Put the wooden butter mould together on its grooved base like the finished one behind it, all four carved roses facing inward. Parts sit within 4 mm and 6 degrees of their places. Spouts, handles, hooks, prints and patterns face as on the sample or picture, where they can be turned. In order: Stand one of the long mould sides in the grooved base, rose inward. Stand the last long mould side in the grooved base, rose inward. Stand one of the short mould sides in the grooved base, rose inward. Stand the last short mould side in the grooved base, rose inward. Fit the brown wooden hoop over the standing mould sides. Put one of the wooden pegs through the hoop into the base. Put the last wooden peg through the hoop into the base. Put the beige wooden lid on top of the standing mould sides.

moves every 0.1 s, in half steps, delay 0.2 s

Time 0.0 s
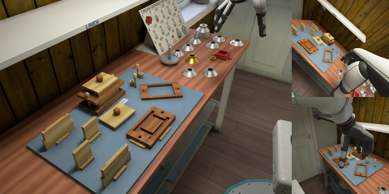C538 R586590468500600500408500539136t521485675i530648677m506649678r482650673l460647646e646529361

hold
B502504500
B506515500
B512529500
B517542500
B520550501
B521552501
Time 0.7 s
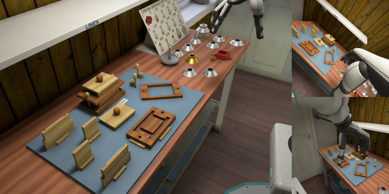C538 R580590462500600500408500539136t521484675i530648677m506649678r482650673l460647646e641529357

B520549500
B518543500
B513532501
B507518500
hold
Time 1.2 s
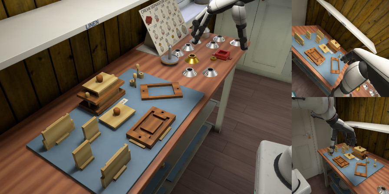C538 R559590441501600501408500539136t521484675i530648677m506649678r482650673l460647646e621529336

hold
hold
hold
hold
hold
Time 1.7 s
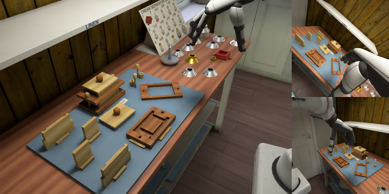C538 R558590440500600500408500539136t521484675i530648677m506649678r482650673l460647646e617529333

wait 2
Rr500499500
Ri502500500m501500500r500474501l501492504
Ri503500500m502500500r501432485l504456508
Ri503500500m503500500r503414443l509417484
Rr503444429l509422443
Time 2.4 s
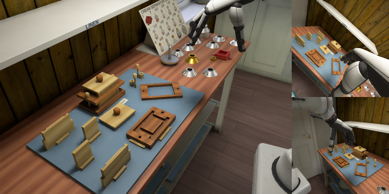C538 R557590440500600500408500539136t521485675i530648677m506649678r482642674l460645647e617529333

Rr502481444l506461434
Rl501494463
Rl499503489
Rt500502501i500495501m500498500r500500497l500501495
R493502498500504500500t500507501i500489501m500492500
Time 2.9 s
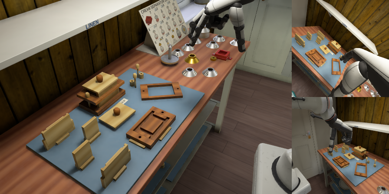C538 R557590440500600500408500539136t521484675i533648677m509649678r485557597l470554589e617529333

R485504498500508500500t500513501i500486500m500488500
R469506495500514500500t500513501i500489500m500488500
R454510493500522500500i500489500m500488500
R440514490500528500500i501487500m500488500
R428516489500534500500i501489500m500488500
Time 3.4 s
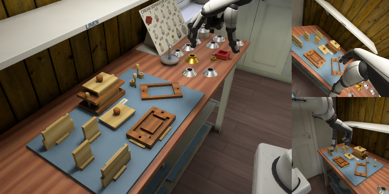C538 R555590440500600500410500543122t521493676i533634678m509639678r486557594l469555585e619530333

R426516489503534500500t500502498i500489500m500488500
R427516488504534502500t500509499i500488500m500488500
R430516485503534503500t500511500i500488500m500488500
R436516482501534501500t500512500i500488500m500488500
R440518481501536501500t500512500i500488500m500488500
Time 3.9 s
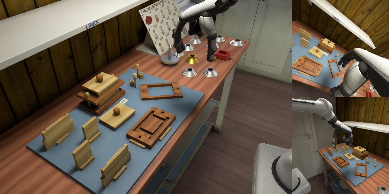C538 R538594438502600499426502567094t522502677i534616678m509619678r486557594l469555585e625529337

R447516480501536501500t500511500i500488500m500488500
R450516477501536501500t500511500i500494500m500488500
R456518478500534500500t500511500i500495500m500495500
R459520475500536500500t500511500i500498500m500496500
R463518474500536500500t500512500
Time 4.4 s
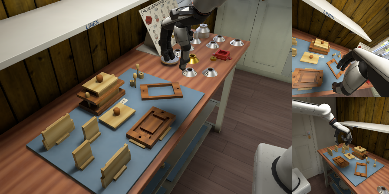C538 R520599433501600500456500590052t522522677i534595678m509597678r486557594l469555585e623528347

R467516473500536500500t500501500i500499500
R467516473500536500500t500509498i499494499m500494498r500500498l501501498
R469518471500536500500t500504500i499500500m500499500r500500501l501500500
R473518470500536500500i500502500r500500501
R476518470499534499500t500501500i500501500m500501500r500500501
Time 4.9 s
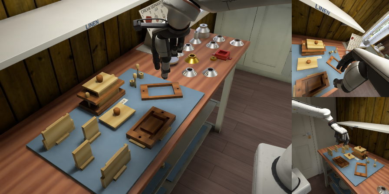C538 R510604426500600501489499599035t522535676i534591678m509592678r486557593l469555584e612527354

R478518469497534500500t499501500i501501500m500501500
R478518469497536500500
R479518468499536499500i500501500
R482518468499536499500
R482518468499534499500
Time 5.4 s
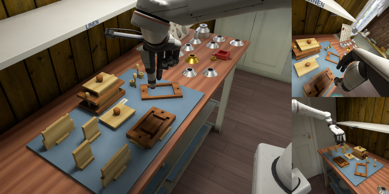C538 R503608418500600501520499598031t521540676i534592678m509592677r486557594l470555585e598528358

R482518468499534499500
R483518469497536500500
R482518468497536500500
R483518469499534499500
R483518467500536500500
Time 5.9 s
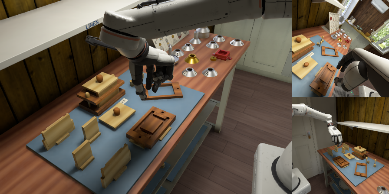C538 R497613409500600501552499585032t521540676i533593678m509593678r486557594l470555585e582532360

R483518467499536501500
R483516469497536500500
R483516472497536500500
R483516469499534501500
R483516469499534501500
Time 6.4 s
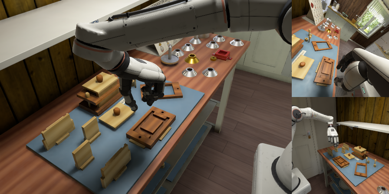C538 R491619399500600501581499559032t521540676i533593678m509593678r486557594l470555585e568538361

R482516468499536499500
R483518469499536499500
R483518469499536501500
R485514471499536501500
R483516469499536501500
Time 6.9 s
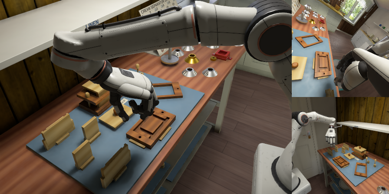C538 R486623391501600501595499532032t521540676i533593678m509593678r486557594l470555585e555546362

R483516469499534501500
R483516469499534501500
R483514469499536501500
R485516471499536501500
R485516471497536503500
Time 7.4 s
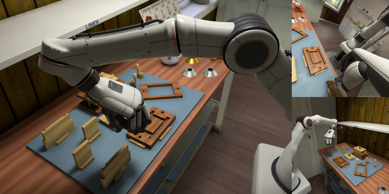C538 R480629382501600501600499494032t521540676i533593678m509593678r486557594l470555585e547554363

R482516471497536503500
R482516471499536501500
R483520469499534501500
R483520472500532503500
R488518481498524504500
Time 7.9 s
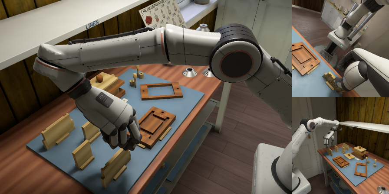C538 R475633374501600500593499464032t521540676i533593678m509593678r486557594l470555585e542560365

R495514488498514504500
R500506497
hold
R501498501
R503498500499500501500
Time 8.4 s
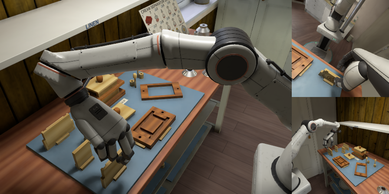C538 R471639368501600501583500444032t521540676i533593678m509593678r486557594l470555585e541561365

hold
Rt500501500i500499500m500499500
R503504503t500505500i500496500m500496500
R501512504i500496500
R501520504t500504500i500495500m500495500
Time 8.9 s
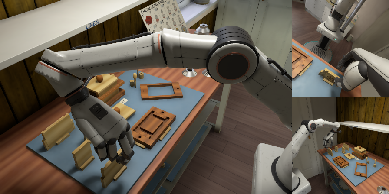C538 R471638368500600500583500444031t521540676i533593678m509593678r486557594l470555585e542561366

R501526501t500504500i500495500m500495500
R501530501501500501500i500495500m500495500
R503530500t500504500i500495500m500495500
R503522500t500504500i500495500m500495500
R504516502t500504500i500495500m500495500
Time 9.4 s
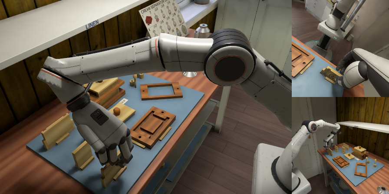C538 R471644368500600500583500444018t521546676i533586678m509586678r486557594l470555585e541563366

R503508503t500504500i500495500m500495500
Rt500501500i500499500m500499500
Rt501507498i499498499m500498499r500500498l500501499
Rt501513496i499496498m500496497r500500496l501500496
Rt502516495i499493498m500494497r500500496l501501496
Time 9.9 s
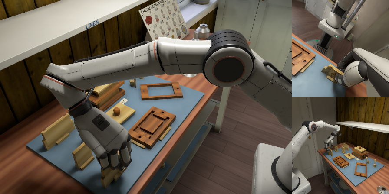C538 R471649369500600501583501444009t521549677i534579679m509579678r486557594l470555585e540563366

R503498500t501514495i499493497r500500496l501501496
Rt501515495i498492497m499492497r500500496l501501496
Rr500501496
Rr500501496l500501497
R504496502m500493497r500501496l500501497
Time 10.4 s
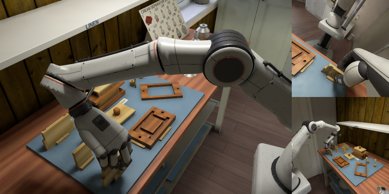C538 R471649369500600501583501444007t521551676i533580678m509579678r486557587l470557578e540563366

hold
Rr500501497l500501497
hold
Rr499502498l500501498
R503494500
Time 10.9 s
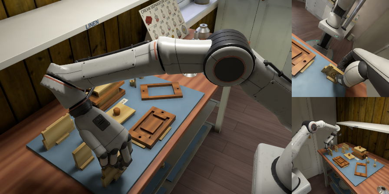C538 R471649369500600501583501444007t521551676i533580678m509579678r486558582l469558574e540563366

R503484500
R504476504499496501500r500502499
R507472510499486501500
R508474517501474501500
R509482522501466501500
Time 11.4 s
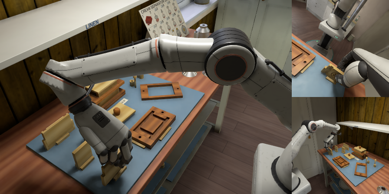C538 R472645369499600500584501446007t521551676i533580678m509579678r486561580l469559572e541562366

R510490523501462501500
R511494525501464501500
R511494525500464503500
R511494525500462503500
R511496525501462501500
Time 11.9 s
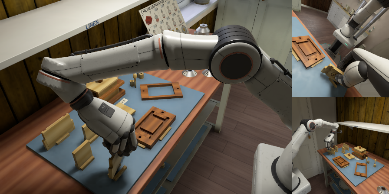C538 R473642374497600500596503472007t521551676i533580678m509579678r486561580l469559572e542560364

R510496523501464501500
R510496523501464501500
R511496525500462503500
R510496526499462501500
R510494526499462501500
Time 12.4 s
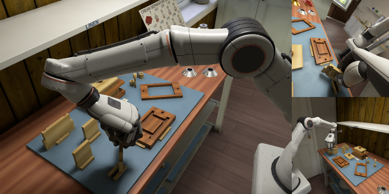C538 R476641381494600497599506511007t521551676i533580678m509579678r486561580l469559572e546555362

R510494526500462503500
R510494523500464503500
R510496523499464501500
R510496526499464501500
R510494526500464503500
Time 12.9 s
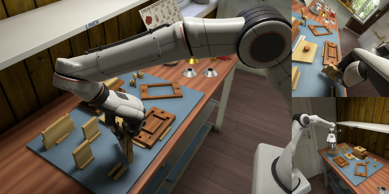C538 R478640388494600493589508546007t521551676i533580678m509579678r486561580l469559572e553549361

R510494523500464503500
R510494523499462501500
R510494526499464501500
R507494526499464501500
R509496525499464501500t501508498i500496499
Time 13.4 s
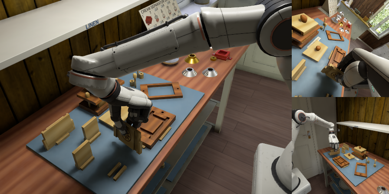C538 R480640394496599490569510571007t521551676i533580678m509579678r486561580l469559572e561542361

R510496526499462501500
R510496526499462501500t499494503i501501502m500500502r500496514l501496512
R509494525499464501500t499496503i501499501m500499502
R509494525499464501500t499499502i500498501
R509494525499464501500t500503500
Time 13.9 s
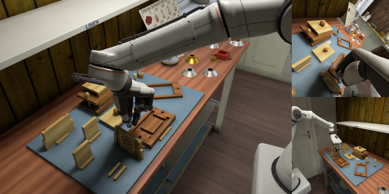C538 R482639401500599486537513592000t521558675i533576678m509574677r486558588l470556579e569537361

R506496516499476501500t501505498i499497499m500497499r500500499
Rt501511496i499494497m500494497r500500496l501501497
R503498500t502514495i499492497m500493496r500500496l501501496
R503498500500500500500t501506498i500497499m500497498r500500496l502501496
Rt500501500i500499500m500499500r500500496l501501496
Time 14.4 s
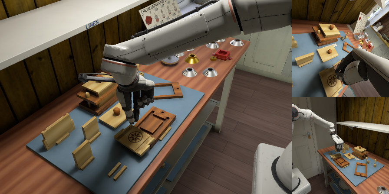C538 R483639405503599485516515598000t521559676i533572677m509572677r486557591l470556582e575534362

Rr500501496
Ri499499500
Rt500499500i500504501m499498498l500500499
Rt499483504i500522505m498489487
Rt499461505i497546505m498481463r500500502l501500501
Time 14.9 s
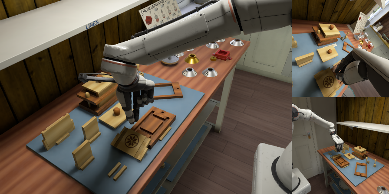C538 R483639405503599485516515598000t521558676i534573678m509572678r486558586l470557577e575534362

Rt499443501i493555501m500488442r500498504l500499502
Rt502453497i492543496m501502447r500498505l501498504
Rt501465494i493526494m502508471r500499504l501498504
Ri494516495r500500503l500499503
Rm500502497r500501502l500500502
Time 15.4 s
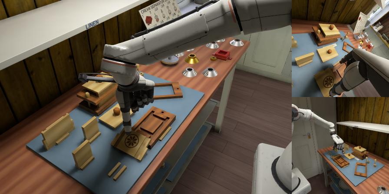C538 R483639405503599485516515598079t522498679i527637680m508559611r486556590l470555581e575534362

Rt500497499r499501502l500501502
hold
Rt500503501i500499500
R501500499500496500500t500505501
R501502499501488501500t500509502i499492502m500500499r500500499l500500499
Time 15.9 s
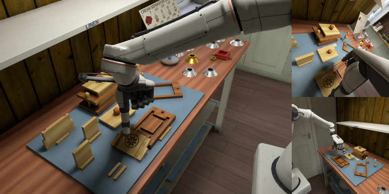C538 R483639405503599485516515598099t521484675i522648676m508562605r486557593l470555584e575534362

R503504497504478502500t500501500i499498501m501500500r500500501l500500501
R504504496504470502500m500500501r500500501
R506506495504464502500
R506508495505464503500
R506508495504462504500
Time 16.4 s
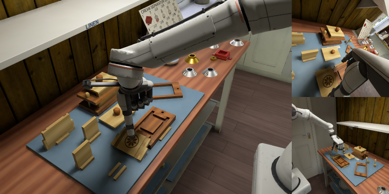C538 R483640404505599488498512599093t521489676i521645677m509562605r486557594l470555585e578533361

R505506493504462504500
R506506495504464504500
R506508495504464504500
R506508497503464506500
R506508497503464506500
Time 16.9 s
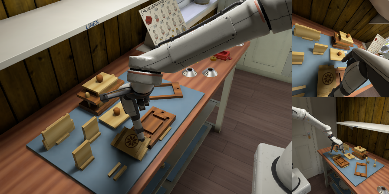C538 R484643403506600494462508592094t521489676i521645677m508562606r486557594l469555585e586530360

R506506495504464507500
R506506495504464507500
R506508497503464506500
R506508497500464506500
R506506497500468506500
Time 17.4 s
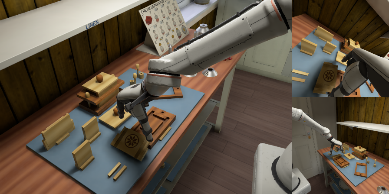C538 R485645402503600499435503576094t521489676i521645677m508562606r486557594l469555585e594528359

R504504499500476506500
R503500500500488503500
hold
hold
hold
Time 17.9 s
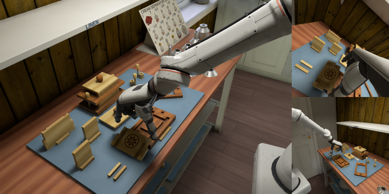C538 R485647401500600501418500557094t521489676i521645677m508562606r486557594l469555585e598528359

hold
hold
R500500500
hold
R501500499
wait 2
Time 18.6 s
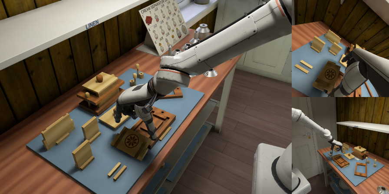C538 R485647401500600500418500557094t521489676i521645677m508562606r486557594l469555585e597528359

R501508501
R503518500
R503530500
R503534500
R503532500
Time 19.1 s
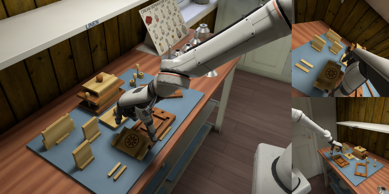C538 R485650401500600500418500557094t521489676i521645677m508562606r486557594l469555585e596528360

R503520500
R503510500
hold
hold
Rt500505501i500495501
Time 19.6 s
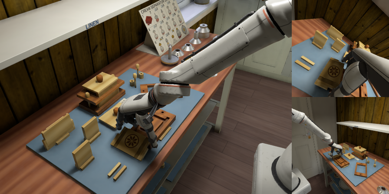C538 R485657401500600500418500557094t521489676i521645677m508562606r486557594l469555585e592529361

Rt500507501i500493501
Rt500506500i500494500
Rt500503500i500496500
Rt500503500i500496500
Rt500504500i500495500
hold
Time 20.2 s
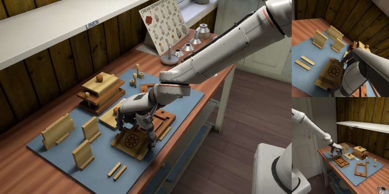C538 R485656401500600501418500557082t522496677i521636678m508562606r486557594l469555585e592529361

Rt499500500i500499500r500500499
Rt500504501i500496501m500500497r500501497l501500498
Rt500507501i500493501m501499495r500500496l501501496
Rr500500496
Rt500508501m500500495r500500496l501501496
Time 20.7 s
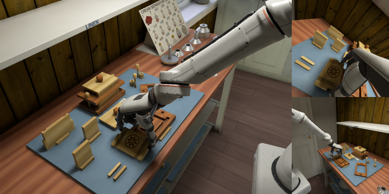C538 R485656401500600501418500557079t521498677i521633678m508562604r486557592l470556584e592529361

Ri500493501m500500495r500500496l501501496
Rm500500496r500501496
Rm500500496r500501496l500501497
Rt501506501i501494501m500500496r500501496l500501497
R499494499t500505501i500495501m500500496r500501496l500501497
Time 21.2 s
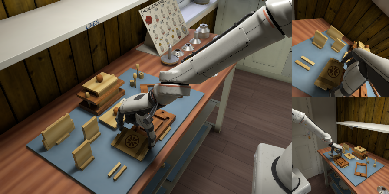C538 R485656401500600501418500557077t521498677i521633678m509562596r486558586l470557578e592529361

R499486496t500504500m500501497r500502498
R495480491i500496500m500501500
R492476485t500503500m500501502r499501501l500499501
R488474481i500497500m500500503r499500502l501499502
R486474478m500500503r500499503l501499503
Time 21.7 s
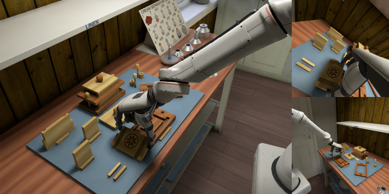C538 R485654400500600501418499557078t521498677i521633678m509563592r486559582l469558574e593529360

R483476472
R482478471i500497501m500500502
R482484471r500500501
R480490469l500500501
R482494471m500500501r500500501
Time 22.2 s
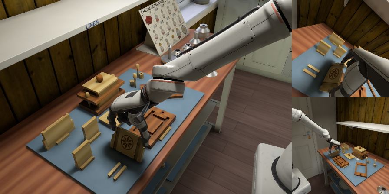C538 R480647393500600501418499557079t521498677i521634678m509563596r486559585l470557577e594528359

R486496475
R488490481
R492486488
R497488494
hold
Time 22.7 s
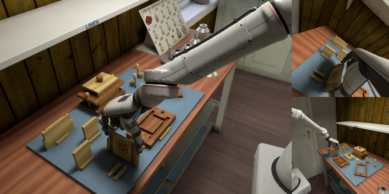C538 R475646387500600501418499557079t521498677i521634678m509563597r486559586l469557578e592529358

R503498500
hold
Rt500504501i500496501
R501500499506500497500t500506501i500494501m500500498r500500499l501500499
R500502497513500494500i501494501m500500497r500501497l501501498
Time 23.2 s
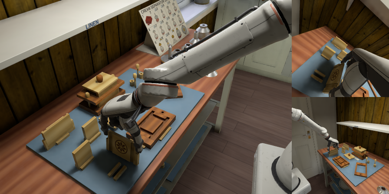C538 R475645386500600501418500557079t521498677i521634678m509563597r486559586l469557578e593529357

R499504496519500488500m500500496l501501497
R497504494522500486500r499501497
R499506496516500491500m500501498l500501498
R500508500
hold
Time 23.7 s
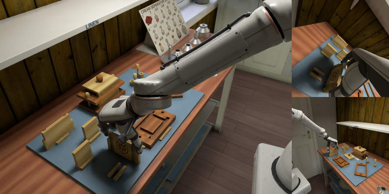C538 R474646385508599515418499557079t521498677i522633679m509563593r486560583l470558575e588530356

hold
R503500500
hold
Rt501505500i500496500m500500499r500500499
Rt500502500i500499500m500500499
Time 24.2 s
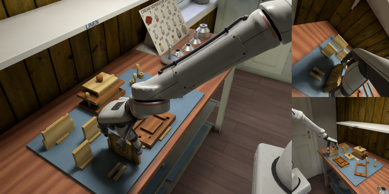C538 R474647386509598516418498557079t521498677i522633679m509564592r485560582l469559574e587530356

Rt500499500i500501500m500500501r500500501
Rt500498500m500500501r500500501
Rt500498500i500501500
Rt500497500i500502500
Rt500494500i500506500m500499502r500500501l500499502
Rt500493500i500507500m500499507r500498506l501498505
Rt500495500i500507499m500499508r500498507l500499504
Rt500498500m500500508r500499507l500500504
Rm500500506r500499504l500500502
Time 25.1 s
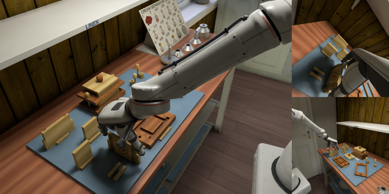C538 R474647386509598516418498557093t521488676i521642678m509562597r486558586l469557578e587530356

Rr500500503l501500502
Rt500499500r500500502l501500502
Rr500500502l500500502
Rl500499502
hold
Rl501499501
Rl501499501
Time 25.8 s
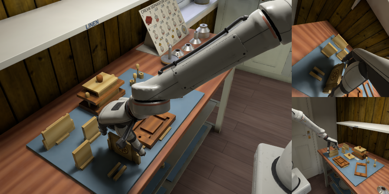C538 R474647386509598516418498557095t521487676i521645677m509562605r486557594l469557583e587530356

R503494500l501499501
R503486500
R501474501
R501464501
R501458501
R501460501
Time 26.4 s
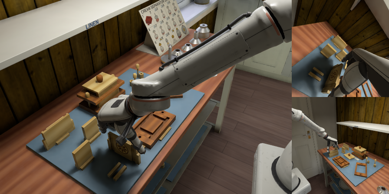C538 R474643386509598516418498557095t521487676i521645677m509562605r486557594l470555584e588530356

R501470501
R503480500
hold
hold
hold
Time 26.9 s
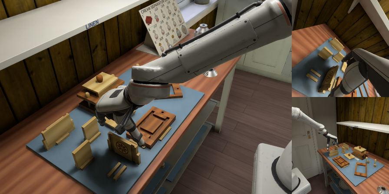C538 R475635386509598516418498557095t521487676i521645677m509562605r486557594l470555584e592529356

Rm500499502
R501498501t500499500i504501500m499501517
Rt500498500i508502500m498520549
Rt500498499i509503499m499552564
Ri508504499m501581549
Rm502555521
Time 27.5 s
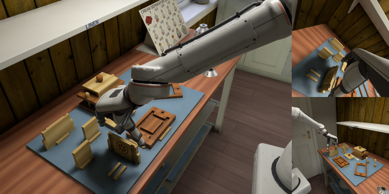C538 R474636386509598516418498557097t521486676i526644678m508564629r486557594l470555584e592529356

Rt500499500m501531501
Rm501513499
hold
hold
Rm500501500
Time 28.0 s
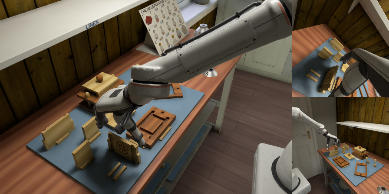C538 R474636386509598516418498557136t521484675i533645678m509642677r486557594l470555584e592529356

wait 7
R501498501500508500500t500506501i500501499m500498500
R501500501500516500500t500511502i500495500m500493500
R501502501499526501500t500515501i500491499m500488500
R503502503497534503500t500513500m500487500
R503500503497536503500t500510499m500488500
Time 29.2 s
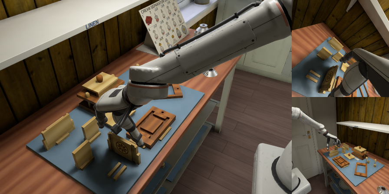C538 R474636386510598515421498562131t521490676i533639680m509646678r486557594l470555584e591529355

R503502503497536503500t500511500i501495499m500488500
R503502503497536503500t500513500i500489500m500488500
R503502503497538503500t500513500i500487500m500488500
R503500503498538504500t500511500i500487500m500488500
R504502502500536503500t500510500i500487500m500488500
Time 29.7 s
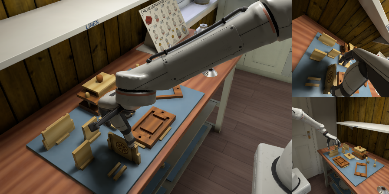C538 R475636386511599508447499585095t522511677i534628678m509625678r486557594l470555584e584531355

R504502502500536503500t500509500i500487500m500488500
R503502503498536504500t500508500i500488500m500488500
R503502503498538504500t500508500i500488500m500488500
R503502503500538503500t500509500i500488500m500488500
R504502502500536503500t500509500i500490500m500495500
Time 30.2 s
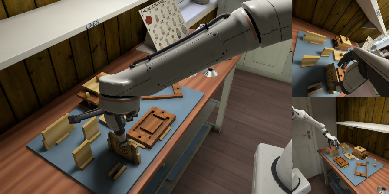C538 R475637386508600503480499598058t522527676i533607678m509605678r486557594l470555584e576534354

R504502502500536503500t500508500i500495500m500496500
R505500503500536503500t500503500i500497500
R504502502500536503500t500499500i500499500m500499500
R504502502498536504500t500503499i500497499m500498499r500500498l500501499
R504502502501536504500t500502500i501500500m500499500r500500499l500500501
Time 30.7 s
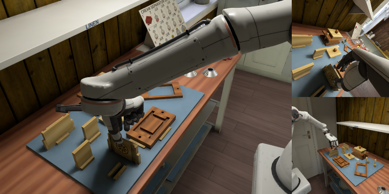C538 R475638386505600500516499599034t522539677i533594678m509594678r486557594l470555584e568538354

R504500502501536504500t500503500i500499500m500499500l501500500
R504500502501534504500t500504499i500498500m500498500r500501496l501500497
R504502502501528501500t500499500i500501500m500501500r500500501l501500500
R503500500500520500500m500501500l500500501
R503500500
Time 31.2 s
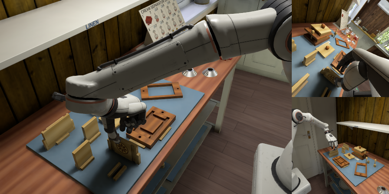C538 R475638386500600500545500589030t522541676i534592678m509593678r486557593l470555584e561542354

hold
R504498502500500500500
hold
R501500501t500502500i500498500m500498500
R501504501t500504500i500496500m500496500
R500512500m500496500
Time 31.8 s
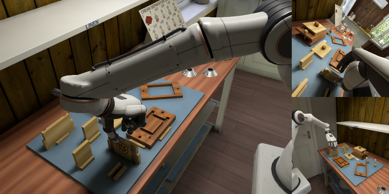C538 R476639386500600501556499583032t522540676i534593678m509593678r486557594l470556584e559543355

R500520500t500504500i500496500m500496500
R503526500499502501500t500503500i500496500m500496500
R503526500t500503500i500496500m500496500
R503526500t499503500i500496500m500496500
R503522500t499503500i500496500m500496500
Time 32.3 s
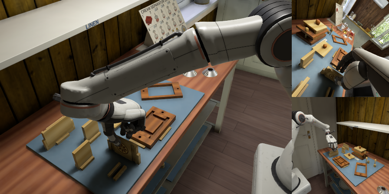C538 R475643386500600500557500582021t522545676i534587678m509587678r486557594l470556584e557545355

R503514503t500503500i500496500m500496500
R503504503t500504500i500495500m500496500
Rt500504500i500495500m500495500
R503498500t500499500i499495500m500501500
Rt501505499i499499499m500499499r500500499
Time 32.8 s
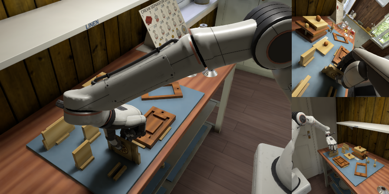C538 R475649386500600500557500582010t521550676i534581678m509581678r486557594l470556584e556546355

Rt501511497i499497498m500496498r500500496l500501497
Rt502516495i499495497m499493497l501501496
R501496501r500500496
R501490501t501514496i498492498m499493497r500500496l501501497
R503480503500498500500t501513496r500500496l501501497
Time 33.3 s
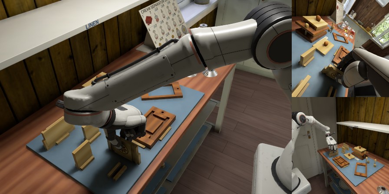C538 R475649386500600500557500582007t522551676i534580678m509580678r486557590l470556582e556546355

R504466507500492500500r500501496l500501497
R508458515499486501500r500501496l500501497
R510464523494476503500
R514476530493468501500r499501496l500501497
R514484533493466501500
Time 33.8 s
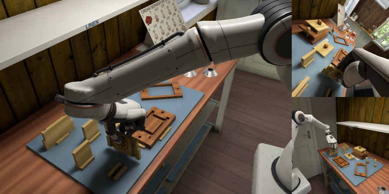C538 R476642388499600500552501585007t521552676i533580678m508580677r486558585l470558577e560543355

R512488532494466503500r499501497l500501497
R512490535496466501500r500502498
R512492532494466500500
R512494532494466500500
R514494533494466500500
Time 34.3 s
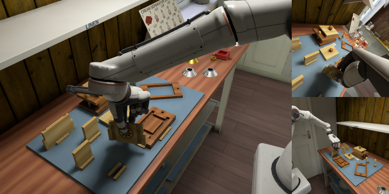C538 R478639395500600493526506596007t521552676i533580678m508580677r486559580l469559573e572536358

R514494533494466500500
R511494533494466500500
R511496533494466500500
R511496533494466500500
R511496533496466498500
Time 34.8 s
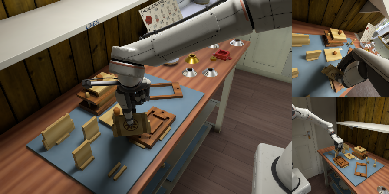C538 R481638404504599488493512599007t521552676i533580678m508580677r486560579l469560572e580532361

R511494530496466498500
R511496530496466498500
R511496533495466497500
R511498533496466496500
R510496532497466497500
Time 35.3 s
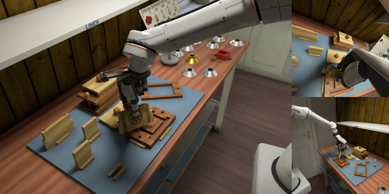C538 R484638413512598485458519589007t521552676i533580678m508580677r486560579l469560572e585531364

R511498530497466497500
R511500530496466496500
R511504530496466496500
R510504526497470497500
R508508517499480499500t500513496r499501500
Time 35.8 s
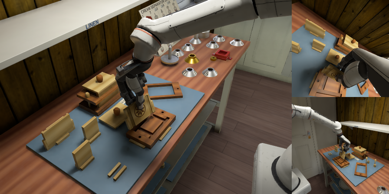C538 R487638422522597487433525570007t521552676i533580678m509580677r486560579l469560572e585531367

R505510509500490497500
R503508503501496499500
R503500500
hold
hold
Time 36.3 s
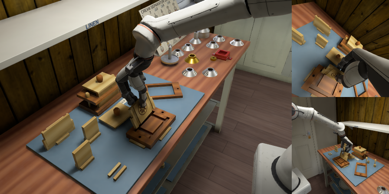C538 R489640426527596490423528558007t521552676i533579678m509580677r485561580l469560572e584532370

hold
hold
R503500497500500506500
R504502496502498511500
R504504496
R503504497
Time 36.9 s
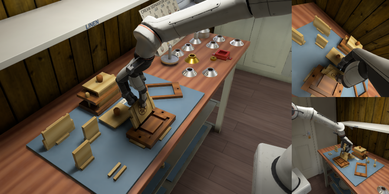C538 R489640426525596490423526558007t521552676i533579678m508580677r485561580l469560572e585532370

R501506499
R503506500
R499504501
R497500500501500501500
R500500497504500504500
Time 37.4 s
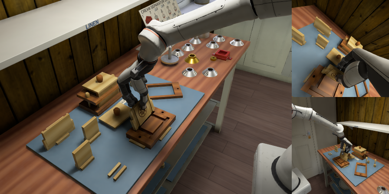C538 R489642425522597492421523557007t521552676i533579678m508580677r485561580l469560572e586531369

R507500493507500510500
R513500488512498516500
R518498484514498522500
R521500484516498524500
R521502487513498523500
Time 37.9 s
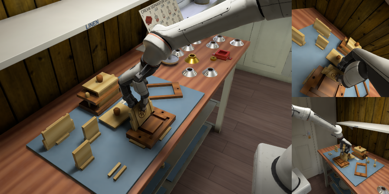C538 R489643425517598495420517558007t521552676i533579678m509580678r485561580l469560572e590530366

R513506494503498516500
R508508503495500507500
R507510507493500504500
R507510507493500504500
hold
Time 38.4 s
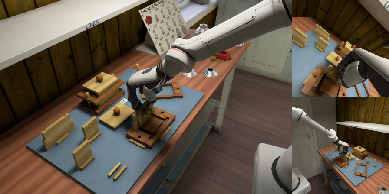C538 R492644422499600505418496557007t521552676i533579678m508580678r485561580l469560572e599528362

R503500503
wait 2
Rt500510497i499494498m500495498
R501496499t500503499i500498499m500498499
Rt500499500i500501500m500501500
R503496500t500499500i500502500
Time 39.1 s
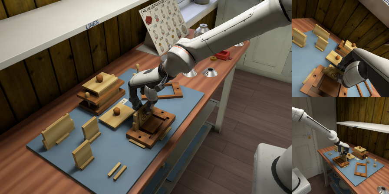C538 R493646424497600501418497557007t521552676i533579678m509580678r485561580l469560572e598528363

R503490500t500499500i500502500m500502500
R500480500t500498500i500502500m500502500
R497460500t500494500i500507500m500506500r500499502l500499502
R489446497t500490500i500511500m500510500r501496505l500500504
R455456489t501493500m500509500r500497509l500498505
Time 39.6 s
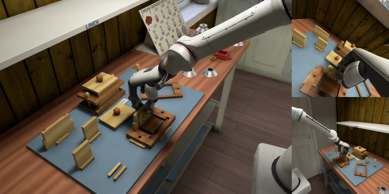C538 R493644423497600501418497557012t521549676i534582678m509583678r485561580l469560572e600528362

R420478483r500500506l502497508
R401496479499500499500r500500504l501497506
R394500477r500500503l501500502
R394500477500500500500r500500503l500500503
R396500477r500500503
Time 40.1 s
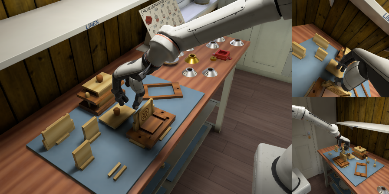C538 R480635421497600501418497557031t521540676i534593678m509593678r486558588l469556580e593529364

R394500477r500500503
R394500477l501499501
R394500477501500501500
R396500477l501500500
R399500478500498503500
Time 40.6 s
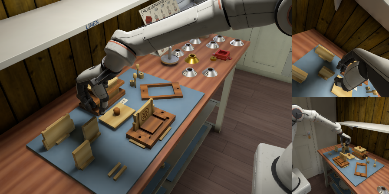C538 R448635415499600500418499558032t521540676i534593678m509593678r486557593l469556584e570538368

R403502479
R415504483500500503500
R433506488
R458510492
R479510497500500503500
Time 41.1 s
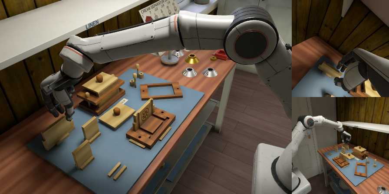C538 R423636410500600500418500557032t521540676i534593678m509593678r486557593l470556584e549553370

R492506500
R500500500
hold
hold
hold
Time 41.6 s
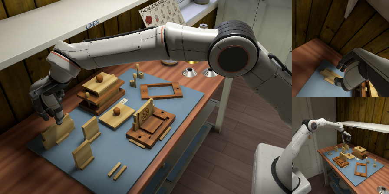C538 R414639408500600500418500557032t521540676i534593678m509593678r486557593l470556584e544559370

hold
R501504501t500504500i500494500m500495500
R501512501
R503520500t500504500i500494500m500495500
R503524500t500504500i500494500m500495500
R503526500i500494500m500495500
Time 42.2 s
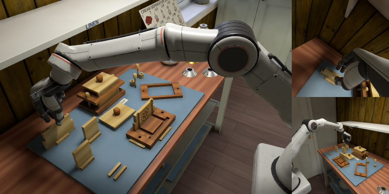C538 R414641408499600500418499557023t521543676i534588678m509589678r486557593l470556584e544559370

R503528500t500504500i500494500m500495500
R503522500t500504500i500494500m500495500
R501514501t500504500i500493499m500495500
R503506500t500499500i500498499m500495500
R503502500m500495500
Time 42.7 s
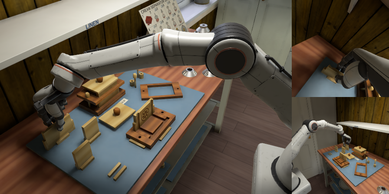C538 R414647408499600500418499557011t522548677i534580679m509582678r486557593l470556584e543561370

Rt500507498i499496499m500499499
Rt501514496i498493498m500498497r500500496l500500497
Rt502518495i498492498m500496497l501500496
Rm500494497r500500496l501501496
R503496500t502515496i498491497r500500496l501501496
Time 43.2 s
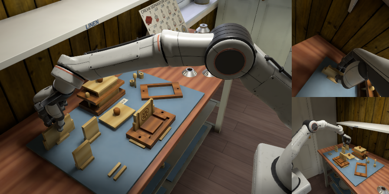C538 R414648408499600500418499557007t521549676i534577678m509579677r486557591l470556583e542561370

R503488500r500501496
R503476500r500501496l500501497
R504454502r500501496l500501497
R507434502
R518416502500500497500r499501496l500501497
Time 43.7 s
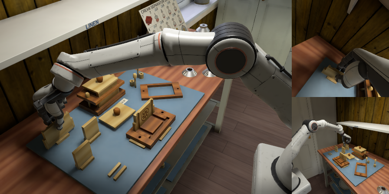C538 R414645408499600500418499557007t521550676i534578679m509579678r486558585l470557577e543561370

R534412505499500496500
R553422509497500494500
R573434510496500493500r500502498l500501498
R590456511496500490500
R601476511496500490500
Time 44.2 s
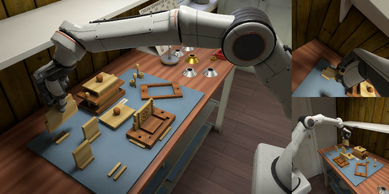C538 R423625409502600499418502558007t521550676i534577679m509579678r486559581l469559573e550553369

R610492512495502488500
R611496513495502488500
R611500513496500487500
R611502513496500487500
R613502512495500486500
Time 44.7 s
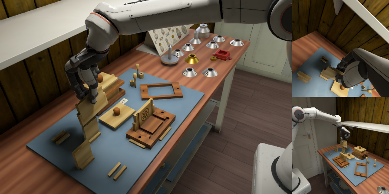C538 R451620411509599496419510558007t521550676i534577679m509579678r486560579l469560572e569538368

R611502513494500487500
R608502513495500488500
R610504512496502487500
R607512511496502487500
R596522511495500488500
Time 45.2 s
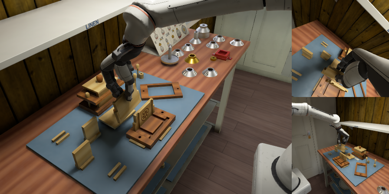C538 R481621414518598492421520558007t521550676i534577679m509579678r486560579l469560572e588530364

R575540508496500490500
R556554506498500491500
R538564503
R521560503
R508544500
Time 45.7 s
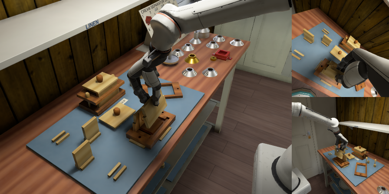C538 R500630415525596489423527557007t521550676i534577679m509579678r486560579l469560572e599528361

R506526500
R503510500
Ri498490496m499494498r499501500
hold
hold
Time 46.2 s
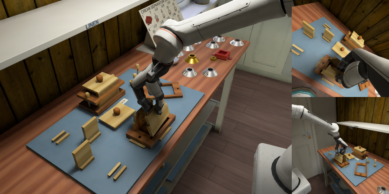C538 R503640416526596489423528557007t521550676i534577679m509579678r486560579l469560572e597528362

R503502500501504501500
R504504499503508506500
R503504497
R501502499501502501500
R501506499
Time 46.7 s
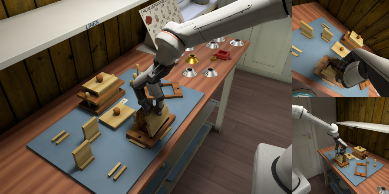C538 R503641416524597489424526560007t521550676i534577678m509579678r485561579l469560572e598528362

R503506500
R499504501t503514496
R496502501
R500502497504500504500
R507500493507500510500
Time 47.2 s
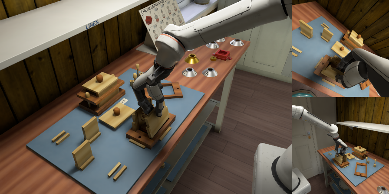C538 R503643416524597489425525561007t521550676i534577678m509579678r485561579l469560572e597528362

R515498487510498518500
R519498485514498522500
R522500483516498524500
R522502486513498523500
R516506494503498516500
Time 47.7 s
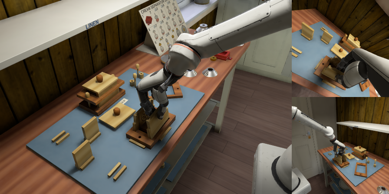C538 R504643414513599497422512561007t521550676i534577678m509579678r485561579l469560572e605527358

R508508503497500508500
R504510507493500504500
R504510507491500502500
R503506506
hold
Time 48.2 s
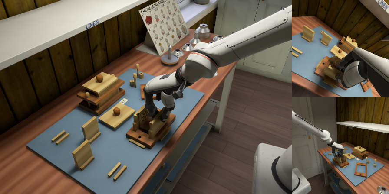C538 R507646413500600499420500561007t521550676i534577678m509579678r485561579l469560572e612527354

R503500500
hold
Rt503511497i498492497m500496498
Rt501504499i499497499m500499499
R501498499t500499500i500501500m500501500
Rt500499500i500501500m500501500
R500496500501500501500t500498500i500502500m500502500
R500490500t500498500i500502500m500502500
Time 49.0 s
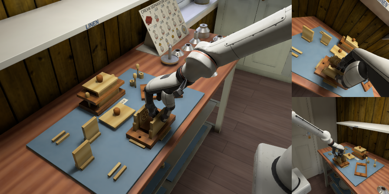C538 R507646414499600498421500561009t521549677i534578679m509580678r485561579l469560572e612527354

R501480501t500495500i500507500m500507500r500499502l500499502
R500460500t500490500i500514500m500512500
R494444500t500493500r500497508l501497507
R468446497t500498500i500507500r500498506l501499504
R435458494499498499500t500501500l501498507
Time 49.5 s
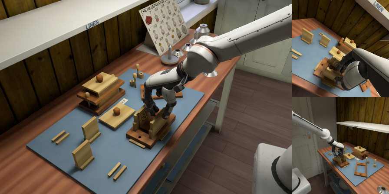C538 R507641414498600499421500561023t521542677i534586678m509588678r485560581l468559574e614527353

R408478491r500500503l501499506
R399496489501498499500
R393504489r500500503
R394506490501498501500r500500503l501500501
R394506490500496503500r500500503l501500501
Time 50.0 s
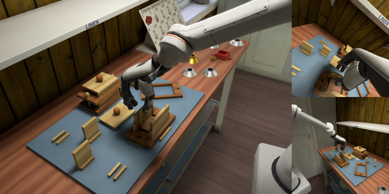C538 R486632412500600499420501560032t521540677i534593678m509593678r485558589l469556583e604527358

R396506489r500500503
R399506489503498503500r500499502
R401506489
R418508493
R437510495501498504500
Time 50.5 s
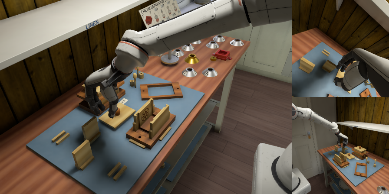C538 R457634409501600500419501558032t521540677i534593678m509593678r486557594l470556585e581533365

R459510496
R479510497
R493506501
hold
hold
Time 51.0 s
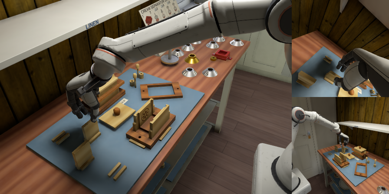C538 R444637408500600500418500557032t521540677i534593678m509593678r486557594l470556585e568539367

hold
R503504500t500503500i500496500m500497500
R503512500t500506500i500494500m500495500
R503522500i500493500m500495500
R503528500t500505500i500493500m500494500
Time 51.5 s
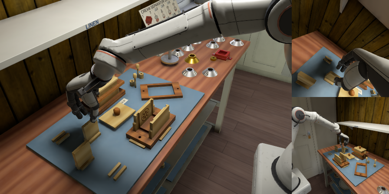C538 R444638408499600501418499557029t521541677i534591679m509592678r486557594l470556585e568539367

R503528500t500505500i500493500m500495500
R503526500500502500500t500505500i500493500m500494500
R501520501t500505500i500493500m500494500
R503516500t500505500i500493500m500494500
R503508500t500500499i499499499m500494500
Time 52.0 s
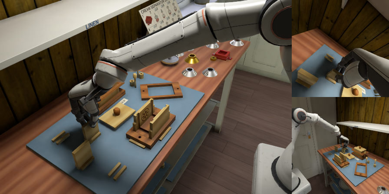C538 R444646408500600500418499558011t521550677i534580679m509583678r486557594l470556585e565540367

Rt500506498i498495498m500498499
Rt501512496i498493497m499497497r500501497l500500497
Rt502518495i498491497m499495496r500500496l501500496
Rr500500496l501501496
Rm500494497r500500496l501501496
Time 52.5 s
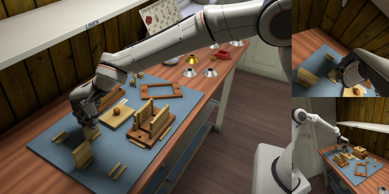C538 R444647408500600501419499558007t521550677i534578679m509579678r486557592l470556583e564541368

Rr500500496
R503490500r500501496l501501497
R503478500r500501496l500501497
R504458502500498500500
R507442502499496499500r500501496l500501497
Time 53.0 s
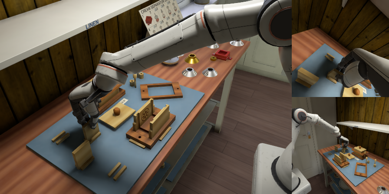C538 R444647408500600500419499558007t521551677i534578679m509580678r486557586l470557578e565541367

R517428507499488499500
R529424509499478496500r500501497l500501497
R540434512497470494500
R543452512496466493500r499502498l500501499
R547470514498466491500
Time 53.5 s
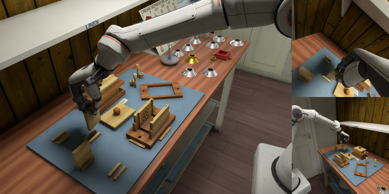C538 R449630409502600500412501548007t521551677i534578679m509580678r486559581l469559573e572537367

R549478513498466491500
R549484513498466491500
R549488513498464491500
R548490511499464490500
R548490511499464490500
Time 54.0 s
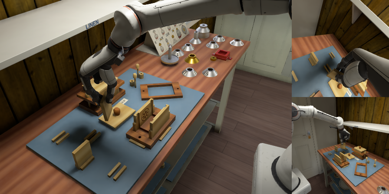C538 R461623413509600501402508517007t521551677i534578679m509580678r486560579l469560572e580533369

R549490510500466492500
R549490510500466492500
R550490511502466490500
R549492513502466490500
R549492510502466490500
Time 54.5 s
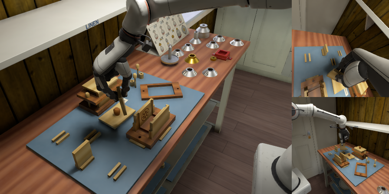C538 R474620415515599507403516484007t521551677i534578679m509580678r486560579l469560572e583533370

R552490510503464492500
R552490510503464492500
R552490510503466492500
R549492510505466490500
R549494510506466492500
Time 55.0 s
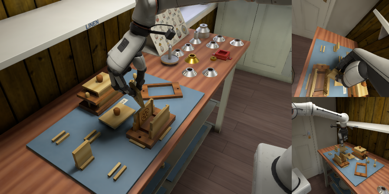C538 R487618418517597516414523454007t521551677i534578679m509580678r485560579l469560572e586532371

R551498508505466493500
R552502510505466493500
R548512508506470492500
R541520506505474493500
R525522504503484495500
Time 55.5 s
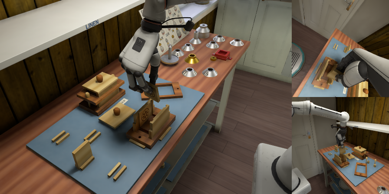C538 R500617421515595527434530431007t521551677i534578679m509580678r485560579l469560572e590531370

R513520502
hold
R503502500500500500500
hold
hold
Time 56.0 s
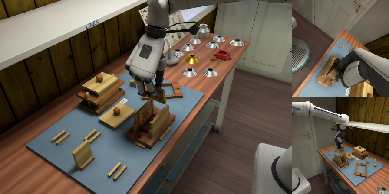C538 R504622422515594531442533426007t521551677i534578679m509580678r485560579l469560572e590530370

R501502501497500500500
R501504501494502500500
R501506501
R503504500
R504506499
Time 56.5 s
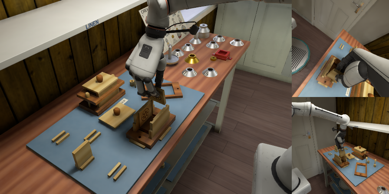C538 R504623422515595529442532425007t521551677i534578679m509580678r485560579l469560572e590531371

R501506499
R503504497
R504500499499500499500
R500500500497500494500
R494502503495500491500
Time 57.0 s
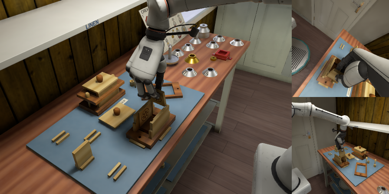C538 R505624422515595528442531425007t521551677i534578679m509580678r485560579l469560572e589531371

R493502501
R496500498497500497500
R501500499494500503500
R505500506490500507500
R513498518482500513500
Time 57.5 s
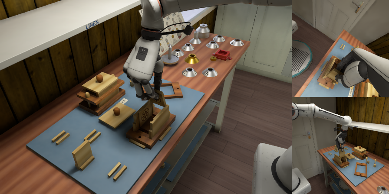C538 R503625422520595524443531424007t521551677i534578679m509580678r485560579l469560572e586532374

R520498525475500517500
R523500528469500520500
R517502525474500518500
R512502516484500512500
R505500503
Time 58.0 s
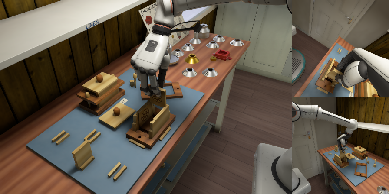C538 R506625426505600504441506420007t521551677i534578679m509580678r485560579l469560572e586534380

hold
hold
R503506500
R503516500497500500500
R503532500496500501500
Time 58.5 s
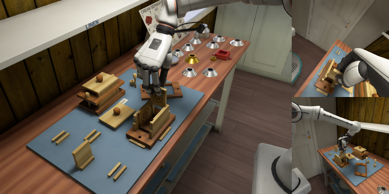C538 R507626427502600500441501420007t521551677i534578679m509580678r485560579l469560572e586535383

R501544501496500504500
R503548500496500504500
R504548502496500504500
R503538500496500504500
R501526499
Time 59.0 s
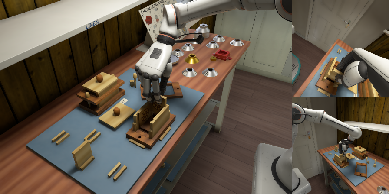C538 R507637427500600495441496420007t521551677i534578679m509580678r485560579l469560572e584537386

R501520499503500500500
R500516497506500497500
R499510496509500495500
R499508496509500495500
hold
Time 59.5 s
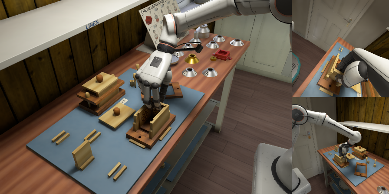C538 R507643427500600495441496420006t521551677i534578679m509580678r485560579l469560572e582538389

R501500499
hold
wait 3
R503500497
hold
hold
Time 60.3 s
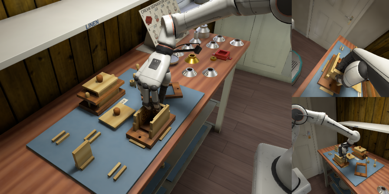C538 R507645427502600499440501420006t521551677i534578679m509580678r485560579l469560572e582538387

hold
R503498497t501508498i499495499m499496499
Rt501500500i500499500m500499500
R501498499t500499500i500501500m500501500
Rt500499500i500502500m500502500
R501490499t500499500i500503500m500503500
R501480499t500498500i500503500m500503500
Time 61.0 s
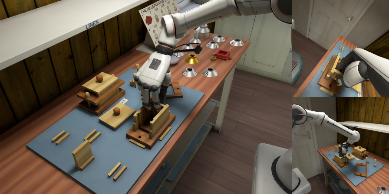C538 R507644427502600499441501420010t521549677i534579679m509581678r485560579l469560572e582538387

R499460499t500492500i500511500m500508500r500500504l501497503
R495444494500504500500t500491500i500513500m500510500r500498505l500498504
R477446480500518500500t501494500i500509499r500498510l501497508
R461464468500530500500l501499505
R451482461500534500500
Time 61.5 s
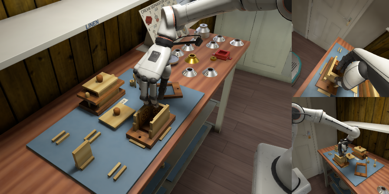C538 R505635426502600499438501421030t521541677i534592679m509591678r486559584l469557576e584536385

R447492459501536501500r500500503l501500502
R448498458501538501500r500500503l500500502
R450500459503538503500l500500502
R450502459501538504500r500499502l500500502
R448502458501538504500l501500502
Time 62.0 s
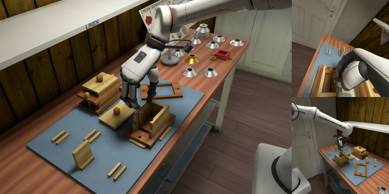C538 R492632416503600499416502446032t522540677i534593678m509593678r486558592l469556582e587533376

R448502458501538504500
R448500460501536504500l501499501
R450502459503536503500
R450502459501538501500
R448502458501538501500
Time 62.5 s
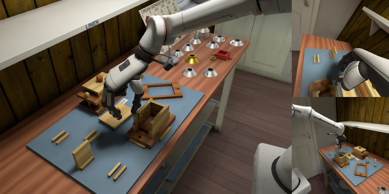C538 R477633405501600498402501478032t522540677i534593678m509593678r486557594l470555584e588531369

R448502460503536503500
R451502461503534503500
R455500462501532504500
R457500464501530504500
R458502465501530501500
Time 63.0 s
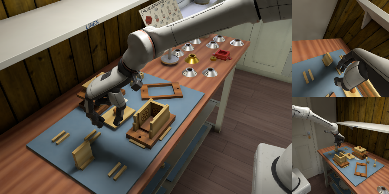C538 R463634395501600499401501512032t522540677i534593678m509593678r486557594l470555584e586531364

R458502465501530501500
R457502464501530501500
R457504464503532500500
R456506466503530500500
R459508469503528503500
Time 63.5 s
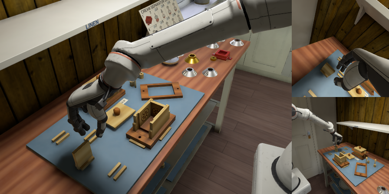C538 R450634386500600499408501540032t522540677i534593678m509593678r486557594l470555584e579533361

R471510477501520501500
R486510488501512501500
R496506496
hold
hold
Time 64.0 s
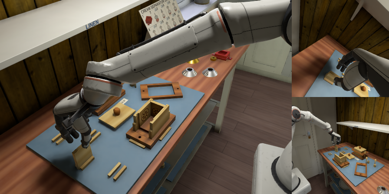C538 R442637380499600500418499557032t522540677i534593678m509593678r486557594l470555584e569537358

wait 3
R503496503
hold
hold
R504498502
hold
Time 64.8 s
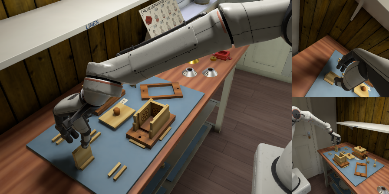C538 R442637380499600500418499557032t522540677i534593678m509593678r486557594l470555584e569537358

Rt500503500i500497500m500497500
R501504501t500506500i500494500m500494500
R501510501t500506500
R503520500500502500500t500506500i500494500m500494500
R504526502t500505500i500494500m500494500
R503530500t500505500i500494500m500494500
R501528501t499505500i500494500m500494500
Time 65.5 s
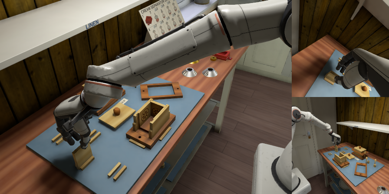C538 R442639380499600500418499557021t522546677i534588678m509588678r486557594l470555584e568538358

R503522500t499506500i500494500m500494500
R504516502t500502499i500498499m500498499
R504508502t501508497i499497498m500497498r500501499l500501499
Rt502514495i498495498m499495497r500500496l501501497
Rt502517495i498493498m499493497r500500496l501501496
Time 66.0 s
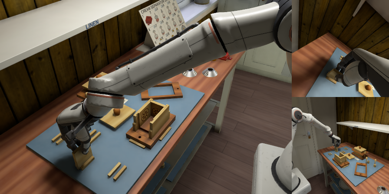C538 R442646380499600500418499558008t521550678i534580679m509580679r486557594l470555584e566539358

Rt502516495r500500496l501501496
Rr500500496l501501496
Rr500500496
Rr500501496l500501497
R503492500r500501496l500500497
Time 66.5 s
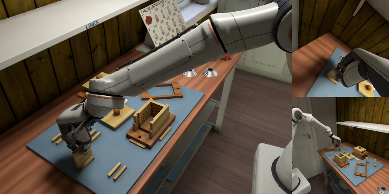C538 R442647380499600500418499558007t521552677i534580678m509580678r486557588l470557579e566539358

R504482502r500501496l500501497
R508464506499506499500
R515450511499512499500r499501497l500501498
R527450518497522497500
R538460525496530493500i499492497r500502498l500501498
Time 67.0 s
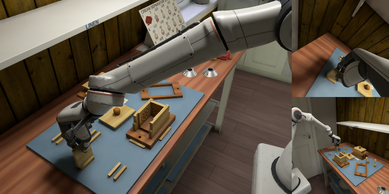C538 R442645380499600500419499558007t521552677i534580678m509580678r486558583l470558575e567538358

R544470531496534493500
R545476529496536493500
R545480529496536493500r499502499
R544482531496536493500
R544484531495536494500
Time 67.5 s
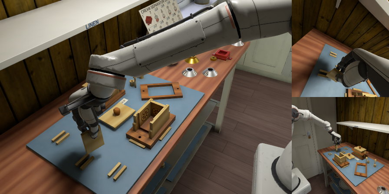C538 R453634386503600496439505579007t521552677i534580678m509580678r486560580l469560572e572535358

R546484531495536494500
R546482531493534493500
R546482531493536493500
R545484529493536495500
R546484531493536495500
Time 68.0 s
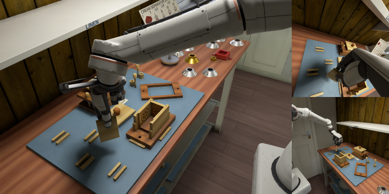C538 R465629394505599489469512594007t521552677i534580678m509580678r486561579l469560572e575534359

R546482531493534495500
R545482529495534497500
R546482531495536497500
R548484532492536497500
R548484532492536497500
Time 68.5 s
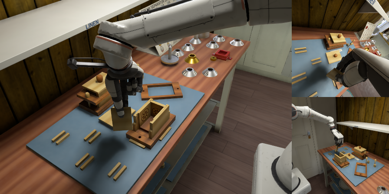C538 R475626401502598481498519598007t521552677i534580678m509580678r486561579l469560572e578533361

R549484531493536498500
R548484529494536500500
R548486529493536501500
R545490529492534500500
R542494526494530500500
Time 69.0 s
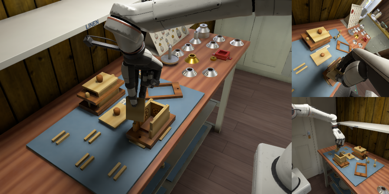C538 R488621409494597475534526590007t521552677i534580678m509580678r486561579l469560572e582532363

R529502517497520500500
R518508508499512499500
R507508502
hold
Rt503515495i498492497m500492496
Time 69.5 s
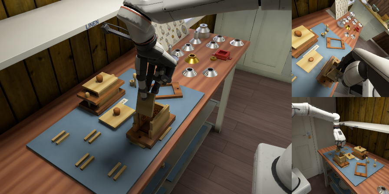C538 R497621414486595473554530578007t521552677i534580678m509580678r486561579l469560572e586531365

hold
hold
hold
hold
hold
hold
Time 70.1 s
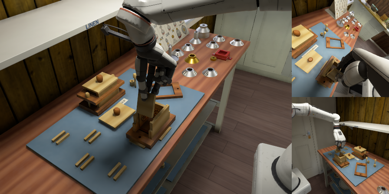C538 R497621414487595473554530578006t522552677i534580678m509580678r486561579l469560572e585531365

R501502499501500499500
R500504497504498499500
R500506497
R501504499
R503504500
R503506500
R501504501
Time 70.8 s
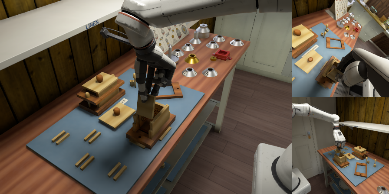C538 R497623414488596474554528579006t522552677i534580678m509580678r486561579l469560572e585531365

R499502501501500501500
R503500500504500504500
R510500496505500509500
R511500498504500507500
R511500501503500503500
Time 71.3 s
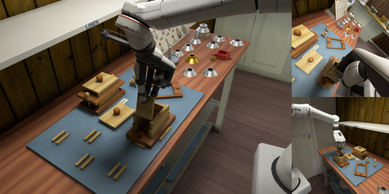C538 R496624414487596476554528580006t522552677i534580678m509580678r486561579l469560572e585531365

R504500499506500497500
R497500494510500493500
R491500484519500488500
R486500475525500483500
R482500471528500480500
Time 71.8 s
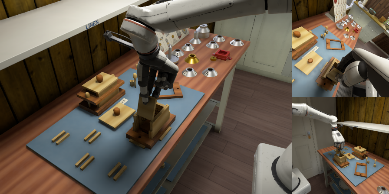C538 R498624414486597481553524581006t522552677i534580678m509580678r486561579l469560572e587530363

R483502472529500482500
R491504484519500488500
hold
hold
R503498500
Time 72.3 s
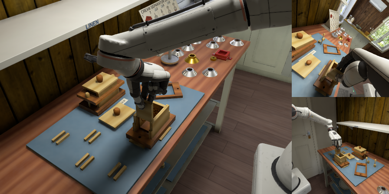C538 R494625409501600504555496584006t522552677i534580678m509580678r486561579l469560572e577533360

hold
R501506499
R501516499501500499500
R501532499503500497500
R501544499506500497500
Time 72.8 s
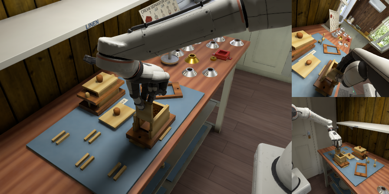C538 R494626409501600504555496583006t522552677i534580678m509580678r486561579l469560572e577534360

R501550499506500497500
R500546497506500497500
R501536499506500497500
R501526499
R501520501499500501500
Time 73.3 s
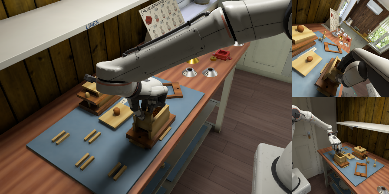C538 R494638409504600509555490583006t522552676i534580678m509580678r486561579l469560572e571536360

R503516503496500504500
R505512503491500505500
R505508503491500505500
R504502504494500505500
hold
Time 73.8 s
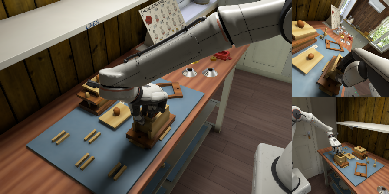C538 R494644409502600505555494583006t522552676i534580678m509580678r486561579l469560572e570537361

R503498500
hold
Rt503511497i498494498m499495498
Rt501504499i499498499m500498499
Rt500499500i500501500m500501500
Rt500499500
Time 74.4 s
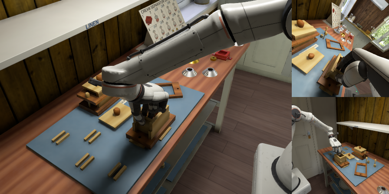C538 R494644409500600504555497583007t522552676i534580678m509580678r486561579l469560572e571536361

R503496500t500498500i500502500m500502500
R503490500t500498500i500502500m500503500
R501480501t500495500i500506500m500506500r500499502l500499502
R503462503t500490500i500510500m500511500
R505446509500498500500t500486500i500514500m500515500r500497508l501497507
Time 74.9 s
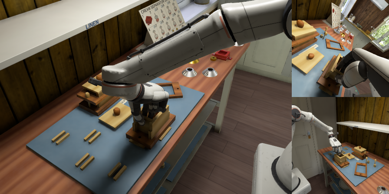C538 R494643409500600504555497583012t522549677i534583678m509583678r486561579l469560572e571536361

R511446536500490500500t500483500i500516500m500516500r500498505l501498504
R519462566499482499500t500483500i500517500m500517500r500496506l501498507
R526480589499476499500t500483500i500517500m500517500r500498505l501499506
R529494598500474500500t500483500i500517500m500517500l501499506
R530502605501472501500t500482500i500517500m500517500r500500503l501500503
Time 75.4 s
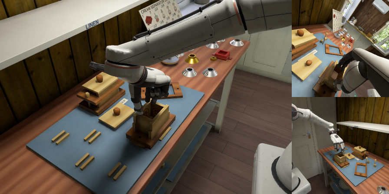C538 R495633414500600504551496586049t521531677i534601678m509602678r486558586l469557578e578533362

R529502601501472501500t500482500i500517500m500517500r500501502
R529504598501474501500t500483500i500517500m500517500r500501502
R530504602501474501500t500485500i500512500m500516500
R528504604501474501500t500490500i500509500
R527504599501474501500i500506500
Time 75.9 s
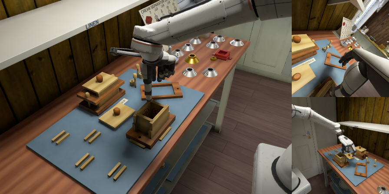C538 R503632444500600502525498597112t521500677i534633679m509633678r486557593l470556585e586531367

R526514592501476501500
R525524585504478502500
R519540566504482502500
R513554547501486501500
R510560529501492501500
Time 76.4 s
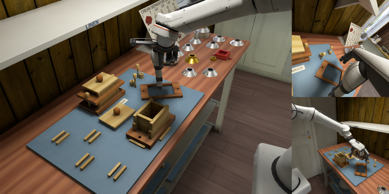C538 R511636470500600501501499600132t521490677i534644678m509643678r486557593l470556585e588532374

R508554515
R504542504
R501526501
R501512499
hold
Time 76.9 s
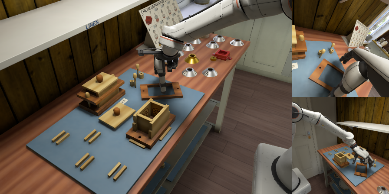C538 R513649477500600501494499600132t521490677i534644678m509643678r486557593l470556585e584535381

R501498499501498501500
hold
R501498499
R501500499t500502500i500499500m500498500
R501506499t500504500i500496500m500496500
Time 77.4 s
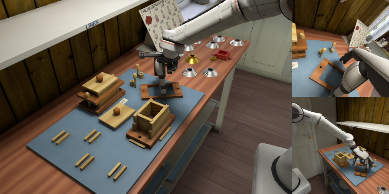C538 R513651477500600502493498600132t521490677i534644678m509643678r486557593l470556585e584535381

R501514499t500504500
R501524499t500504500i500497500m500496500
R501530499t500504500i500497500m500496500
R500532500m500496500
R501530499t500503500i500497500m500496500
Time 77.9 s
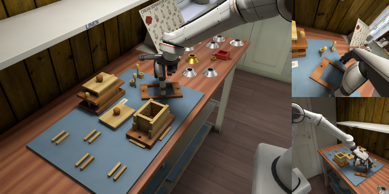C538 R513655477500600502493498600123t522495677i534639679m509639678r486557593l470556585e582536383

R501524499t500503500i500497500m500495500
R501518499t500503500m500495500
R501508499t500503500i500498500m500495500
Rt500504500i500498499m500495500
Rt500505500i500498499
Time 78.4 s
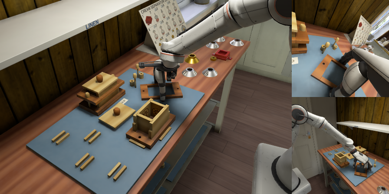C538 R513661478499600502493498600113t521499677i534634679m509633678r486557593l470556585e580538385

Ri500497500m500495500
Rt500506500i500494500m500495500
Rt500507500
Rt500508501i500501500m500495501
Rt500503501i500502500
hold
R503498497m500495500
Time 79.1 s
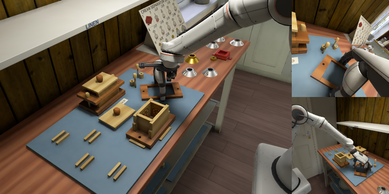C538 R513662478499600502493498600109t521499676i534628678m509631677r486557593l470556585e580538385

R503486497t500502500
R500464494500498500500t500502500i500498500m500500499
R498440489500496500500t501508501i500496501m500499500r500501499l500500498
R493426468499486499500t501512501i500495501m500496500r500500496l501500496
R490426447499478496500t501513501i500494500m500494500r500500496
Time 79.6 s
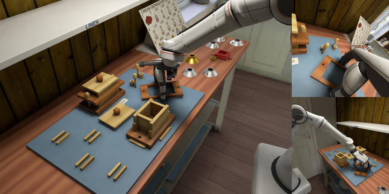C538 R513659477500600502493498600108t521500676i534629678m509629678r486557593l470556585e581537384

R485428433499472496500t500509500i500495500m500494500r500500496l501501496
R483428424497468497500t499497499i500502499m500498500r500500504l500500503
R483430421497466497500t499500499i500498500m500495500
R483432418497466497500t499502500i500496500m500495500l500499504
R483432418496464496500t500504500i500495500m500495500
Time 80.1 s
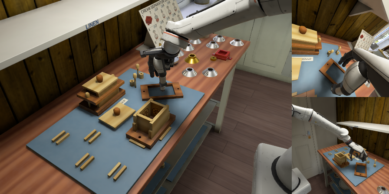C538 R509639463502600502472498596088t522513677i534623678m509622678r486557590l470556581e592530371

R482430417496464496500t500504500i500496500m500495500
R482434420497466497500t500503500i500496500m500495500
R482438420497466497500t500504500i500495500m500495500
R482452417497464494500t500504500i500495500m500495500
R482470417497464494500t500504500i500495500m500495500
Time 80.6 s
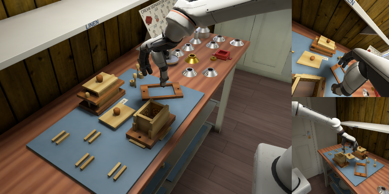C538 R504621441505600503443500582078t521516677i534617678m509614678r486557594l470555585e605527359

R484504426497468497500t500504500i500495500m500495500
R488534438497474497500t500504500i500495500m500495500
R491554460497484500500t500504500i500495500m500495500
R496562477497490500500t500504500i500494500m500495500
R501562489t500504500i500494500m500495500
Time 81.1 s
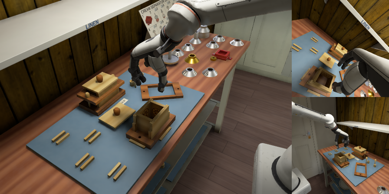C538 R499617421508600506421503561064t521522677i534609678m509606678r486557594l470555585e611527355

R502556493t500505500i500494500m500495500
R500540497t500505500i500494500m500495500
R501528499t500505500i500494500m500495500
R503512500t500505500i500494500m500495500
Rt500505500i500494500m500495500
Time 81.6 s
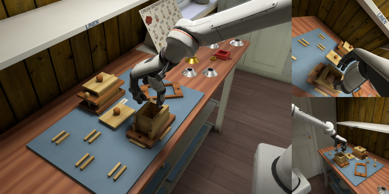C538 R498632418508600505418504558048t521529677i534599678m509598678r486557594l470555585e607527357

Rt500505500i500494500m500495500
Rt500506500i500494500m500495500
Rt500506500i500494500m500495500
Rt500506500i500494500m500495500
Rt500506500i500494500m500495500
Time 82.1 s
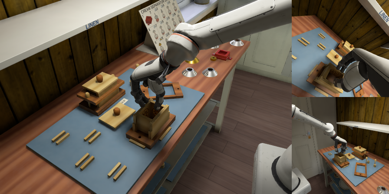C538 R499634418508600505418504558032t522537677i534590678m509590678r486557594l470555585e607527357

R500500500500498500500t500506500i500494500m500495500
Rt500506500i500494500m500495500
Rt499506500i500493500m500495500
Rt499506500i500493500m500495500
Rt500506500m500495500
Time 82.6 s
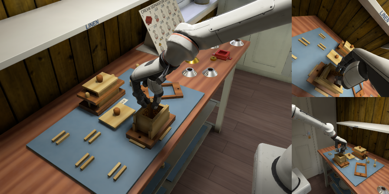C538 R498634418508600505418504557013t522547677i534580679m509582678r486557594l470555585e607527357

R503498500t500502500i500504500m500502500
R501492501t500494500i500512500m500509500
R503484503500502500500t500488500i499510499m500515500
R506484519499508501500t500484500i500515500m500517500
R511490539500516503500t500483500i500516500m500517500
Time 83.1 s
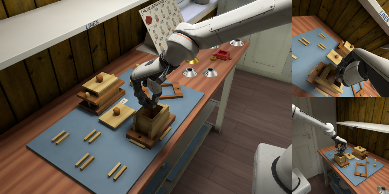C538 R499634418508600505418504557003t521553677i534576679m509579678r486557594l470555585e607527357

R515498559500524503500t500482500i500519500m500517500
R517504570500530503500t500482500i500521500m500517500
R520510576500534503500t500482500i500521500m500517500
R521514580500536503500t500483500i500519500m500517500
R521514583501534504500t500483500i500517500m500517500
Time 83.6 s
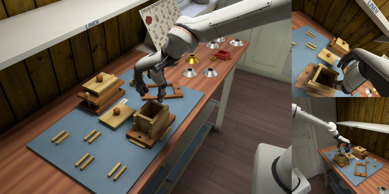C538 R501632430506600503429503570062t521524677i533606678m509609678r486557594l470555585e605527358

R521514580503534503500t500483500i500517500m500517500
R521512580503534503500t500483500i500516500m500517500
R521512580503534503500t500488499m500512500
R522514582503536503500i500506499
R523516579505536503500
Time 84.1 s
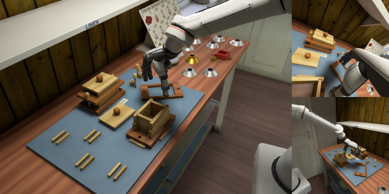C538 R507636451503600500455501589121t521495677i534638679m509637678r486557594l470555585e597528366

R521526575505534503500
R518536568504530502500
R513546550504522502500
R510548532504514502500
R506540513503506500500
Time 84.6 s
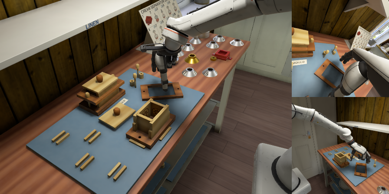C538 R512642472500600500485500599132t521490676i534643678m509643678r486557594l470555585e589532376

R503526503
R500512500
hold
hold
hold
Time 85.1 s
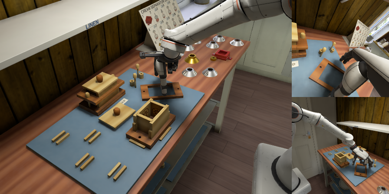C538 R513651477500600502492498600132t521490676i534644678m509643678r486557594l470555585e584535381

R501504499t500506500i500494500m500496499
R500512497
R500524497t500505500i500494500m500495500
R501528499t500505500i500494500m500494500
R503530500t500506500i500494500m500494500
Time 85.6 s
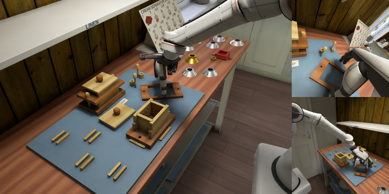C538 R513653477500600502492498600122t521495677i533638678m509640677r486557594l470555585e584535382

R503528500t500505500i500494500m500495500
R501524499t500505500i500494500m500494500
R501516499t500505500i500494500m500495500
R501508499t500501500i500499500m500495500
Rt500504501i500497501m500499501
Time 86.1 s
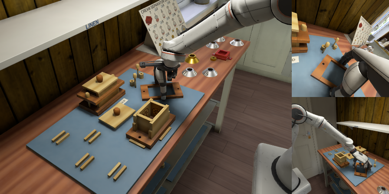C538 R513661477500600502492498600107t521502676i533630678m509631677r486557594l470555585e581537384

Rt500509501i500494501m500497500r500501497l500501498
Rt501514501i500492501m500495500r500500496l501500496
Rt501515501i500491501m500494500r500500496l501501496
Rr500500496l501501496
Rr500500496l501501496
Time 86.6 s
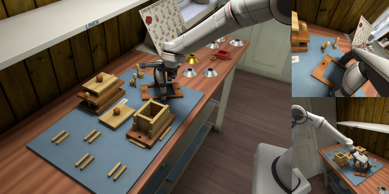C538 R513661477500600502492498600106t521502677i534629678m509630678r486557591l470556582e580538385

Ri499492500r500501496
R501500499r500501496l500501497
R501498499r500501496l500501497
R501494499
R501488499r499501497l500501497
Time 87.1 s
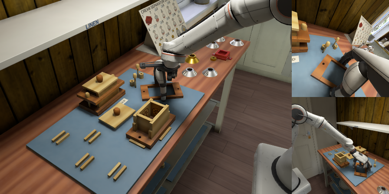C538 R513661477500600502491498600105t521502677i534629678m509629678r486558584l470557576e580538385

R501482499
R500478500
R500480500r500502498l500501499
R501486499
hold
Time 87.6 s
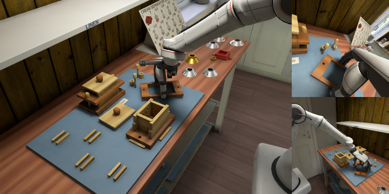C538 R513658477500600502492498600105t521502677i534629678m509629678r486559581l469559573e581537384

hold
hold
R501490499
R502478496
R499464487500496500500
R496452474499490499500
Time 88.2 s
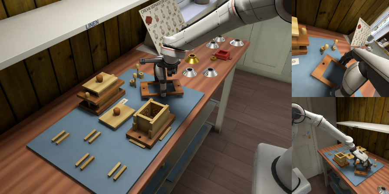C538 R513656477500600502492498600105t521502677i534629678m509629678r486560579l469560572e582536383

R491440457500482497500
R487434444500474497500
R484432431497470497500
R484432426497468497500
R484432423499466496500
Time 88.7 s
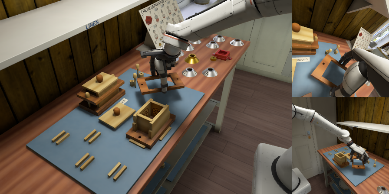C538 R511642466501600502476498597105t521502677i534629678m509629678r486560579l469560572e589531374

R483430421497466494500
R483434421496468496500
R482434420497466497500
R483438421497466497500
R482444420496466496500
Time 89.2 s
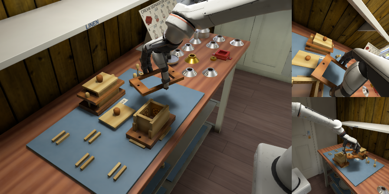C538 R506626448505600503451500587105t521502677i534629678m509629678r486560579l469560572e602527362

R482460423497466494500
R482480423499466496500
R485512433497472497500
R490538447499478499500
R495556467499486499500
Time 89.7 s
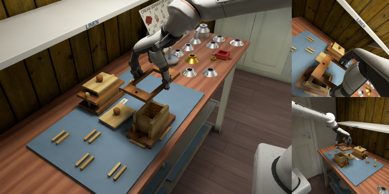C538 R501614425508600506424502565105t521502677i534629678m509629678r486560579l469560572e611527355

R498560480497492500500
R499558490
R500552494499498501500
R501538499
R503524500
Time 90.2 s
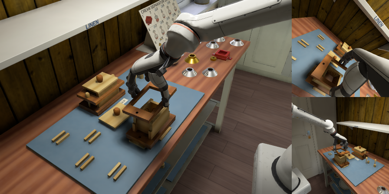C538 R499629418509599506418504557105t521502677i534629678m509629678r486560579l469560572e609527356

R503510500
R501502499
hold
hold
R500504500
R500508500
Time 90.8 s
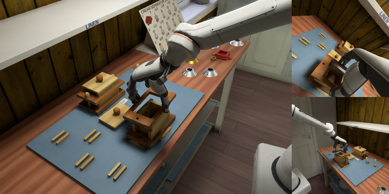C538 R499634418508599506418503557105t521502677i534629678m509629678r486560579l469560572e607527357

R501510499
R501508499
R504508499
R507506496
R507504496
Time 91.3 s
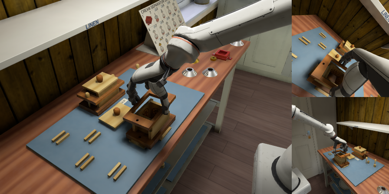C538 R499636418508599506418503557105t521502677i534629678m509629678r486560579l469560572e607527357

R504504499501500501500
R504504504503500503500
R505504506503500506500
R505504506501500507500
R505502503500500506500
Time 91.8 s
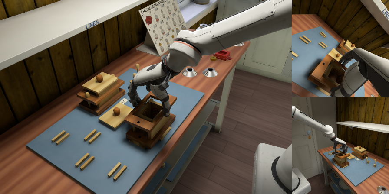C538 R500638417507599507418502557105t521502677i534629678m509629678r486560579l469560572e607527357

R503502503497500505500
R503502503494500505500
R504504502491500505500
R503502500491500505500
hold
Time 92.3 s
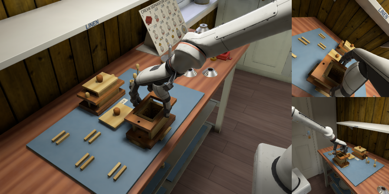C538 R500639418502600505418498557105t521502677i534629678m509629678r486560579l469560572e608527356

hold
hold
R501506501
R501514501
R501522501501500501500
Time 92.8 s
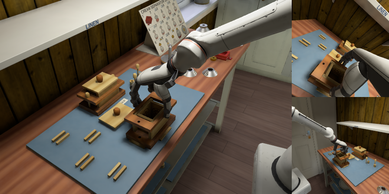C538 R500640418499600501418499557105t521502677i534629678m509629678r486560579l469560572e608527356

R501524501
R503524500
R503518500
R501508499
hold
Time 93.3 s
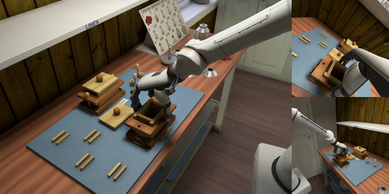C538 R500645418499600502418498557105t521502677i534629678m509629678r486560579l469560572e605527358

hold
hold
R501498501t500507501i500496501m500497500
Rt500499500i500499500m500499500
Ri500501500m500501500
R501496499t500499500i500502500m500502500
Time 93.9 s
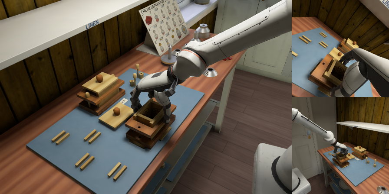C538 R500646418499600502418498557106t521502677i534629678m509629678r486560579l469560572e605527358

R501490499t500499500i500503500m500503500
R500480500t500498500i500503500m500503500
R501464501t500493500i500508500m500508500r500500504l501498504
R501454501t500495500r500498505l500498504
R501462499r500498510l501497508
R500474500l500499505
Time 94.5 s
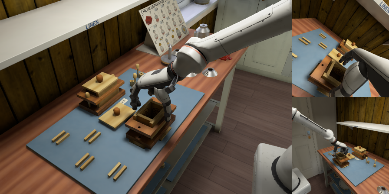C538 R500642418499600502418498557116t521497677i534635678m509635678r486560580l469559573e607527357

R500488500l500500504
Rr500500503l500500502
Rr500500503l501500502
Rl501500502
R501498501t500502500i500497500m500498500r500499502l501499503
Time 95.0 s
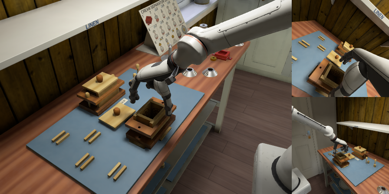C538 R500636418499600502418498557124t521494677i534639678m509639678r486558591l469557581e610527356

R501492507t500508500i500492500m500492500
R498488515t500511500i500488500m500489500
R493488534t500511500i500489500m500488500
R489490553t500511500i500488500m500488500
R483492574500502500500t500511500i500488500m500488500
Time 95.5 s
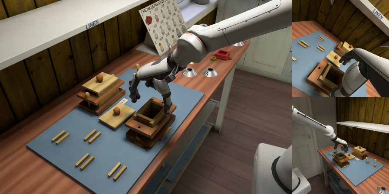C538 R500635420499600502418498557108t521502677i534631678m509631678r486557594l470555585e609527356

R478492589500504500500t500510500i500488500m500488500
R476496596t500509500i500488500m500488500
R476496602500502500500t500509500i500488500m500488500
R476496605500504500500t500509500i500488500m500487500
R476496602501504501500t500510500i500488500m500487500
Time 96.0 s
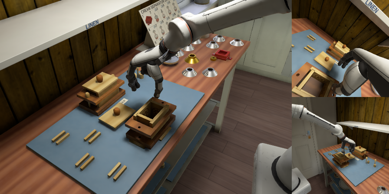C538 R496633437499600501418499558075t521517677i534613678m509614678r486557594l470555585e598528365

R476496602t500510500i500494500m500494500
R478496601501504501500t500510500i500495500m500496500
R478498598t500501499m500497499
R478502592t500504499i499495499m500495499r500501497l500500498
R482512573504502502500t500504500i500499500m500499500r499500500l501500500
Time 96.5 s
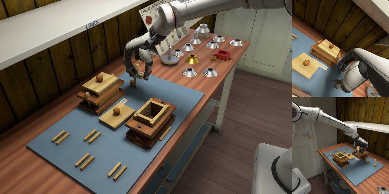C538 R489632466500600500419500559043t521532677i534597678m509597678r486557594l470555585e585535382

R487520555t500504500i500499500m500499500r499500500l500500499
R494522529t500500501i500502500m500502500r500500501l500500501
R498518513501502501500t500501500
R500508500t500501500
hold
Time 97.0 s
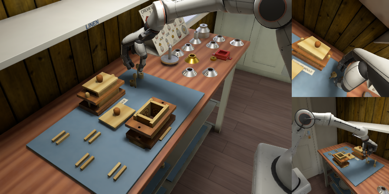C538 R484637487500600500420500561034t521538677i533593678m509593678r486557593l470555584e577544395

hold
hold
hold
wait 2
R500498497
hold
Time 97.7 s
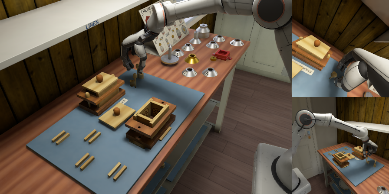C538 R484638487500600500421500561035t521538677i533595678m509595678r486557593l470555585e577544395

hold
hold
R501506499t500505500i500496500m500496500
R501514499
R501524499t500505500i500496500m500496500
R501528499t500504500i500496500m500496500
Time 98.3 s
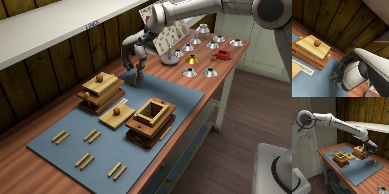C538 R484639487500600500421500561030t522541677i533592678m509593678r486557593l470555585e577544395

R501528499t500504500i500496500m500496500
R501520499t500504500i500496500m500496500
R501510499t500504500i500496500m500496500
Rt499504500i500496500m500496500
Rt499504500i500496500m500496500
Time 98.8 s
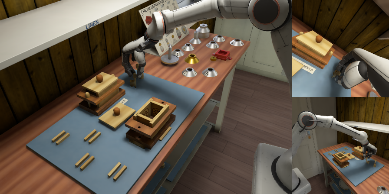C538 R484645487500600500421500561019t522547677i533587678m509587678r486557593l470555585e575546397

Rt500504500i500496500m500496500
Rt500499500i500495500m500495500
Rt500501500i500499500m500499500
Rt501508498i500499499m500499499r500500499l500500499
R501496499t501514496i499498499m500498498r500500496l501500496
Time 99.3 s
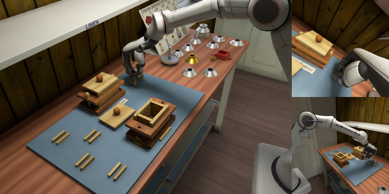C538 R484646487500600500421500561010t521550677i534581678m509581678r486557593l470555585e575546397

R501488499t501515495i499495498m500495497l501501496
R503478497t501512496i499493498m500494497r500500496l501501496
R505460493i499492497m499492497r500500496l501501496
R511452485r500500496
R523460469t501512496r500501496l500501497
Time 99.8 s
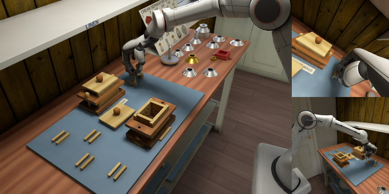C538 R484643487500600500421500561007t522553676i534582678m509582678r486557589l470556580e576545396

R532478455m500494497r500501496l500501497
R528490459
R517496477r499501496l500501497
R509500489
R504498496
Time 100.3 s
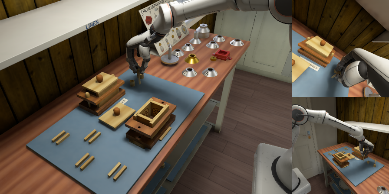C538 R489636478499600501421499561006t522553676i534581678m509581677r486558583l470558575e582538388

Rm500494498r500502499l500501499
hold
hold
R502492493r499502499
R502484485
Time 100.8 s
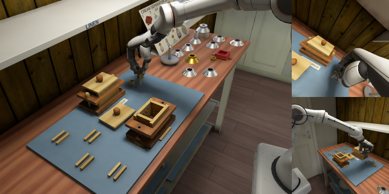C538 R490636478500600500421500561006t522553676i534581678m509581678r486560580l469559572e583538388

R502476466501496501500
R502474445501494501500
R503472422500494500500
R502472407499492501500
R503472401499492501500
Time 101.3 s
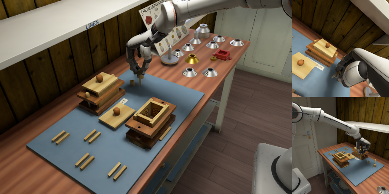C538 R490631469499600501419499559006t522553676i534581678m509581678r485561579l469560572e586535383

R503470398499492501500
R503470395499490501500
R503470395499490501500
R503472395497490500500
R503472398497490500500
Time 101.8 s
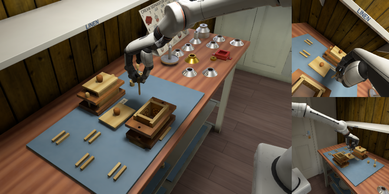C538 R490624442497600501415497552006t522553676i534581678m509581678r485561579l469560572e597529367

R503472395496490501500
R501474397497492503500
R503486401499492501500
R503500411497492500500
R502524434497492500500
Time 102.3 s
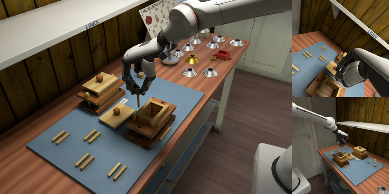C538 R490617414495600501411495546006t522553676i534581678m509581678r485561579l469560572e610527355

R499540460
R500540482
R500526494
R501510499
R503502500
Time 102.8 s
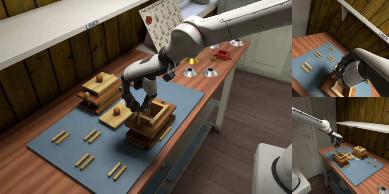C538 R490625401495600500409495542006t522553676i534581678m509581678r485561579l469560572e614527353

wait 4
R501500501
hold
R501500501
hold
hold
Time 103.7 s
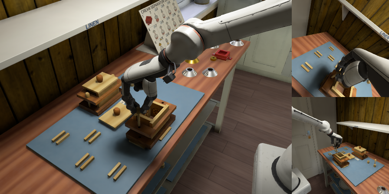C538 R490625401495600500409496542006t522553676i534581678m509581678r485561579l469560572e613527354

R501504501
R501510501
R503512500
R503508500501500501500
R501506501
R501504501t501511497i498493498m500493497
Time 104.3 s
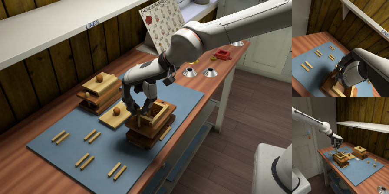C538 R490628402495600500409496542006t522553676i534581678m509581678r485561579l469560572e613527354

R501504501
R501504499
hold
hold
hold
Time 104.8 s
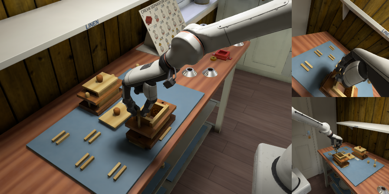C538 R490629402495600501409495542007t521553676i534580678m509581678r485561579l469560572e612527354

R503510500t501514495i498493497m499493496
R503520500t501515495i498492497
R501528499
R501534499
R503538500
R501538501
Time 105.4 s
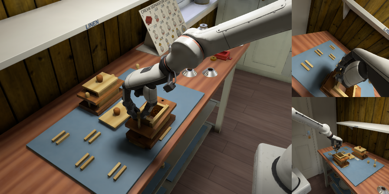C538 R490632401494600500409495542006t521553676i533580678m508581677r485561579l469560572e611526355

R503536500
R503534500
R503530500
R503526500
R503524500
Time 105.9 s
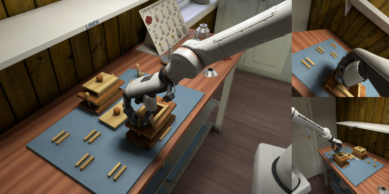C538 R490640401494600500409495542006t521553676i533580678m508581677r485561579l469560572e608527356

R503522500
hold
hold
R503504500t501511497i499494498m500495498
R503502500t500504499i500498499m500498499
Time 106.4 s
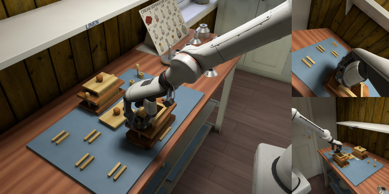C538 R490643401494600500409495542006t521553676i534581678m508581677r485561579l469560572e605527357

R503500500t500499500i500501500m500501500
Rt500499500i500501500m500501500
R503498500t500498500i499502500m500502500
R501492501t500497500i500502500m500502500
R501470504t500493500i500506500m500506500r500499502l500499502
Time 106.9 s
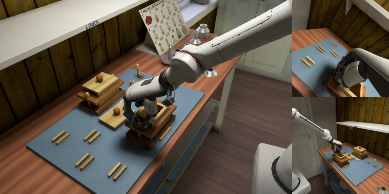C538 R490643401495600500409495542009t521552676i534582678m509583677r485561579l469560572e606527357

R499450511t500488500i500511500m500511500l500500504
R499450541500502500500r500497508l501498505
R498464572499504499500r500498505l502497508
R496484592499506499500r501496506
R496496600500508500500r500498505l500500502
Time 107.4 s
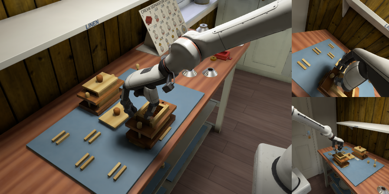C538 R490634407495600501410495543033t521539676i534594678m509594677r486558585l469558577e608527356

R497502602501508499500l500500503
R497502605501506499500r500500503
R497504605501506499500r500501502
R497504605501506499500r500501502l501499501
R497502602503508500500
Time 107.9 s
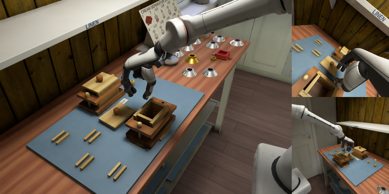C538 R489633435496600499412497548035t521538676i534595678m509595677r486556592l469556584e598528365

R497502605503508500500
R497502599503506500500
R497502602503506500500
R497502602501508499500
R496502603501508499500
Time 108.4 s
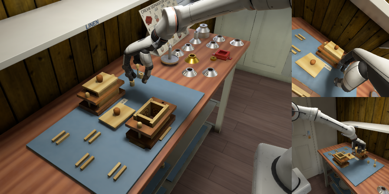C538 R488634463497600499415498553035t521538676i534595678m509595677r486557593l470555584e587533379

R495502602503506500500
R497500599503506500500
R498500596503508500500
R498502593503508500500
R496506579
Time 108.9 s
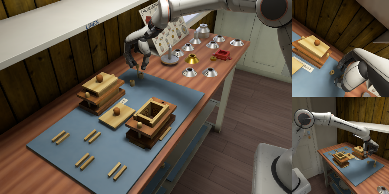C538 R487635491499600499418500558035t521538676i534595678m509595677r486557593l470555584e579543396

R497508562503504500500
R498510537
R499508517
R500504503
hold
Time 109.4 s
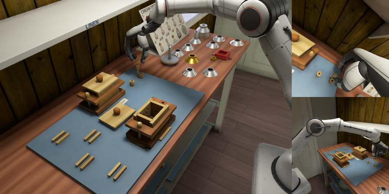C538 R487637508500600499421501561035t521538676i534595678m509595677r486557593l470555584e574555408

hold
hold
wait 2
R502496496
hold
hold
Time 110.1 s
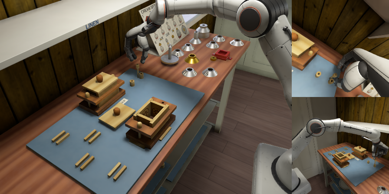C538 R487638509500600500421500561035t521538676i534595678m509595677r486557593l470555584e574555409

hold
R500506497t500502500i500498500m500498500
R500516497t500504500i500496500m500496500
R501526499i500496500
R501528499t500503500i500496500m500496500
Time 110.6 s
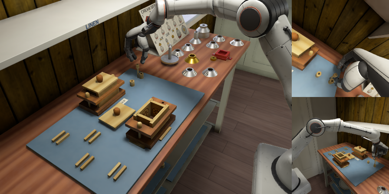C538 R487639508500600500421500561033t521539676i534593678m509594677r486557593l470555584e574555409

R501526499t500503500i500496500m500496500
R501520499t500503500i500496500
Rt500503500i500496500m500496500
Rt500503500i500496500m500496500
Rt500503500i500495500
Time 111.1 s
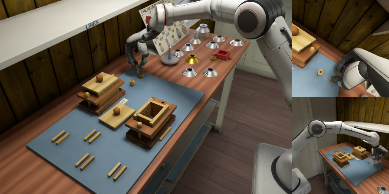C538 R487646508500600500421500561021t521545676i534587678m509587677r486557593l470555584e573557410

Rt500503500i500495500m500496500
R500498497t500503500i500495500m500496500
Rt500503500i500495500m500496500
Rt500499500i500499500m500496500
Rm500496500
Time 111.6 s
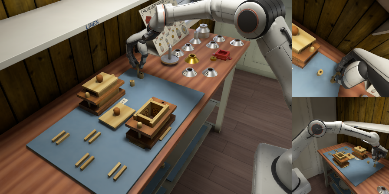C538 R487646509500600500421500561011t521548676i534580678m508582677r486557593l470555584e573557410

Rt500503499i499497499m500501500
Rt501509498i499495499m500500499r500501498l500501498
R501492499t501512497i499494498m500498498r500500496l501500496
R501482499r500500496l501501496
R501466499t501509498i499494498m500497499r500500496l501501496
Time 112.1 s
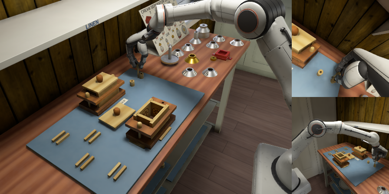C538 R486646508500600500421500561008t521549676i534579678m509580677r486557592l470556583e573557410

R500458494r500500496l501501496
R498464480i498493498m500497499r500501496
R496476466r500501496l500501497
R496488469t502509497m500496498r500501496l500501497
R497494479t502510497r499501496l500501497
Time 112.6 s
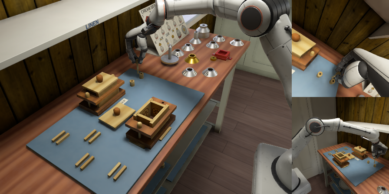C538 R486638506499600500421499561007t521550676i534579679m509579677r486557585l470557577e574554408

R499498490t502512497i498492497m500496498l500501497
Rr499502498
hold
R503498497r500502499l500501499
R503496497
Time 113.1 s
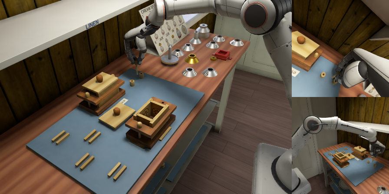C538 R485637502500600500421500561007t521551676i534579679m509579677r486560580l469559573e574552405

R503490492
R507484483
R515480465500502500500
R523478447500504500500
R531478427500504500500
R537478413497504500500
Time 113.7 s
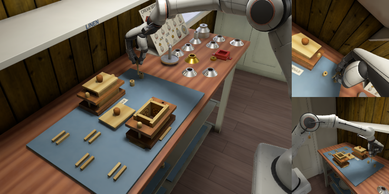C538 R487634497499600500421499562007t521551676i534579679m509579677r486560580l469560572e576548401

R539480406497504500500
R539480403497504500500
R542480400497504500500
R542480400497504500500
R541480402497504497500
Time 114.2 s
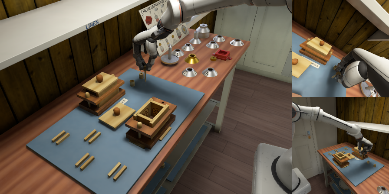C538 R496630476498600500424498565007t521551676i534579679m509579677r486560580l469560572e588534383

R542480403496506498500
R541480404
R539484409496504498500
R534490418t503512496i498491496r500501499
R525496438496502498500
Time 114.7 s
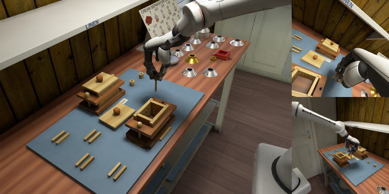C538 R508624446496600499427498569007t521551676i534579679m509579677r486560580l469560572e604527362

R516504461
R508510482
R502508496
hold
R500500500499500499500
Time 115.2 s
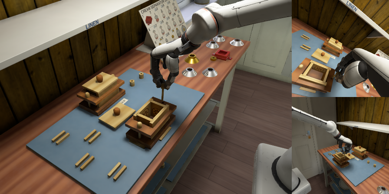C538 R512625434497600498429499570007t521551676i534579678m509579677r486561579l469560572e614527352

hold
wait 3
R501500501
hold
R501500501
hold
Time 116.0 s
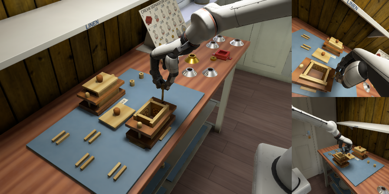C538 R512625434498600497429500570007t521551676i534579678m509579677r486561579l469560572e614527353

hold
R503502500501500501500
R504506502
R504506502
R503506500
R501506499
R501508499
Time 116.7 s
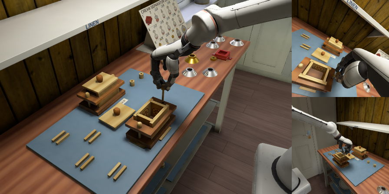C538 R513627435497600498429499570007t521551676i534579678m509579677r486561579l469560572e614527353

R500506500
R500506500
R500504500
R503504500
R503504500
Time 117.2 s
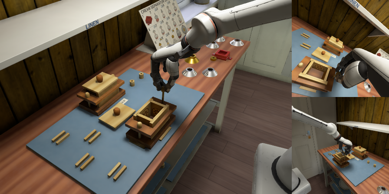C538 R513629435497600498429499570007t521551676i534579678m509579677r486561579l469560572e613527353

hold
hold
R500510500t503514496i498490497
R500520500m499496499
R501528499
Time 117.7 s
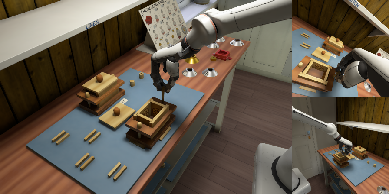C538 R513629435497600498429499570007t521551676i534579678m509579677r486561579l469560572e613527353

R503534500i497489496
R503538500
R503538500
R501534499
R501530499
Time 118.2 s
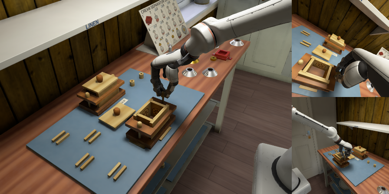C538 R513636435497600498429499570006t521551676i534579678m508578677r486561579l469560572e611527355

R503528500
R503526500
R503522500
R503518500
R503512500
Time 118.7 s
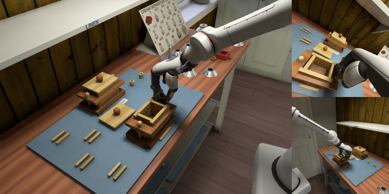C538 R513643435497600498429499570006t521551676i534579678m508578677r486561579l469560572e608527358

R501510499500502500500
R501510499
R503510497500500500500
hold
R503510500
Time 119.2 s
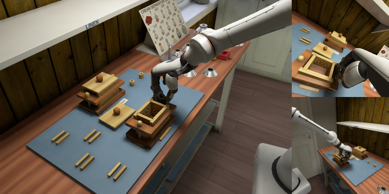C538 R512643435496600498429498571006t521551676i534579678m508578677r486561579l469560572e607527358

hold
hold
R501506499t502510497i498491497m500498499
R501502499t501503499i499497499m500499500
R503500500t500499500i500501500m500501500
Rt500499500i500501500
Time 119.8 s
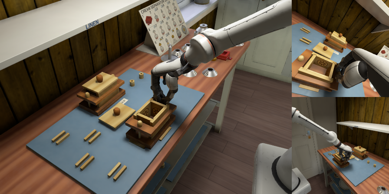C538 R513643435496600498429498570006t521551676i534579678m508578677r486561579l469560572e608527358

R503500500t500499500i500502500m500502500
R501492499t500498500i500502500m500503500
R500472500t500494500i500507500m500508500r500499502l500499502
R496452501500502500500t500489500i499514499m500513500l501496504
R477444499500508500500t500485500i500517499m501517500r500497508l501498504
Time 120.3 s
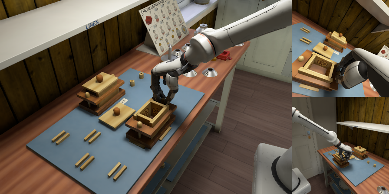C538 R513643435496600498429499570011t521548676i534582679m508580677r486561579l469560572e608527358

R458448498499516499500i500512500m501513501r500498506l501498507
R442474498500522497500t500495500r500496506l501499506
R435500499500526497500r500498505l500499503
R431518498501528499500l500500502
R424524499501532499500r500500503l501500503
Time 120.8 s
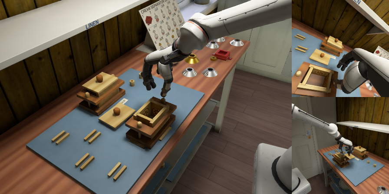C538 R505631435497600498437499578046t521533676i534600678m509600678r486557588l469556580e607527358

R419528497501532499500r500501502
R417530497501534499500r500501502l501500502
R419530497503532500500
R422530497503530500500
R434528498501528499500
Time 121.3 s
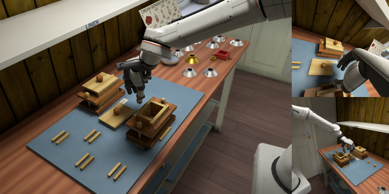C538 R486636435498600499460500592046t521533676i534600678m509600678r486556592l470556584e586531366

R448526499501522499500
R466522498500514500500
R483516499501508501500
R493508501
hold
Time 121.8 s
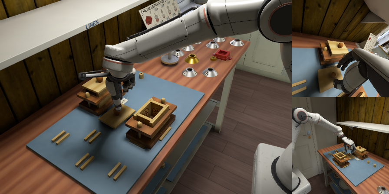C538 R467645435500600500486500599046t521533676i534600678m509600678r486557593l470556584e566541371

hold
hold
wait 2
R504498499
hold
hold
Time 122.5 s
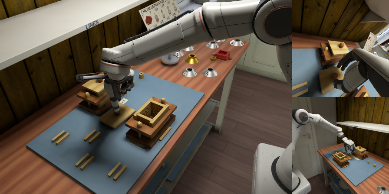C538 R466646435499600501488499599046t521533676i534600678m509600678r486557593l470556584e564542371

hold
R500508500t500504500i500494500m500495500
R500518500
R503530500i500494500m500495500
R503532500t500503501i500494500m500495500
R503528500i500494500m500495500
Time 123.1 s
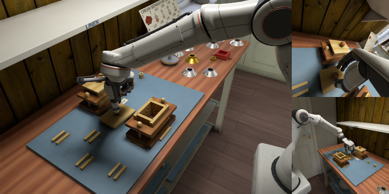C538 R466649435499600501488499599038t521536676i534595678m509596678r486557593l470556584e564542371

R501520499500500500500t500504500i500494500m500495500
R503510500t500506500i500494500m500495500
Rt500506500i500494500m500495500
R503498500t500505500i500493500m500494500
Rt500501500i500499500m500494500
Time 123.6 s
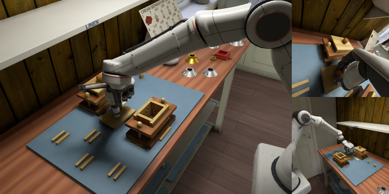C538 R466655435500600501488499599023t521542677i534586679m509588678r486557593l470556584e561544372

Rt500503499i499497499m500499499
Rt501509497i499495498m500498498r500501499l500500499
Rt501514497i499492498m500496498r500500496l500500496
Rt501514497m500495498l501500496
Rr499500496l501501496
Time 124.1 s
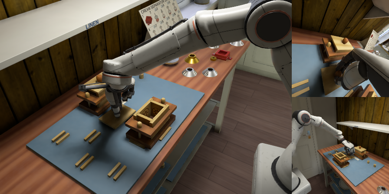C538 R466655435500600501488499599019t521543677i534583679m509585678r486557593l470556584e561544372

Rr499500496l501501496
Rr500501496
R501490499r500501496l500501497
R501478499r500501496l500501497
R503460500t502514496i498492497r500501496l500501497
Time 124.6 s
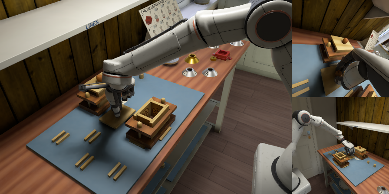C538 R466655435500600501488499599018t521544677i535583679m509584678r486557586l470557577e561544372

R506444500l500501497
R513426496m499494497r499502498
R522416491497500500500t503516496i498491497m499493497
R539418484496498498500r499502499l500501499
R555428477i498490497r500502499
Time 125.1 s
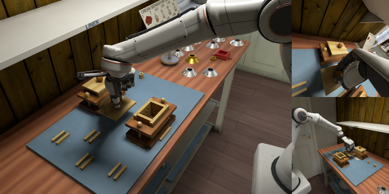C538 R467641434499600501488499599018t521544677i534583679m509584678r486559581l469559573e566540370

R570448470496500498500r500502499
R583466463495498497500
R588482464493498495500
R586490464
R574498469495500497500
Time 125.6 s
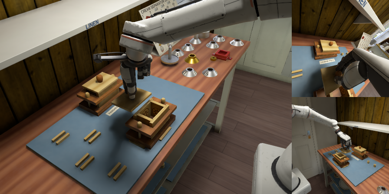C538 R482627427500600498486502599018t521544677i534583679m509584678r486561580l469560572e585531364

R558504475495498497500
R536510486
R516512494497500497500
R506508497
hold
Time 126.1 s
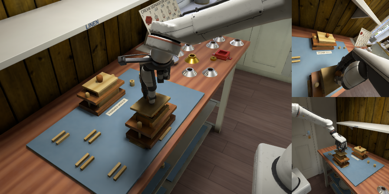C538 R500628419501600494485506599018t521544677i534583679m509584678r486561580l469560572e600527359

hold
hold
R501504501
R501510501499500501500
R503512500
R503508500
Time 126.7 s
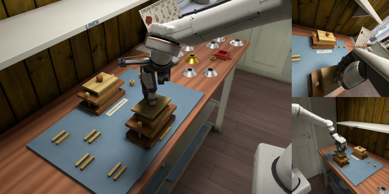C538 R500629419502600493485507599018t521544677i534583679m509584678r486561580l469560572e600527359

R501504504501500501500
R501504507
R503504503504500502500
R504506496507500502500
R503508492508500503500
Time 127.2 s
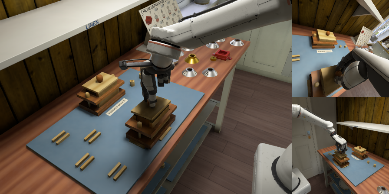C538 R500632420501600494485507599018t521544677i534583679m509584678r486561580l469560572e599527359

R503512492510500505500
R503508495
R503502497503500500500
hold
hold
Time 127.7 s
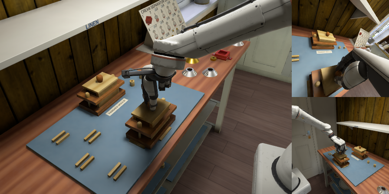C538 R500634419499600500485499599018t521544677i534583679m509584678r486561580l469560572e600527358

Rt501513496i498492497m500496498
R501498501t500504499i499497499m500499499
Rt500499500i500501500m500501500
Rt500499500i500501500m500501500
R501490499t500499500i500502500m500502500
R501480499t500498500i500502500m500502500
R501464499t501495500i500507500m500506500r500499502l500499502
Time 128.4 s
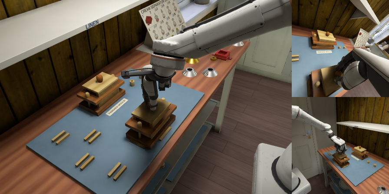C538 R500634419499600501485499599021t521542677i534584679m509585678r486561580l469560572e600527358

R501450501t501491499i500513499m500511500r500500505
R501432501t500487499i499516499m500515500r500497508l501498505
R500424500t500490500i499513500m500512501r500498505l502497508
R500428500t500495500m500507500r500496506l501499505
R500440500i500502500r500498505l500501504
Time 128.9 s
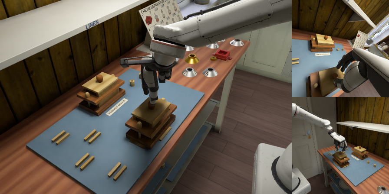C538 R501623419499600501485499599043t521533676i534598678m509598678r486560585l468558575e604527357

R501460501l500500502
R501476501r500500503l500500502
R501488501r500501502l500499502
Rl501499502
hold
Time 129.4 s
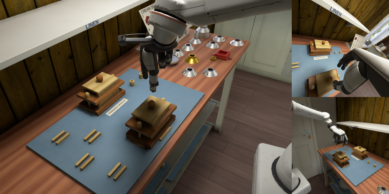C538 R500610419499600501485499599055t521528676i534604678m509604678r486556592l469557582e607527356

Rl501499501
hold
hold
hold
hold
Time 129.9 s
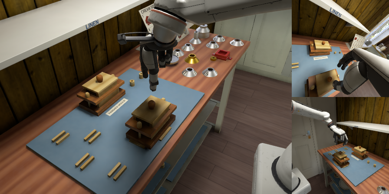C538 R500609419499600501485499599055t521528676i534604678m509604678r486557594l470556584e607527356

hold
hold
hold
hold
hold
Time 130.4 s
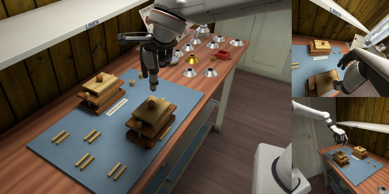C538 R500609419499600501485499599055t521528676i534604678m509604678r486557594l470555585e607527356

done
